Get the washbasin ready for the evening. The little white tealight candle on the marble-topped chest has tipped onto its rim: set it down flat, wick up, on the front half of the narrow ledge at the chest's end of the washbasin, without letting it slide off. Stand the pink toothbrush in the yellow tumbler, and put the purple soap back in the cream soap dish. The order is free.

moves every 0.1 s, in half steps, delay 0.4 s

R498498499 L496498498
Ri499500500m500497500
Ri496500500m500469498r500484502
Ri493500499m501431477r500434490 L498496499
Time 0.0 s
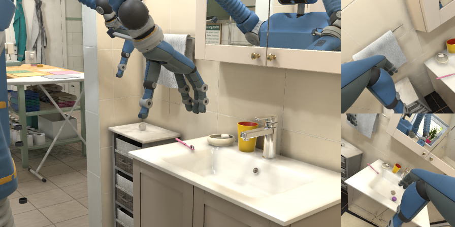C511 R501560573500600500580500560154t526483696i537667699m507668700r478668694e412412571 L467548719500600500420500439154t526517696i537333698m507332700r478331694e339434708

R496496498i492500499m503415440r502407454
Ri494501499m503440433r504422417
Rm503475453r504465427
Ri499500500m501494482
Rm500498490
Rt500501500i500499500m500500493
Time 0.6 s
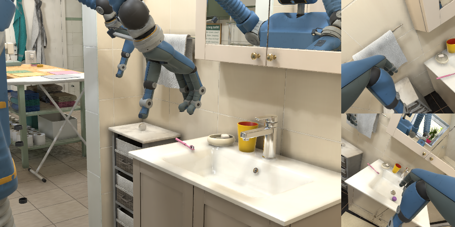C511 R501561573500600500580500560122t526483696i530667698m508595673r478599680e412412571 L467548719500600500420500440154t526517696i537333698m507332700r478331694e339434708

R500502504500502500500t500509502i499491503
R501506512502506501500t500514502i499486502
R502514522503512504500t500514501i500482501
R505520530502516505500i500488500
R508526540502522508500t500504500i500489500
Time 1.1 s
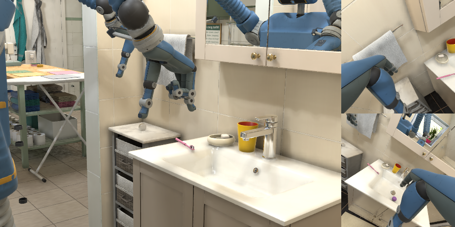C511 R501560573500600500580500560110t527482696i527667698m510570621r482564607e412412571 L467548719500600500420500440154t526517696i537333698m507332700r478331694e339434708

R510532549502526508500i500487500
R511536556502530508500t500503498i500488500e518526535
R513540561502532508500t500510500i500489500e525520518
R512542566501532507500t500512500i500488500e527520517
R512544570501532507500t500511500i500488495
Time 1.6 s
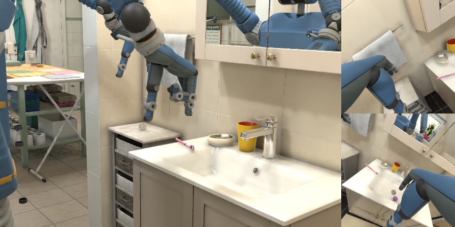C511 R502564578497600501584502554082t527500700i526645700m511570620r482564607e413414575 L467548719500600500420500440154t526517696i537333698m507332700r478331694e339434708

R514544576502532505500t500510500i502488488
R516544579500532504500t500511500i504488480
R517544582498530504500t500511500i503490485
R518544585496526503500t500510497i502490492 L496498498
R519542587496522500500t501510491i501490498
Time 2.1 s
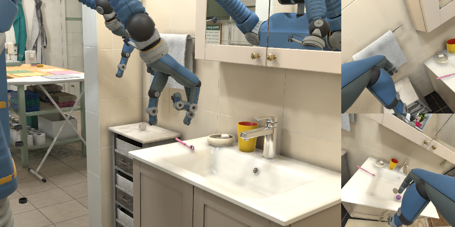C511 R505572589490599503593508535060t527511698i527624699m511570620r482564607e416418578 L467548719500600500420500440154t526517696i537333698m507332700r478331694e339434708

R519540587494520499500t502511485i501494499
R518538589492514498500t502511481i501496500e559546513
R520536590490510497500t501511486e560550514
R521534593489506494500t500509493e551556527
R521530593487500491500t500508499e541562542
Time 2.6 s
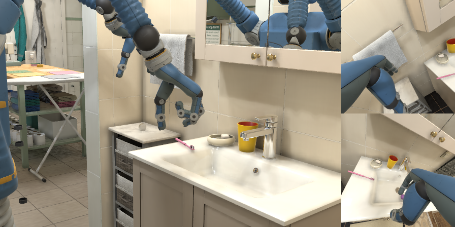C511 R509582607487599503598512514031t528530692i531604679m511570620r482564607e425424582 L467548719500600500420500440154t526517696i537333698m507332700r478331694e339434708

R520528595483494489500t500506500e530566555
R520524595480488487500
R520522595478484486500
R519522592478482486500
R517524586479482484500t500501500
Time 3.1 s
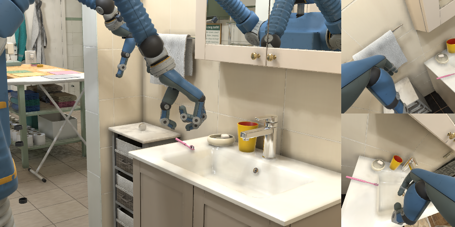C511 R513589622488599496599512507016t529545676i532602679m511570620r482564607e432431584 L467548719500600500420500440154t526517696i537333699m507332700r478331694e339434708

R516526581481482485500
R516528572483482486500
R514530567483484489500e517578548
R513530557485486490500e523576537
R510532549489488492500e529572527
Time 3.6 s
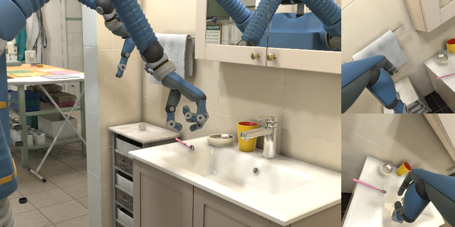C511 R518594640497598480599506515012t529548676i532602679m511570620r482564607e434443596 L467548719500600500420500440154t526517696i537333698m507332700r478331694e339434708

R509532534493490492500e530566521
R506532523497492494500e532558513
R505528512e528548508
R502526505
R500518500501498498500
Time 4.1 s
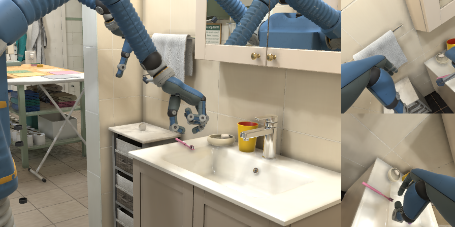C511 R521600652506594467597502524011t529549676i532602679m511570620r482564607e435455605 L467548719500600500420500439154t526517696i537333698m507332700r478331694e339434708

hold
hold
hold
hold
hold
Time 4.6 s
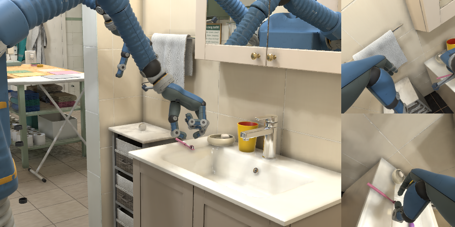C511 R522606656509593465596500527011t529549676i532602679m511570620r482564607e438462607 L467548719500600500420500440154t526517696i537333698m507332700r478331694e339434708

hold
R500494496
R499494493
hold
hold
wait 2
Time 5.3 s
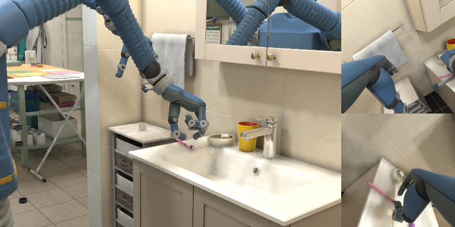C511 R522607656510593466596500527011t529549676i532602679m511570620r482564607e438462607 L467548719500600500420500440154t526517696i537333698m507332700r478331694e339434708

R501510494i500499500
R503524490t501503499i500496499m500500498r500500498
R503534486t500503500i500497500m500499500r500500499
R504536484500500500500t500503499i500497499m500500499r500500499
R503530486t501505498i501494497m500500496r500501496
R502524488t500499500i500498500m500500501r500500501
R500514491500500500500t500501500i500497500m500500499r500500498
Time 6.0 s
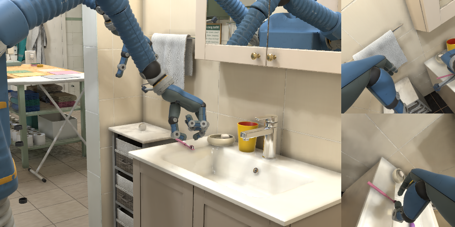C511 R522608655510593466596500527010t529549676i532600679m511570619r482564607e438462607 L467548719500600500420500440154t526517696i537333698m507332700r478331694e339434708

Rt499498502i499503502m500500503r500500503
Rt500499501
hold
hold
R500500496
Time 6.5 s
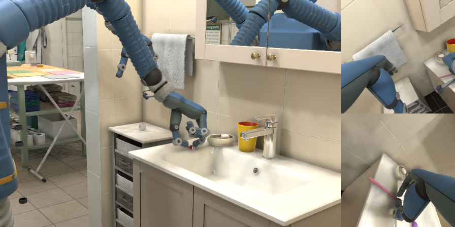C511 R523614653510593465596500527004t530553675i532596678m511570618r482564605e439466609 L467548719500600500420500440154t526517696i537333698m507332700r478331694e339434708

hold
R498500495
R498500495i500501500
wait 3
Rt500505500i500497501
Ri500496501
Rt500505500i501495500
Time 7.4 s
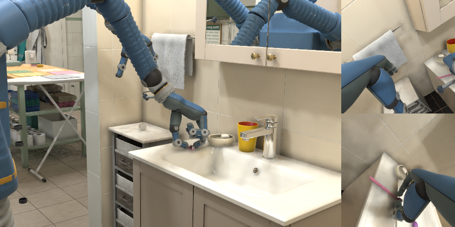C511 R523615652510593465596500527007t530552676i532598678m511570619r482565607e439467609 L467548719500600500420500440154t526517696i537333698m507332700r478331694e339434708

Rt500503500i501495500
Rt500503500i501495500
Ri500495500
Rt500500499i500499499
Rt500502498i500498498m500500497r500500497
Rt501505497i501495497m500499495r500500495
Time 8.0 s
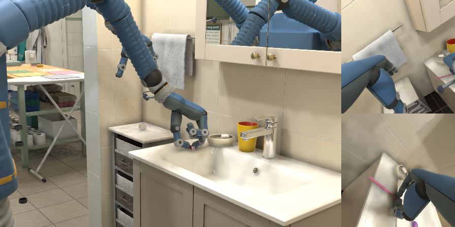C511 R523614652510593465596500527000t530557676i533593678m511570619r482565607e439467609 L467548719500600500420500440154t526517696i537333698m507332700r478331694e339434708

Rm500499495
Rt500503499i500496499m500500495r500500495
Rt500502500i500499500m500500495r500500495
Ri500498500m500500495
Rt500503499m500500495r500501496
Ri500497499m500500495r500501496
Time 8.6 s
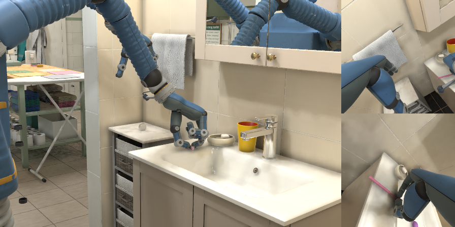C511 R523615652509593465596500527000t530558675i533590677m511569615r482565602e439467609 L467548719500600500420500440154t526517696i537333698m507332700r478331694e339434708

Rt501504498i501496498m500500495r500501496
Rt501505498i501495498m500501496r500501496
R499496497t501506498
R499480497499498497500m500502498r499502498e513504493
R501460498496496495500i501494498m500502498r499502498e517494486
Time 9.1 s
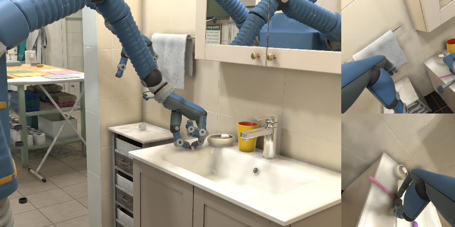C511 R523615652510593465596500527000t530558676i533591678m511569607r482566595e439467609 L467548719500600500420500440154t526517696i537333698m507332700r478331694e339434708

R507436499486490488500t500503499i500496498e517488482
R513422500478484481500e515492485
R517422502470478475500i501496498e505500496
R520430501468476471500t501504499i501495498e505512503
R521438502464476469500t501505498e510522503
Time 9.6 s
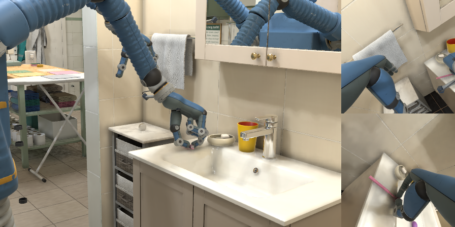C511 R523613652511593465596499527000t530559675i533590678m511572602r481568591e439465608 L467548719500600500420500440154t526517696i537333698m507332700r478331694e339434708

R521442502465476468500t501506498i501494497e520528501
R522446501465476468500e526534498
R522450498465474468500e528536499
R522454498465474468500e520538506
R521458495462474468500e516540509
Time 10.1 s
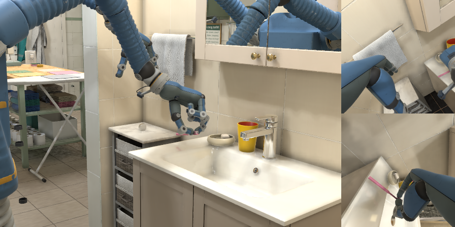C511 R528598652532581450590490542000t530558675i533590678m511572601r481569590e438462607 L467548719500600500420500440154t526517696i537333698m507332700r478331694e339434708

R522458496465476468500e513540509
R522458496465476468500e518540505
R523458494465476468500e510538510
R524460493465474468500e514536508
R527458492465474468500e515534506
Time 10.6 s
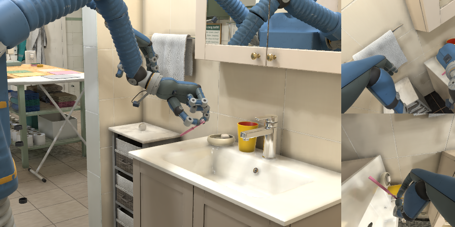C511 R534587652557558442578484560000t530559675i533590678m511572601r481569590e441466607 L467548719500600500420500440154t526517696i537333698m507332700r478331694e339434708

R527458492466472466500e511530506
R530458491468472467500
R531458489468470467500
R533454488470470468500
R533452488472468467500
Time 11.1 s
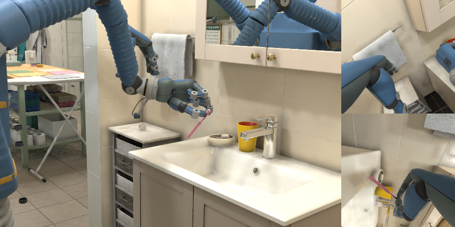C511 R539579652574533442565484574000t530559675i533590678m511572601r481569590e442469607 L467548719500600500420500440154t526517696i537333698m507332700r478331694e339434708

R536450488474468468500
R540450485477466467500
R545448483480464469500
R548446483484462471500
R554444484486460472500
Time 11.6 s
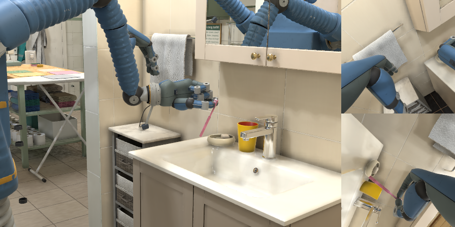C511 R546569652589504455545489589000t530559675i533590678m511572601r481569590e440470610 L467548719500600500420500440154t526517696i537333698m507332700r478331694e339434708

R560448485489460474500e509538509
R570454492490462476500e484570539
R575462500493466480500e462600562
R573472512494474486500e468606555
R567480520497484489500e485598537
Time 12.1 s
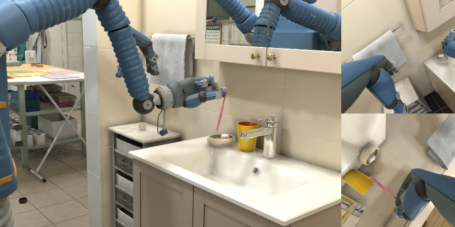C511 R556557651596478482517495598000t530559675i533590678m511572601r481569590e442472609 L467548719500600500420500440154t526517696i537333698m507332700r478331694e339434708

R552488521e502574517
R539496516499498497500e512552504
R523498508e512534499
hold
hold
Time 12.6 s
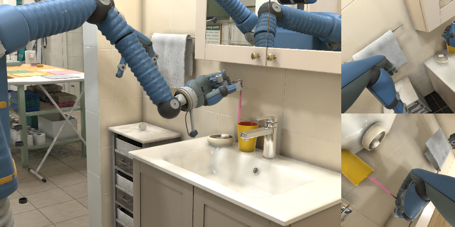C511 R570551652595468503497499600000t530559675i533590678m511572601r481569590e437485617 L467548719500600500420500440154t526517696i537333698m507332700r478331694e339434708

R499498497t500504499i501495498
Rt500502500i501497499m500500501r500500501
Rm500499502r500500502
R499500497m500499503r500499503
R499514497
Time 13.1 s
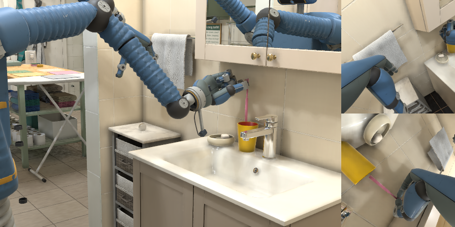C511 R575550655594466504495500600000t530559675i533590678m511572601r481569590e437490618 L467548719500600500420500440154t526517696i537333698m507332700r478331694e339434708

R499536497
R500564496
R502584496
R502594496
R499590497m500500501
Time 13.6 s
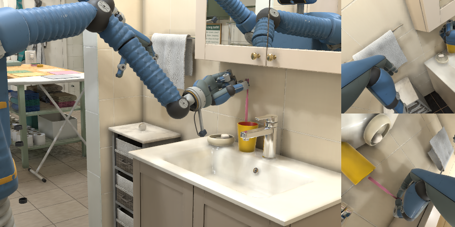C511 R575551655594466504496500600000t530558676i533590679m511571604r481568593e437490618 L467548719500600500420500440154t526517696i537333698m507332700r478331694e339434708

R497580496t500503499i500496498
R497566496t500504499i500495498m500500499r500500499
R497552496500500500500t501505498m500501498r500501498
R499540497i501494497m500501497
Rt501506498
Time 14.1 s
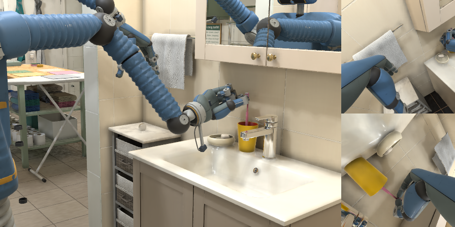C511 R576566655594466503496500600000t530558676i533590679m511571604r481568593e442502617 L467548719500600500420500440154t526517696i537333698m507332700r478331694e339434708

R498512499t501504499i501496498r500500499
Ri501495498
Rt500502499i500497499
Rm500499501r500500501
R499496497m500499502r500499502
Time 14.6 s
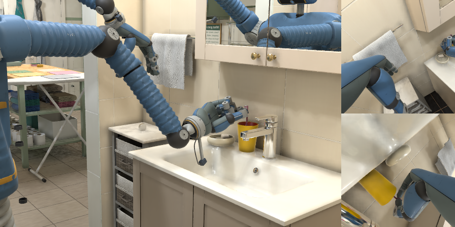C511 R576577655594466503496499600000t530558676i533590678m511572602r481569591e444512615 L467548719500600500420500440154t526517696i537333698m507332700r478331694e339434708

Rm500499503
hold
hold
hold
R498496499r500500501
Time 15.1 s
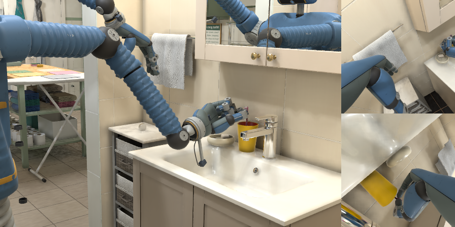C511 R575578655594466503496500600000t529558676i533590679m511571603r481568591e444512615 L467548719500600500420500440154t526517696i537333698m507332700r478331694e339434708

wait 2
Rt500501499i500498499
Rt500500501i500499500r500500499
Rt500499500i500502500
Rt500497500i500503500
Rt500496500i499504500
Rt500492500i499508500m500499504r500499504
Rt500495500m500499509r500498508
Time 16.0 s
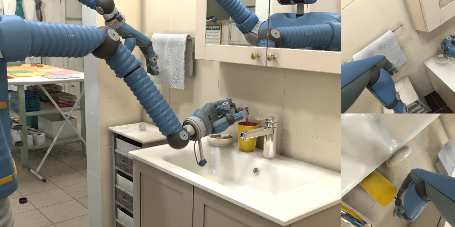C511 R576578655594466503496500600000t529557677i533590679m511571605r481568593e444512615 L467548719500600500420500440154t526517696i537333698m507332700r478331694e339434708

Rm500500510r500499509
Rm500500509r501499508
R497496496m500499505r501499506
Rm500500503
Rm500500502r500499502
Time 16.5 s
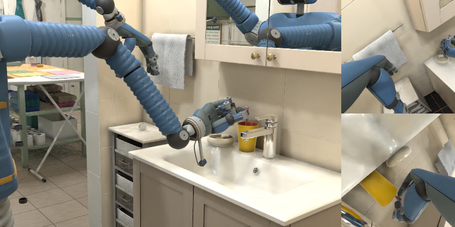C511 R576578655594466503496500600009t529550676i532600679m511570611r481566598e444512615 L467548719500600500420500440154t526517696i537333698m507332700r478331694e339434708

R492492498r500500501
R480484496
R459470492r500500501
R437454487
R422442481
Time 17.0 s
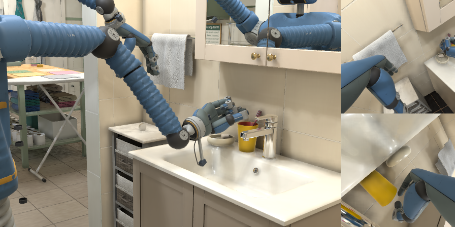C511 R575578655594466504496500600010t529549676i532600679m511569619r482564606e444512615 L467548719500600500420500440154t526517696i537333698m507332700r478331694e339434708

R414440474e468428517
R418442472e481426506
R423446470e501422489
R433454473e509434484
R443460474
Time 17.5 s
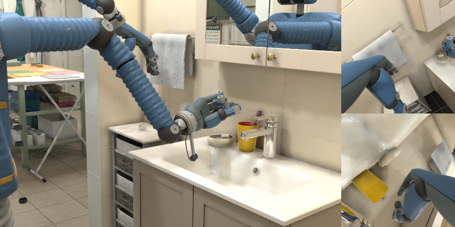C511 R566572653594467505495500600010t529549676i532600679m511569619r482564607e439505619 L467548719500600500420500440154t526517696i537333698m507332700r478331694e339434708

R454468480
R464474483
R474480489
hold
hold
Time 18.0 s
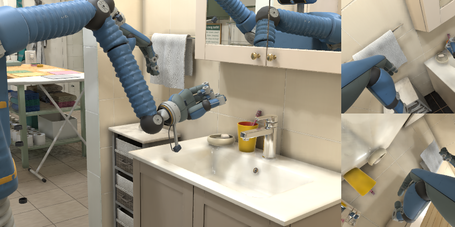C511 R551562648594467504496500600010t529549676i532600679m511569619r482564607e435487619 L467548719500600500420500440154t526517696i537333698m507332700r478331694e339434708

hold
hold
hold
Rt500499501i499503502
Rt500489512i497516514
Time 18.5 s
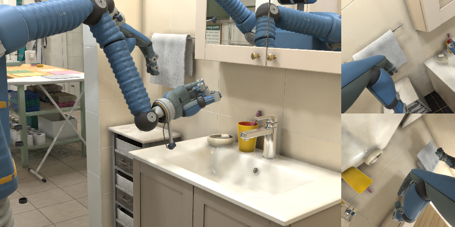C511 R548560647594466504496500600010t529549676i532600679m511569619r482564607e433484619 L467548719500600500420500440154t526517696i537333698m507332700r478331694e339434708

Rt500469521i495541521
Rt497446519i495556515
Rt500448508i499546503
Rt499467498
Rt499486496i501507498
hold
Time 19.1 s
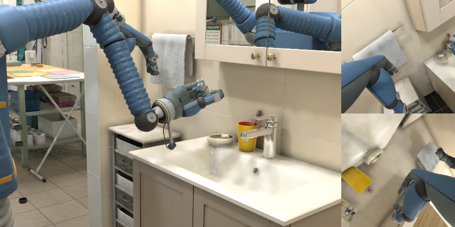C511 R548560647594466504496500600047t529528694i527632699m511570619r482564607e434485619 L467548719500600500420500440154t526517696i537333698m507332700r478331694e339434708

hold
R499498493505504503500t500511502i500495502e514500491
R499498486511508508500t500519502i500489502e523490483
R500500479522514514500e540478467
R501500473531518519500t500511500i499488501e545476463
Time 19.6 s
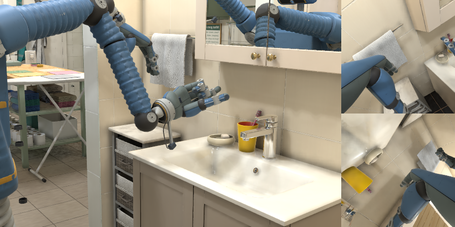C511 R548560647594466503496500600109t526483696i527667697m511570619r482564607e434485619 L467548719500600500420500440154t526517696i537333698m507332700r478331694e339434708

R502500467537522520500t500511500i500487500
R503500465539524521500t500513500i500488500
R504500463540524524500t500513500i500490500
R502502462540524524500t500509500i500488500
R502500462541524524500t500502500i500488500
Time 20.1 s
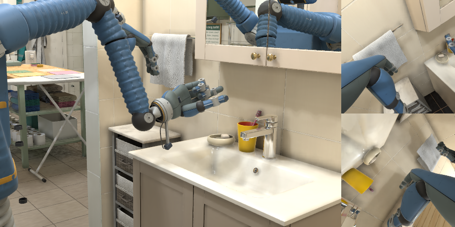C511 R548561644596472495503491600084t526503698i527654700m511570619r482564607e437481616 L467548719500600500420500440154t526517696i537333699m507332700r478331694e339434708

R503502461541526524500t500501500i500496500
R505502462541526522500t500499500i499500500
R506502460541526522500t500503500i500497500m500500499r500500498
R506504460540526524500t500502500i500497500m500501500r499500500e524478468
R506502460540526524500t500503500i501497500r500500499
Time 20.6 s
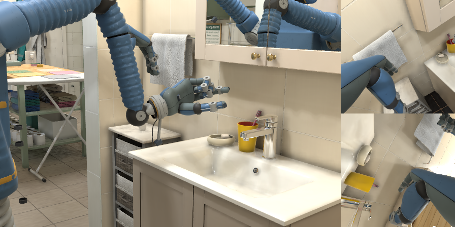C511 R549563636596491474522466592058t527518698i527633700m511570619r482564607e443474609 L467548719500600500420500440154t526517696i537333698m507332700r478331694e339434708

R506504460540528524500t500500499i500500499r500500501
R504504459540528524500t500499500i500501500
R507506458540528524500t500499500i500501500
R506506455540528524500
R507508454539528525500
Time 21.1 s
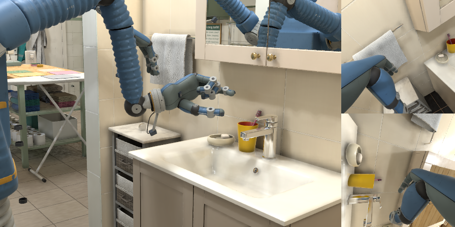C511 R550565628589515458544449574055t527520698i527630700m511570619r481564606e447468602 L467548719500600500420500440154t526517696i537333698m507332700r478331694e339434708

R507508454539528525500
R507512454539528525500
R507512454539528525500e546486427
R508516452539528525500
R509518450539528525500
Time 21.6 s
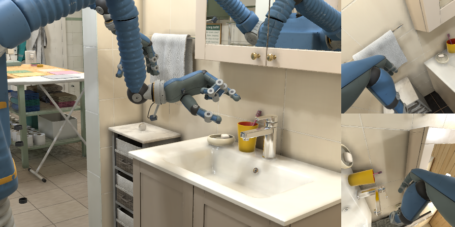C511 R550568619576541449564441548056t527519698i527631700m511570619r482564607e453461592 L467548719500600500420500440154t526517696i537333698m507332700r478331694e339434708

R509522450539528525500
R507524449536530526500
R507530449535530528500
R505534448535530528500e546518423
R506542446532532529500e549528422
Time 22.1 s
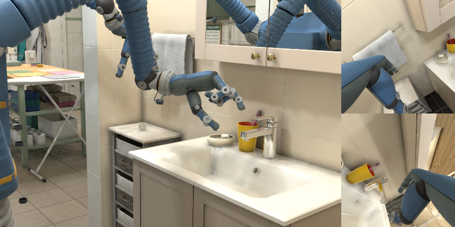C511 R551573611557566450581444519056t527519698i527631700m511570619r482564607e461456578 L467548719500600500420500440154t526517696i537333698m507332700r478331694e339434708

R505552444530532529500
R503572443525532534500
R501594444520532535500
R499612447514532537500e550590470
R498622449510530537500e548604483
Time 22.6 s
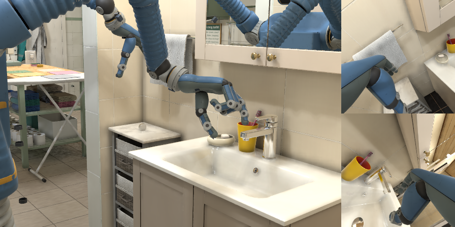C511 R551581601534585459591459489056t527519698i527631700m511570619r482564607e468456562 L467548719500600500420500440154t526517696i537333698m507332700r478331694e339434708

R497620455505524532500e543608491
R494612460505520528500
R494596469503514520500
R494578477504512514500
R496560486
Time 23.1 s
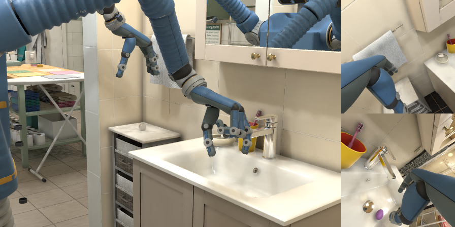C511 R550600591503594466592484465056t527519698i527631700m511570619r482564607e477467551 L467548719500600500420500440154t526517696i537333698m507332700r478331694e339434708

R498544492501504503500
R497526496
hold
hold
hold
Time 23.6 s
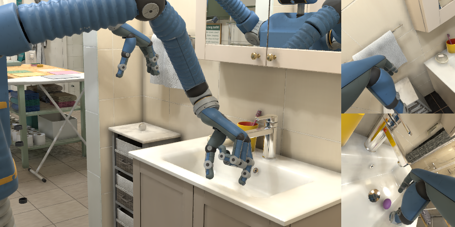C511 R549619585485594469589500454056t527519698i527631700m511570619r482564607e482481551 L467548719500600500420500440154t526517696i537333698m507332700r478331694e339434708

hold
hold
hold
R496496503
hold
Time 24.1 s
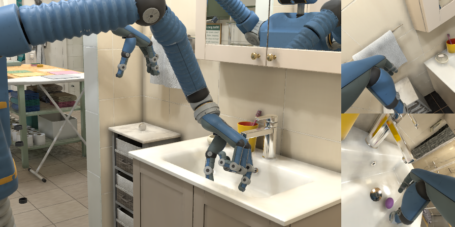C511 R549623585484594469589500454056t527519698i527631700m511570619r482564607e482484552 L467548719500600500420500440154t526517696i537333698m507332700r478331694e339434708

R494496503
hold
hold
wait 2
R498512499t500509500i500492500e504530505
R498530499502500501500t500502500i500498500
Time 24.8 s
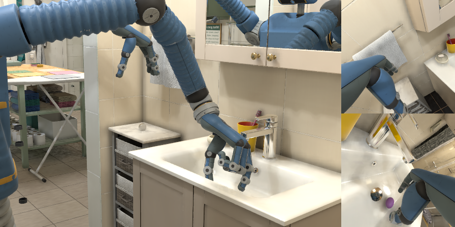C511 R548623585484594469589500454056t527519698i527631700m511570619r482564607e482484552 L467548719500600500420500440154t526517696i537333698m507332700r478331694e339434708

R498546499t500505500i500495500m500499498r500500498
R498552499t500504500i500495500m500500501r500501500
R497546501t500504500i500495500r500500501
R496536503t500504500i500495500r500500501
R497520501t500501500i500499500
Rt500505499i500494499m500500497r500500498
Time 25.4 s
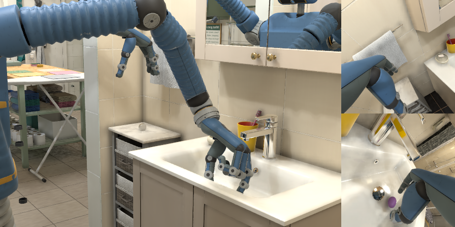C511 R549628585483594470588501453048t527524698i527626700m511570618r482565606e483487552 L467548719500600500420500440154t526517696i537333698m507332700r478331694e339434708

Rt500502500i500498500m499500500r500500499
Rr500500501
Rr500500501
Ri499501500
Rt500507500i500496500
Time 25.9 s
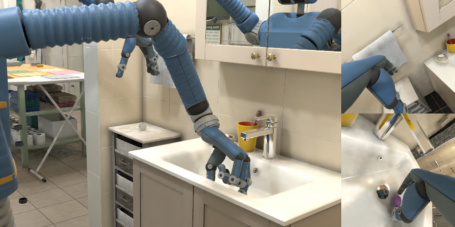C511 R549634586484594470589501454037t527531698i527618699m511570618r482565605e483492555 L467548719500600500420500440154t526517696i537333698m507332700r478331694e339434708

Rt500508500
Rt500507500i500495500
Rt500506500i500495500
Rt499505500i500495500
Rt500505500i500495500
Rt500501500i500498500
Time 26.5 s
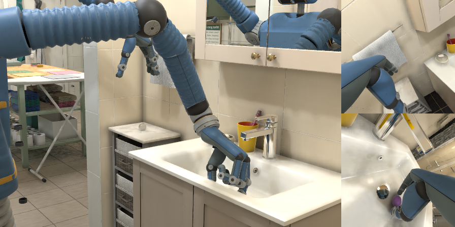C511 R549634586484594470589500454031t527537698i527616700m510570620r482565607e483492555 L467548719500600500420500440154t526517696i537333698m507332700r478331694e339434708

Rt501504499i500495499m501500497r500500497
Rm501499495r500500495
Rt500506499i500494499m500499495r500500495
Rm500500495r500500495
Rm500500495r500500495
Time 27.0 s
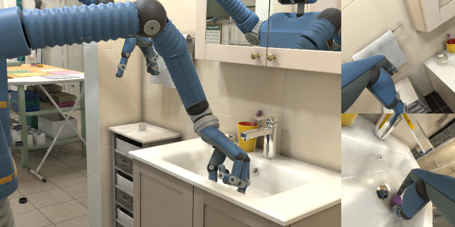C511 R549634586484594470589500454026t526540698i527614700m510570620r482565606e483492555 L467548719500600500420500440154t526517696i537333698m507332700r478331694e339434708

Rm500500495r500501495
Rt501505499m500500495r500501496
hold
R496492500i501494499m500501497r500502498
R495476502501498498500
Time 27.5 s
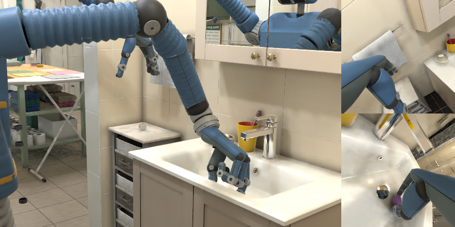C511 R549634586484594470589500454025t526541698i527613700m511570611r482565598e483492555 L467548719500600500420500440154t526517696i537333698m507332700r478331694e339434708

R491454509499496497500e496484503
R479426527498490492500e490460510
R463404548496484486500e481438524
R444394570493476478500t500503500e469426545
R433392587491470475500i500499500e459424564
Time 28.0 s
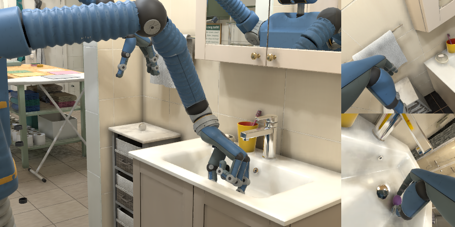C511 R548633586484594470589500454025t527541698i527612700m511571606r482567594e483492554 L467548719500600500420500440154t526517696i537333698m507332700r478331694e339434708

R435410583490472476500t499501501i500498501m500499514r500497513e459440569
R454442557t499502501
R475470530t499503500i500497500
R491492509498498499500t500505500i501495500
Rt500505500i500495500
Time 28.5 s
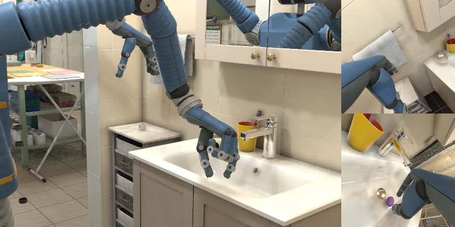C511 R541616596500594467594488467016t527547697i528607699m511570606r482567594e479477557 L467548719500600500420500440154t526517696i537333698m507332700r478331694e339434708

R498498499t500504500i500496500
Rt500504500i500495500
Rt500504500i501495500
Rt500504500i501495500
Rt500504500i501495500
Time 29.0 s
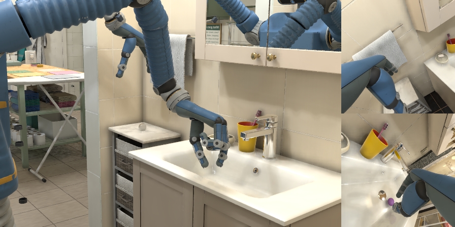C511 R538611602507593464595482473008t527552698i529601700m511569620r482565607e475471563 L467548719500600500420500440154t526517696i537333698m507332700r478331694e339434708

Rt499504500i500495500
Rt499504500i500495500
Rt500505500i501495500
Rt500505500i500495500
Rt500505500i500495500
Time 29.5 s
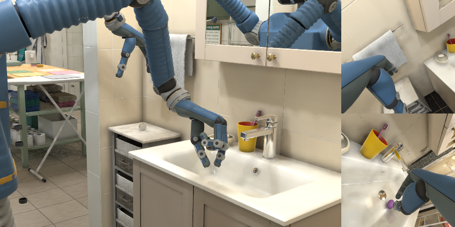C511 R538611602507593464595483473000t527558698i530594700m511570620r482565607e475471563 L467548719500600500420500440154t526517696i537333698m507332700r478331694e339434708

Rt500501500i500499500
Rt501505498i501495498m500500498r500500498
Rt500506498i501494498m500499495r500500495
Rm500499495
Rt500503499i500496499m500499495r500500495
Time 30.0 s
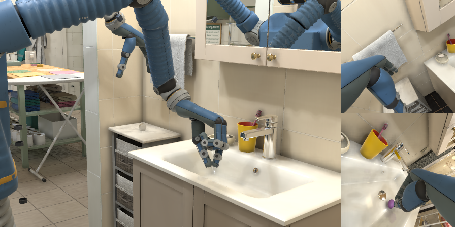C511 R538611602507593464595483473000t526564698i530587701m511570620r482565607e475471563 L467548719500600500420500440154t526517696i537333698m507332700r478331694e339434708

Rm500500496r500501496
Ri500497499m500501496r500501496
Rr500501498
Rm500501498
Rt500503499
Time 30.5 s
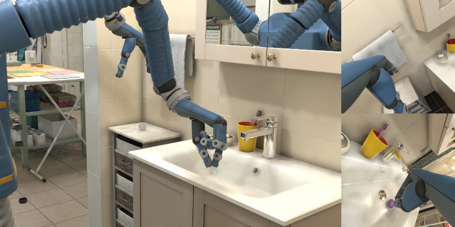C511 R538611602507593464595483472000t526564698i530586700m511569613r482565600e475471563 L467548719500600500420500440154t526517696i537333698m507332700r478331694e339434708

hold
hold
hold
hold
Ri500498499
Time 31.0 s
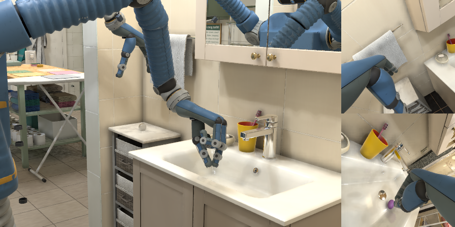C511 R538611602507593464595483473000t526564698i530586700m511570610r482566598e475471563 L467548719500600500420500440154t526517696i537333698m507332700r478331694e339434708

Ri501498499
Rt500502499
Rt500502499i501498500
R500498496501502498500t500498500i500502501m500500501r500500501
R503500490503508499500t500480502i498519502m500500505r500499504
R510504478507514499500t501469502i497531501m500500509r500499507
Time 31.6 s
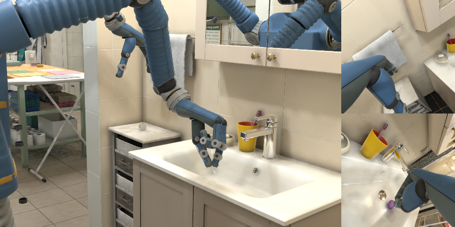C511 R538611602507593464595483473000t526565698i531587700m511570609r482566598e475471563 L467548719500600500420500440154t526517696i537333698m507332700r478331694e339434708

R516508466512524499500t501465501i497533500m499500509r500499507
R524514451514526503500t499469499i498520499m499500504
R534518437513524509500t499482498i498516498m500500502r500500502e529532443
R535518435510514515500t500492499
R531514446504498518500t500499499i499506499
R519512465499486520500
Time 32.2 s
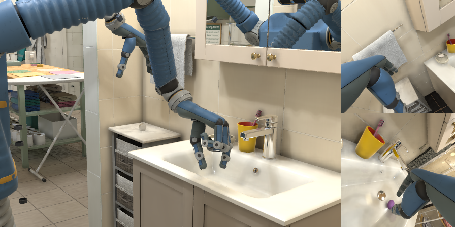C511 R539612600505594467593483466032t527535700i528616702m511570618r482565604e476472562 L467548719500600500420500440154t526517696i537333698m507332700r478331694e339434708

R511512479493478517500
R508518486492478514500i500499500
R503528490494482511500
R502532492496488507500
R500532496
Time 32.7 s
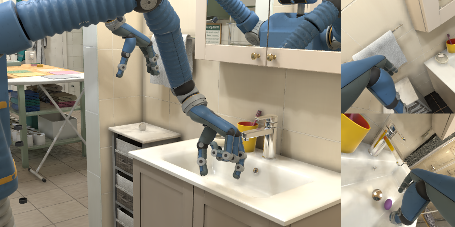C511 R545616589494596472591494459056t526519698i526631700m511570620r482565606e480475550 L467548719500600500420500440154t526517696i537333699m507332700r478331694e339434708

R499524497
L496498500
hold
hold
R496496500
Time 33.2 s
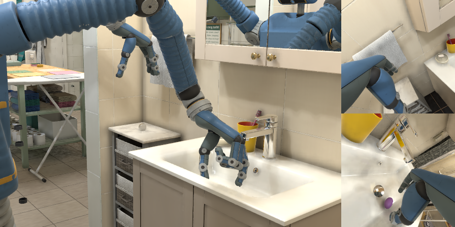C511 R546621587489594467595501469056t526519697i526631700m511570620r482565606e482479549 L467548719500600500420500440154t526517696i537333698m507332700r478331694e339434708

hold
hold
R496514498t500509501i500492500e506530506
R496530498t500502500i500498500
R496546498t501505500i501496500m500500496r500500497
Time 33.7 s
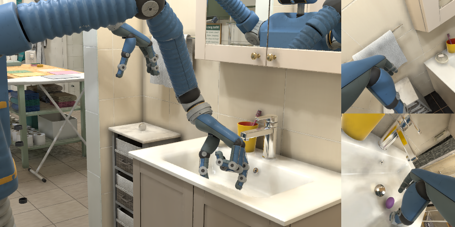C511 R546623587489594467595500470056t526519697i526631700m511570620r482565606e482480550 L467548719500600500420500440154t526517696i537333698m507332700r478331694e339434708

R498552499t501505500i501496500m500499495r500500495
R497546501t500503500i500495500m500500501r500500501
R496538500t499504500i499495500
R497522501t499500500i499499500m500501503
Rt499504500i500495500m500500497r500500498
Rt500505500i501494500m500499495r500500495
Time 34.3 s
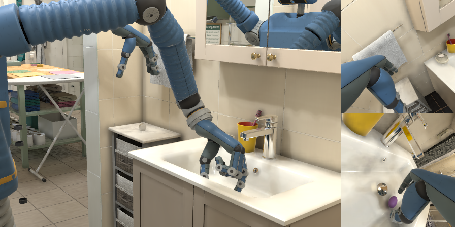C511 R546629587489594467595501470046t527525698i527625700m511570616r482565603e483484551 L467548719500600500420500440154t526517696i537333698m507332700r478331694e339434708

Rt499500500i500499500m500500501r500500501
Rr500500503
hold
Rt500506500i500495500
hold
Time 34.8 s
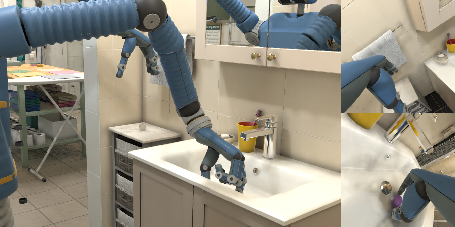C511 R546635587489594467595500470035t527532698i527617700m511569616r482565603e483488553 L467548719500600500420500440154t526517696i537333698m507332700r478331694e339434708

Rt500506500i500495500
Rt500505500i501495500
Rt500505500i501495500
Ri501495500
Rt500501500i500498500
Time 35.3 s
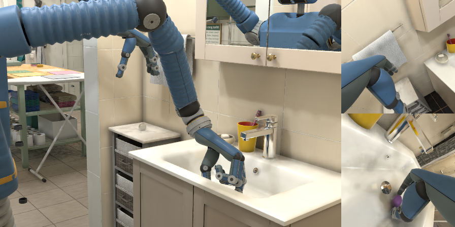C511 R546635587489594467595500470032t527535698i527616700m511570619r482565607e483488553 L467548719500600500420500440154t526517696i537333698m507332700r478331694e339434708

Rt500503499i500495499m500500496r500500496
Rm500499495r500500495
Rt500506499i500494499m500499495r500500495
Rm500500495r500500495
Rt501506499m500500495r500500495
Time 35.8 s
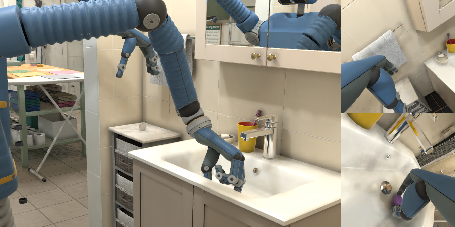C511 R546635587489594467595500470026t526539698i528612700m511570618r482565606e483488553 L467548719500600500420500440154t526517696i537333699m507332700r478331694e339434708

Rm500500495r500501495
Rm500500496
Rm500501497r500502497
R496492500
R495474502501498498500m500501498
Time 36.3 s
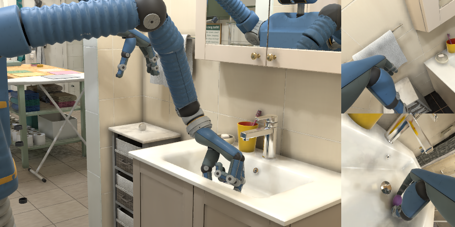C511 R546635587489594467595500470025t526539698i527611700m511569610r482565598e483488553 L467548719500600500420500440154t526517696i537333698m507332700r478331694e339434708

R491454509499496497500e496482498
R479426530499490493500e489458503
R464406554498484492500e482444517
R448398579498474487500e471432537
R436400597497468485500e465434552
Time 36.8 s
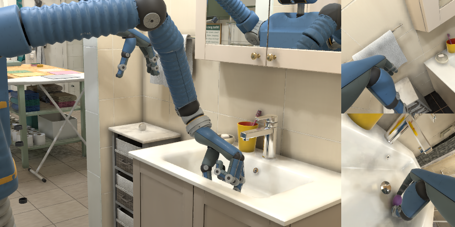C511 R546634587490594467595500470025t527540698i527611700m511570606r482567594e483488553 L467548719500600500420500440154t526517696i537333698m507332700r478331694e339434708

R428410609495464484500e461442565
R424420616496462482500e457450572
R425426619493460483500e454458577
R428432621495456484500e453462575
R438438619494452486500e458468566
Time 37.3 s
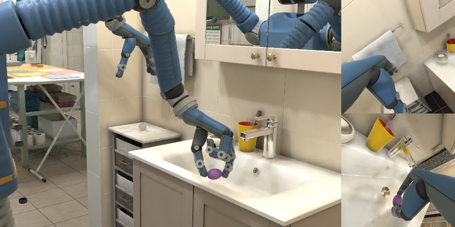C511 R539617599502594467598492484026t527540698i527611700m511571605r482567594e479474555 L467548719500600500420500440154t526517696i537333698m507332700r478331694e339434708

R449446611493450487500e462472554
R466454602494450490500e471480541
R478460592493448492500e479486527
R491466584493448496500
R500470577493448496500
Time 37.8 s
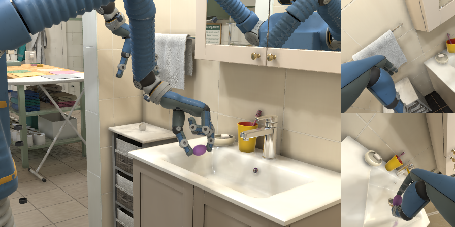C511 R527603622523592467597480513026t527540698i527611700m511571605r482567594e470463567 L467548719500600500420500440154t526517696i537333698m507332700r478331694e339434708

R508476570492446498500
R515480565491446500500
R522484560491446500500
R527486555490448502500
R532488551492448502500
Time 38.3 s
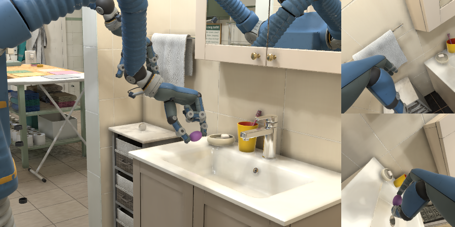C511 R525596640538588472586478546026t527540698i527611700m511571605r482567594e465458572 L467548719500600500420500440154t526517696i537333698m507332700r478331694e339434708

R535490548492448502500
R539492546492446502500t499505499
R542494545491446504500
R542496545489446503500
R543498543489448503500
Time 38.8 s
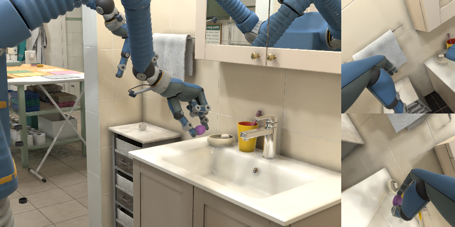C511 R530594653546587480564483575026t527540698i527611700m511571605r482567594e465456570 L467548719500600500420500440154t526517696i537333698m507332700r478331694e339434708

R543502543490448502500
R541504542492450502500
R536508538492454502500
R534514534495460502500
R528522529495466502500
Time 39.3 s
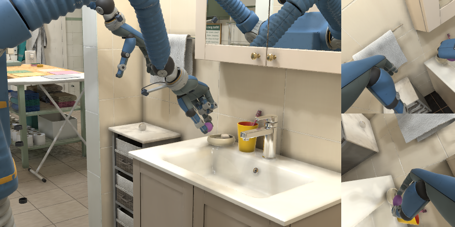C511 R539594664549587490531493595026t526540698i527611700m511571605r482567594e467458568 L467548719500600500420500440154t526517696i537333698m507332700r478331694e339434708

R523528524497472501500
R515532515498480499500
R510532507
R504522500
hold
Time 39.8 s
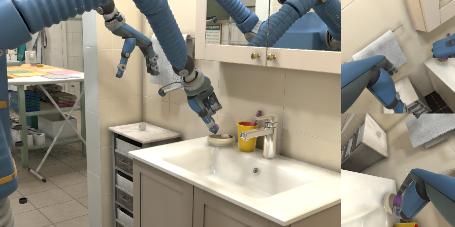C511 R545597671549587497507499600026t526540698i527611700m511571605r482567594e468463570 L467548719500600500420500440154t526517696i537333698m507332700r478331694e339434708

hold
hold
hold
hold
R499498497
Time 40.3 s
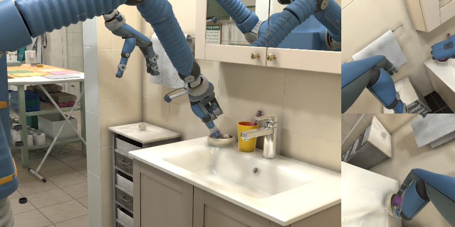C511 R547602673549587500500500600026t526540698i527611700m511571605r482567594e471470571 L467548719500600500420500440154t526517696i537333698m507332700r478331694e339434708

R498500495
hold
hold
R497498496
hold
hold
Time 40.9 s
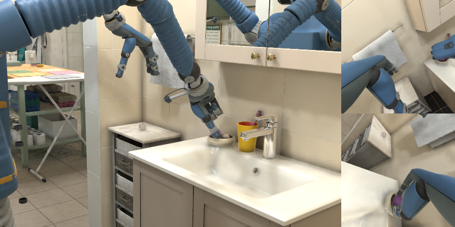C511 R547602672549587500500500600026t526540698i527611700m511571605r482567594e472470570 L467548719500600500420500440154t526517696i537333698m507332700r478331694e339434708

Rt500503500i500497500
Rt500501500i500500501
Rt500499500i500502500
Rt500497500i500503500
Rt500496500i499504499
Rt500492500i499508500m500500504r500499503
Ri499510500m500499508r500498507
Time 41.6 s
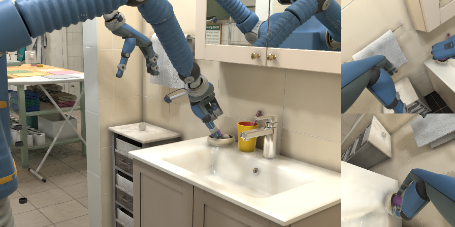C511 R547602672549587500500500600027t526539698i527612701m511571605r482567594e472470569 L467548719500600500420500440154t526517696i537333698m507332700r478331694e339434708

Rt501495500i500507500m499500509r500499509
Ri500501500m499500508r500499508
Rm500500506
R498488495t500499500r500499503
R496474491m500500502
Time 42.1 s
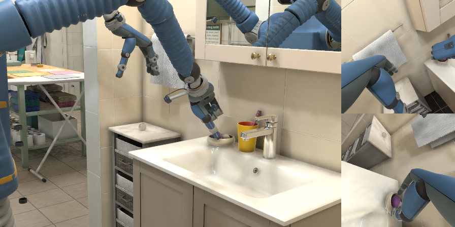C511 R547602672549587500500500600039t526531698i526621700m511570611r482565599e472470569 L467548719500600500420500440154t526517696i537333698m507332700r478331694e339434708

R491454475r500500501
R484436450
R475428423
R471426403
R468432390
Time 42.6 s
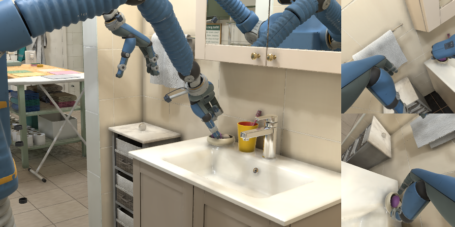C511 R547601672549587500500500600041t526529698i526621700m511570619r482564606e472470569 L467548719500600500420500440154t526517696i537333698m507332700r478331694e339434708

R466438386e492440409
R467448392e489448419
R469454402e485454431
R471462414e482458449
R475470428e482464465
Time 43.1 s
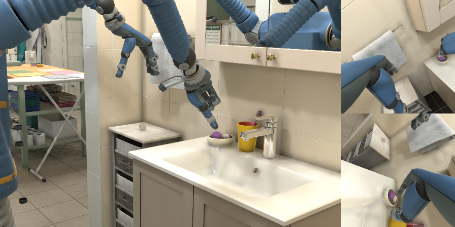C511 R543587657550586501500498600041t526529698i526621700m511570619r482565606e472457553 L467548719500600500420500440154t526517696i537333698m507332700r478331694e339434708

R479476441e484470480
R483482455e487478491
R488486468e490486502
Re492490514
hold
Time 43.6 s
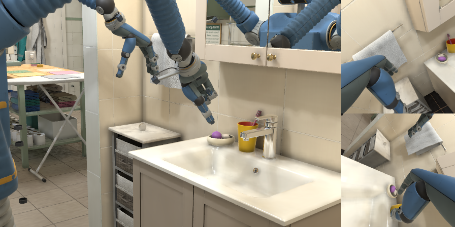C511 R537579639550587502500498600041t526529698i526621700m511570619r482565606e470447530 L467548719500600500420500440154t526517696i537333698m507332700r478331694e339434708

hold
R496498498
hold
hold
hold
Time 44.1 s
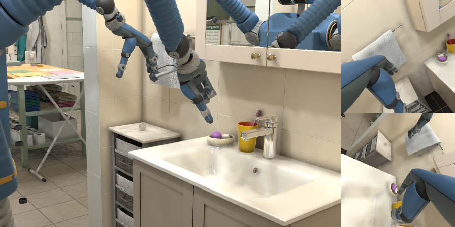C511 R536577635549587501500499600041t526529698i526621700m511570619r482565606e469445527 L467548719500600500420500440154t526517696i537333698m507332700r478331694e339434708

R496496500
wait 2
R496496500 Li499500500m500502500
Li497500500m500523499r500513502
Li493500499m500564480r500559493
Li492500499m502585444r502597452
Li493500499m504566427r503582421
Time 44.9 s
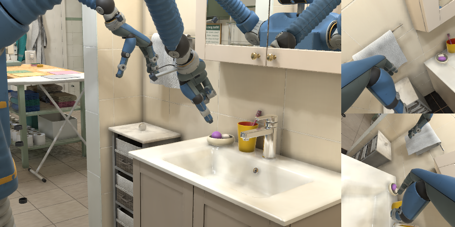C511 R536577635549587500500500600041t526529698i526621700m511570619r482565606e468445528 L467548719500600500420500440154t526517696i537333698m507333700r478331694e339434708

Lm503530445r503538431
Lr502507465
Lm500502493r501502489
Lm500500498r500500493
L496502503t500494502i500515502r500499495
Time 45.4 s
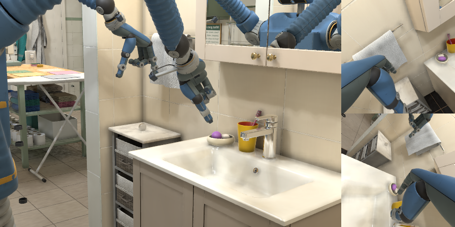C511 R536577635549587500500500600041t526529698i526621700m511570619r482565606e468445528 L467548719500600500420500439112t526518696i527333697m510427634r480435631e339434708

L495516509498500499500t500488502i500520503
L494536520494500499500i500517501
L492560532492500498500t500488500i500512500
L490580544488500498500t500490500i500511500
L487596554488500496500t500490500i500512500
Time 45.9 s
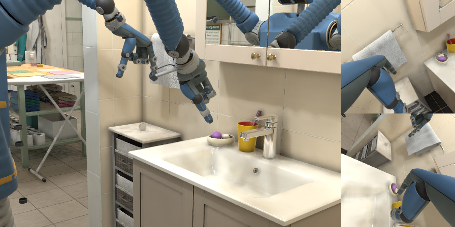C511 R536577635549587500500500600041t526529698i526621700m511570619r482565606e468445528 L467548719500600500420500440102t527515697i527343699m511430620r482436607e339434708

L486604560487498495500t500489500i500512500
L484606564488498493500t500490500i500512500
L483606566488498493500t500490500i500505500e508584557
L482604567489498492500t500490500i500505500
L481602574490496493500t500490500
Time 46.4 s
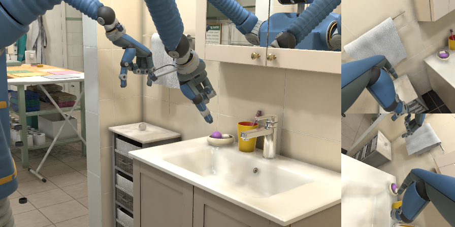C511 R536577635549587500500500600041t526529698i526621700m511570619r482565606e468445528 L467562725500600494420496440072t527496698i527366700m511430620r482436607e340441715

L479598577493496492500t500490500
L479594582494494490500t500498500i500505500m500500499r500500499
L476586587497494489500i500501500m500501500
L478580588499494488500t500499500i500502500m500501500
L484572585501494489500t500490499i501507499m500500497r500499497
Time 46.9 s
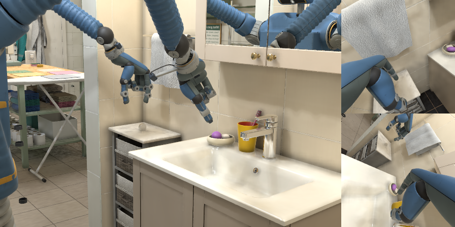C511 R535577635549587500500500600041t526529698i526621700m511570619r482565606e468445528 L464583738503599485421494439051t527480698i527376700m511430620r482436607e339455726

L494564579503494490500t500498500i500499500m500499500r500500501
L503556570502494492500t499499500r500500501
L513546561m500500502
L519536549
L523526537503498495500
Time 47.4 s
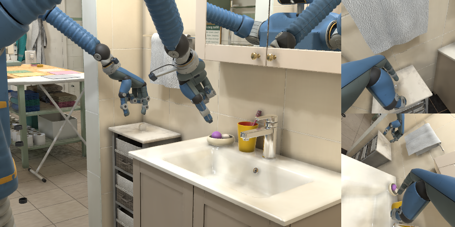C511 R535577635549587500500500600041t526529698i526621700m511570619r482565606e468445528 L461599754509598483422496437041t527473698i527381699m511430618r482435605e337469734

L523518528
L519510519
hold
hold
hold
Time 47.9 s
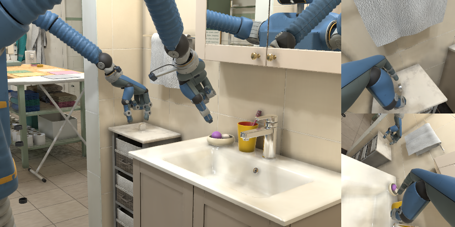C511 R535577635549587500500500600041t526529698i526621700m511570619r482565606e468445528 L465608765512598483423498436045t526474698i527377700m511430620r482435606e339481737

hold
hold
hold
hold
hold
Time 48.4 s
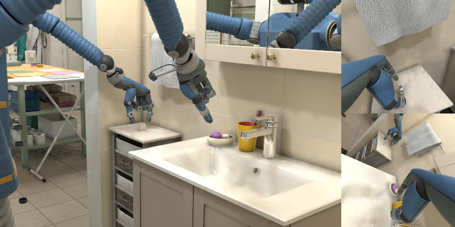C511 R535577635549587500500500600041t526529698i526621700m511570619r482565606e468444528 L467610767514598484424500436045t526474698i527377700m511430620r482435606e341484737

L497494494
hold
L498494492
hold
hold
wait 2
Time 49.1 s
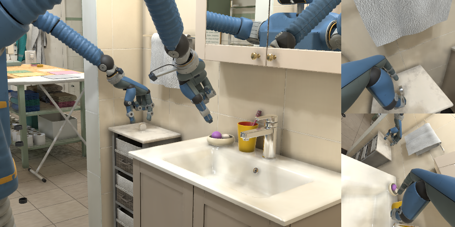C511 R535577635549587500500500600041t526529698i526621700m511570619r482565606e468444528 L467609767514598484424500435045t526474698i527377700m511430620r482435606e341483737

hold
hold
hold
hold
L497496496
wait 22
L499512497500502500500t501489500i500507500
L500528500500504500500i500510500
L500542500502506501500t500495500i499501500
L502546501500508500500t500491499i500506499m500500498r500500499
L500542500500508500500t500499500i500504500m500499500r500500501
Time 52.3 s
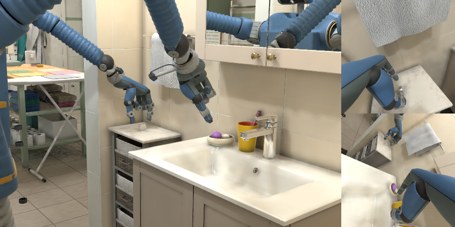C511 R535577635549587500500500600041t526529698i526621700m511570619r482565606e468444528 L467609767514598484424500435045t526474698i527377700m511430620r482435606e341483737

L502532501501506498500t500494499i500507499m500500499r500500499
L498520499t500502500i500501500m500500501r500500501
Lm500500501
hold
hold
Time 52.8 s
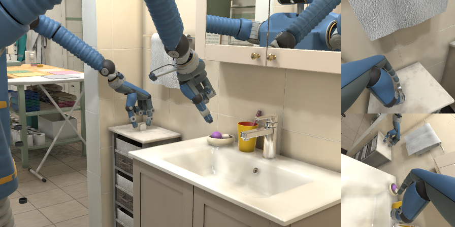C511 R535577635549587500500500600041t526529698i526621700m511570619r482565606e468445528 L468616768512598483421499439027t527461698i527386699m511430618r482435606e342491738

hold
Lt500496500i500503500
Li500504500
Lt500496500
Lt500496500i500504500
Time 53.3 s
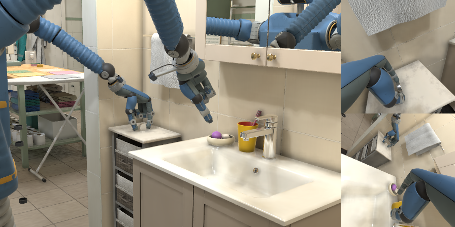C511 R535577635549587500500500600041t526529698i526621700m511570619r482565606e468444528 L468619768512598483420500440028t526463698i527387699m511430619r482435607e342494739

Li500504500
Lt499497500i500504500
Lt499497500i500504500
Lt500496500i501504500
Lt500496500i500504500
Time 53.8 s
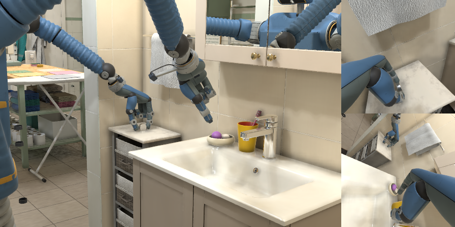C511 R535577635549587500500500600041t526529698i526621700m511570619r482565606e468444528 L468619768512598483420500440021t527457698i528391700m511430619r482435607e342494739

Lt501500500i500501500
Lt500497499i500503499m500500498r500500498
Lt501494498i501507498m500501495r500500495
Lt501492498i501507498
Li501507498m500500495r500500495
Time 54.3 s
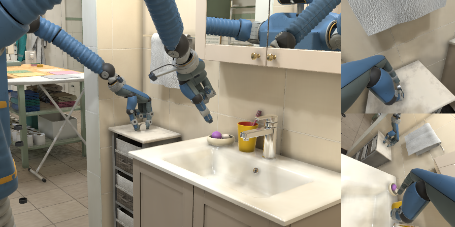C511 R535577635549587500500500600041t526529698i526621700m511570619r482565606e468444528 L468619768512598483420500440015t526454698i528395700m511430619r482435607e342494739

Lm500500495r500500495
Li501507499m500500495
Lm500500495r500499496
Lm500500495r500499496
hold
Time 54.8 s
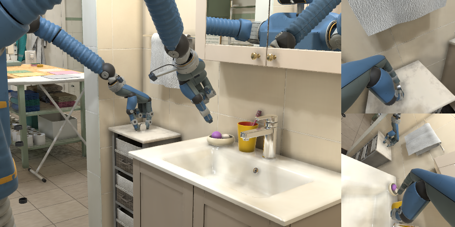C511 R535577635549587500500500600041t526529698i526621700m511570619r482565606e468444528 L468619768512598483420500440013t527453697i528397699m511431614r482435602e342494739

L497494494m500500495r500499496
L497482485502504501500
L495468472506510501500m500499497r500498497
L497460446511520501500m500498498
L499460422517530502500r500498498e516458483
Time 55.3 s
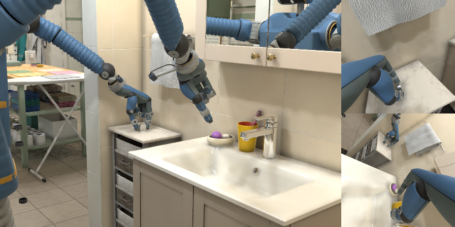C511 R535577635549587500500500600041t526529698i526621700m511570619r482565606e468444528 L468619768512598483420500440014t527453697i529397700m511430606r482434594e342494739

L500470398520538504500e526458477
L502478390522544505500e531458471
L502484386524546506500e533468472
L502490383524546506500e531480476
L502494383524546506500
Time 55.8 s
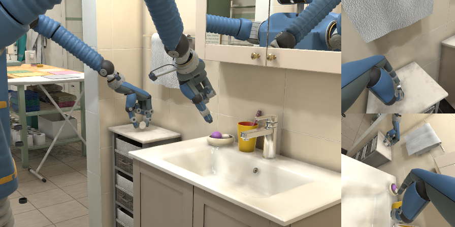C511 R535577635549587500500500600041t526529698i526621700m511570619r482565606e468444528 L468615763511598487415502447015t527453697i529397700m511428601r482432591e341488738

L499498384522546505500
L498500385522546505500
L498502385521546502500
L501502385524546502500
L501502385524546502500e531504480
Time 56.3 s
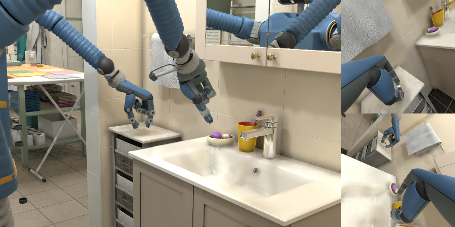C511 R535577635549587500500500600041t526529698i526621700m511570619r482565606e468444528 L469612743506600501403506475015t527453697i529397700m511428601r482431590e345479733

L503500384525546500500
R498496499 L504498386526544498500
L508494388526544494500
L509494391527542492500
L509492394529542488500e524532493
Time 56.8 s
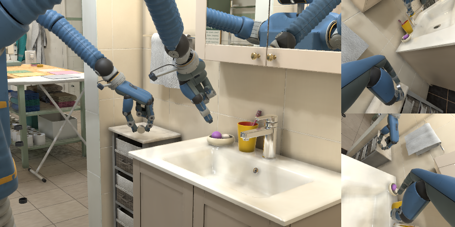C511 R535577635549587500500500600041t526529698i526621700m511570619r482565606e468444528 L470611723507598516400506506015t527453697i529397700m511428601r482431590e348479732

L511492395528542486500e527538492
L513490396529540484500e522544496
L515488399528538481500
L516488402529536479500
L516486407529536475500
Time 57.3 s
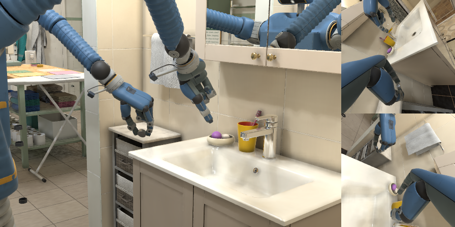C511 R536577635549587500500500600041t526529698i526621700m511570619r482565606e468444528 L473610700519592533408505538015t527453697i529397700m511428601r482431590e352483730

L517486409530534473500e523560494
L518486412529534470500e520568497
L520488413528532469500e522568493
L522488417528532469500e519572494
L523488419527532467500e522574489
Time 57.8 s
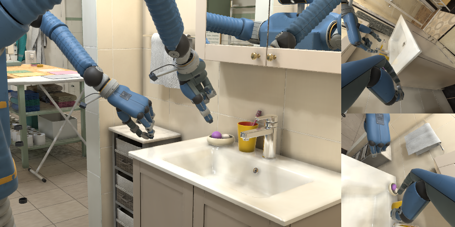C511 R536577635549587500500500600041t526529698i526621700m511570619r482565606e468444528 L477608683538582543420506559015t527453697i529397700m511428601r482431590e356488729

Re504506518 L521492423529532468500e520574488
L520496425526530469500
L521500427525528470500
L519504435524526472500
L516510441523524474500e516568483
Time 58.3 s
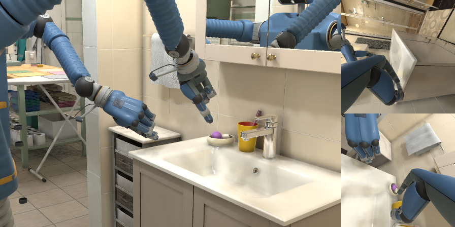C511 R536577635549587500500500600041t526529698i526621700m511570619r482565606e468444529 L483605667562563547435506576015t527453697i529397700m511428601r482431590e360500727

L514516449519522476500e514570483
L513522455516520479500e511566483
L510530464513516484500e509564484
L507536474508512489500e505558487
L502536483506508492500e505550487
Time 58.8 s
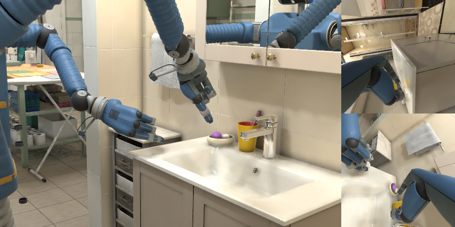C511 R536577635549587500500500600041t526529698i526621700m511570619r482565606e468444529 L488604653580541543451503587015t527453697i529397700m511428601r482431590e365512723

L499532493e503538490
L497520496e501526494
hold
hold
hold
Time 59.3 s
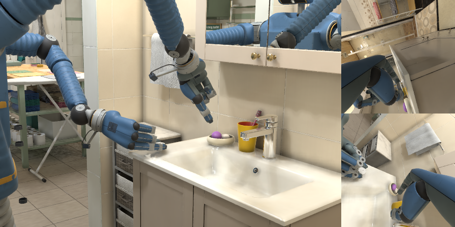C511 R536577635549587500500500600041t526529698i526621700m511570619r482565606e468444529 L491610646588528538460500592015t527453697i529397700m511428601r482431590e366523720

Lt501494499i501506498
Lt500497500i500503499m500500501r500500501
hold
Lt500499500i500501500
Lt500500499i500499500m500500499r500500499
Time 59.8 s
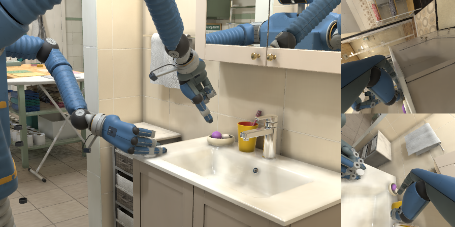C511 R536577635549587500500500600041t526529698i526621700m511570619r482565606e468444529 L491612645589527537461500592015t527453698i528397700m511428601r482431590e366526720

Lt500502499i500498500r500500499
Lt501503499i500496500
Lt501504500i500495500
Lt501509501i499490501m500501508r500503507
Lt500510501i498489501m500501509r500502508
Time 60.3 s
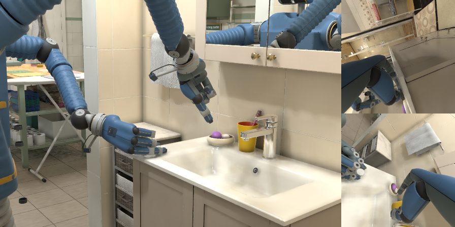C511 R536577635549587500500500600041t526529698i526621700m511570619r482565606e468444529 L491613645589527537461500592017t526455697i528396699m511428601r482431590e366525720

Lt500509501i498490500m499499511r500502508
Lt500506500m499501510r500501509
L496494500t501504500m500501508r500502508
L490482497t501499500i500499500m500501506r500501506
L480466494t501493500i500505500m500500502r500500501
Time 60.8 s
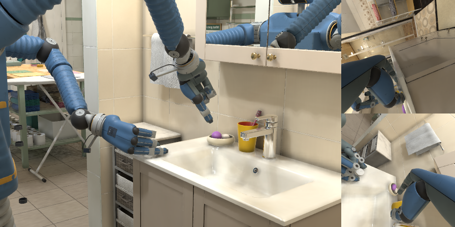C511 R536577635549587500500500600041t526529698i526621700m511570619r482565606e468444529 L491613645589527537461500592031t526464698i527385700m511429609r482434597e366525720

L468442487t501489499i501509499m500500496r500499496e496458512
L458422484500500500500t500490499i501510499m500501495r500500495e491448516
L451416481t500503500i500501500m500499503r500501502
L450416480m500500504r500501505
L454428480t500506501
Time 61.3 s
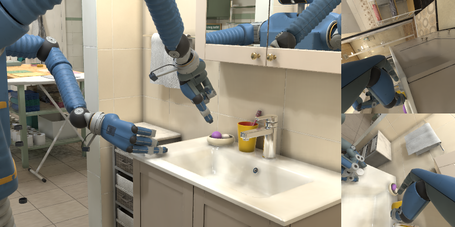C511 R536577635549587500500500600041t526529698i526621700m511570619r482565606e468444529 L490610645589527537462500592031t527464698i527383700m511431618r482435605e366524720

L459438483m500499502
L468450487e494470506
L475460491
L482474495
hold
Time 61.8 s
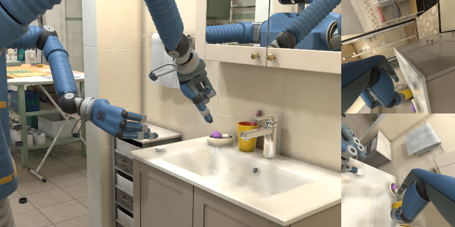C511 R536577635549587500500500600041t526529698i526621700m511570619r482565606e468444529 L480595641589528537462500592030t527464698i527386700m511431619r482436607e364510724

hold
hold
hold
hold
hold
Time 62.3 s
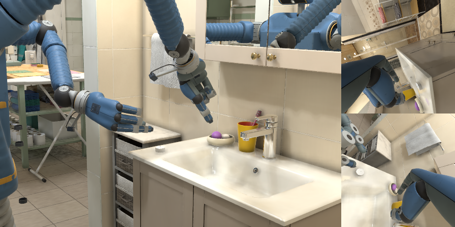C511 R536577635549587500500500600041t526529698i526621700m511570619r482565606e468444529 L477590640589528537461500592031t527464698i527386700m511430620r482436607e363507725

hold
L496498503
hold
hold
hold
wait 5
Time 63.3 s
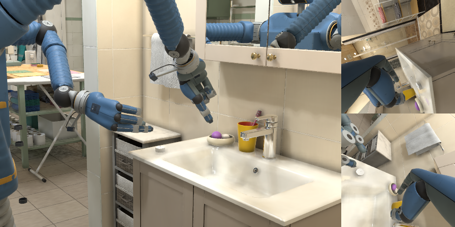C511 R536577635549587500500500600041t526529698i526621700m511570619r482565606e468444529 L477590640589528537462500592031t527464698i527386700m511430620r482436607e363507725

hold
hold
hold
hold
hold
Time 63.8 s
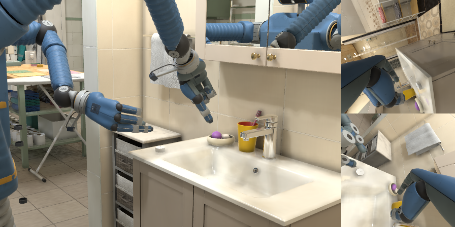C511 R536577635549587500500500600041t526529698i526621700m511570619r482565606e468444529 L477590640589528537462500592031t527464698i527386700m511430620r482436607e363507725

done
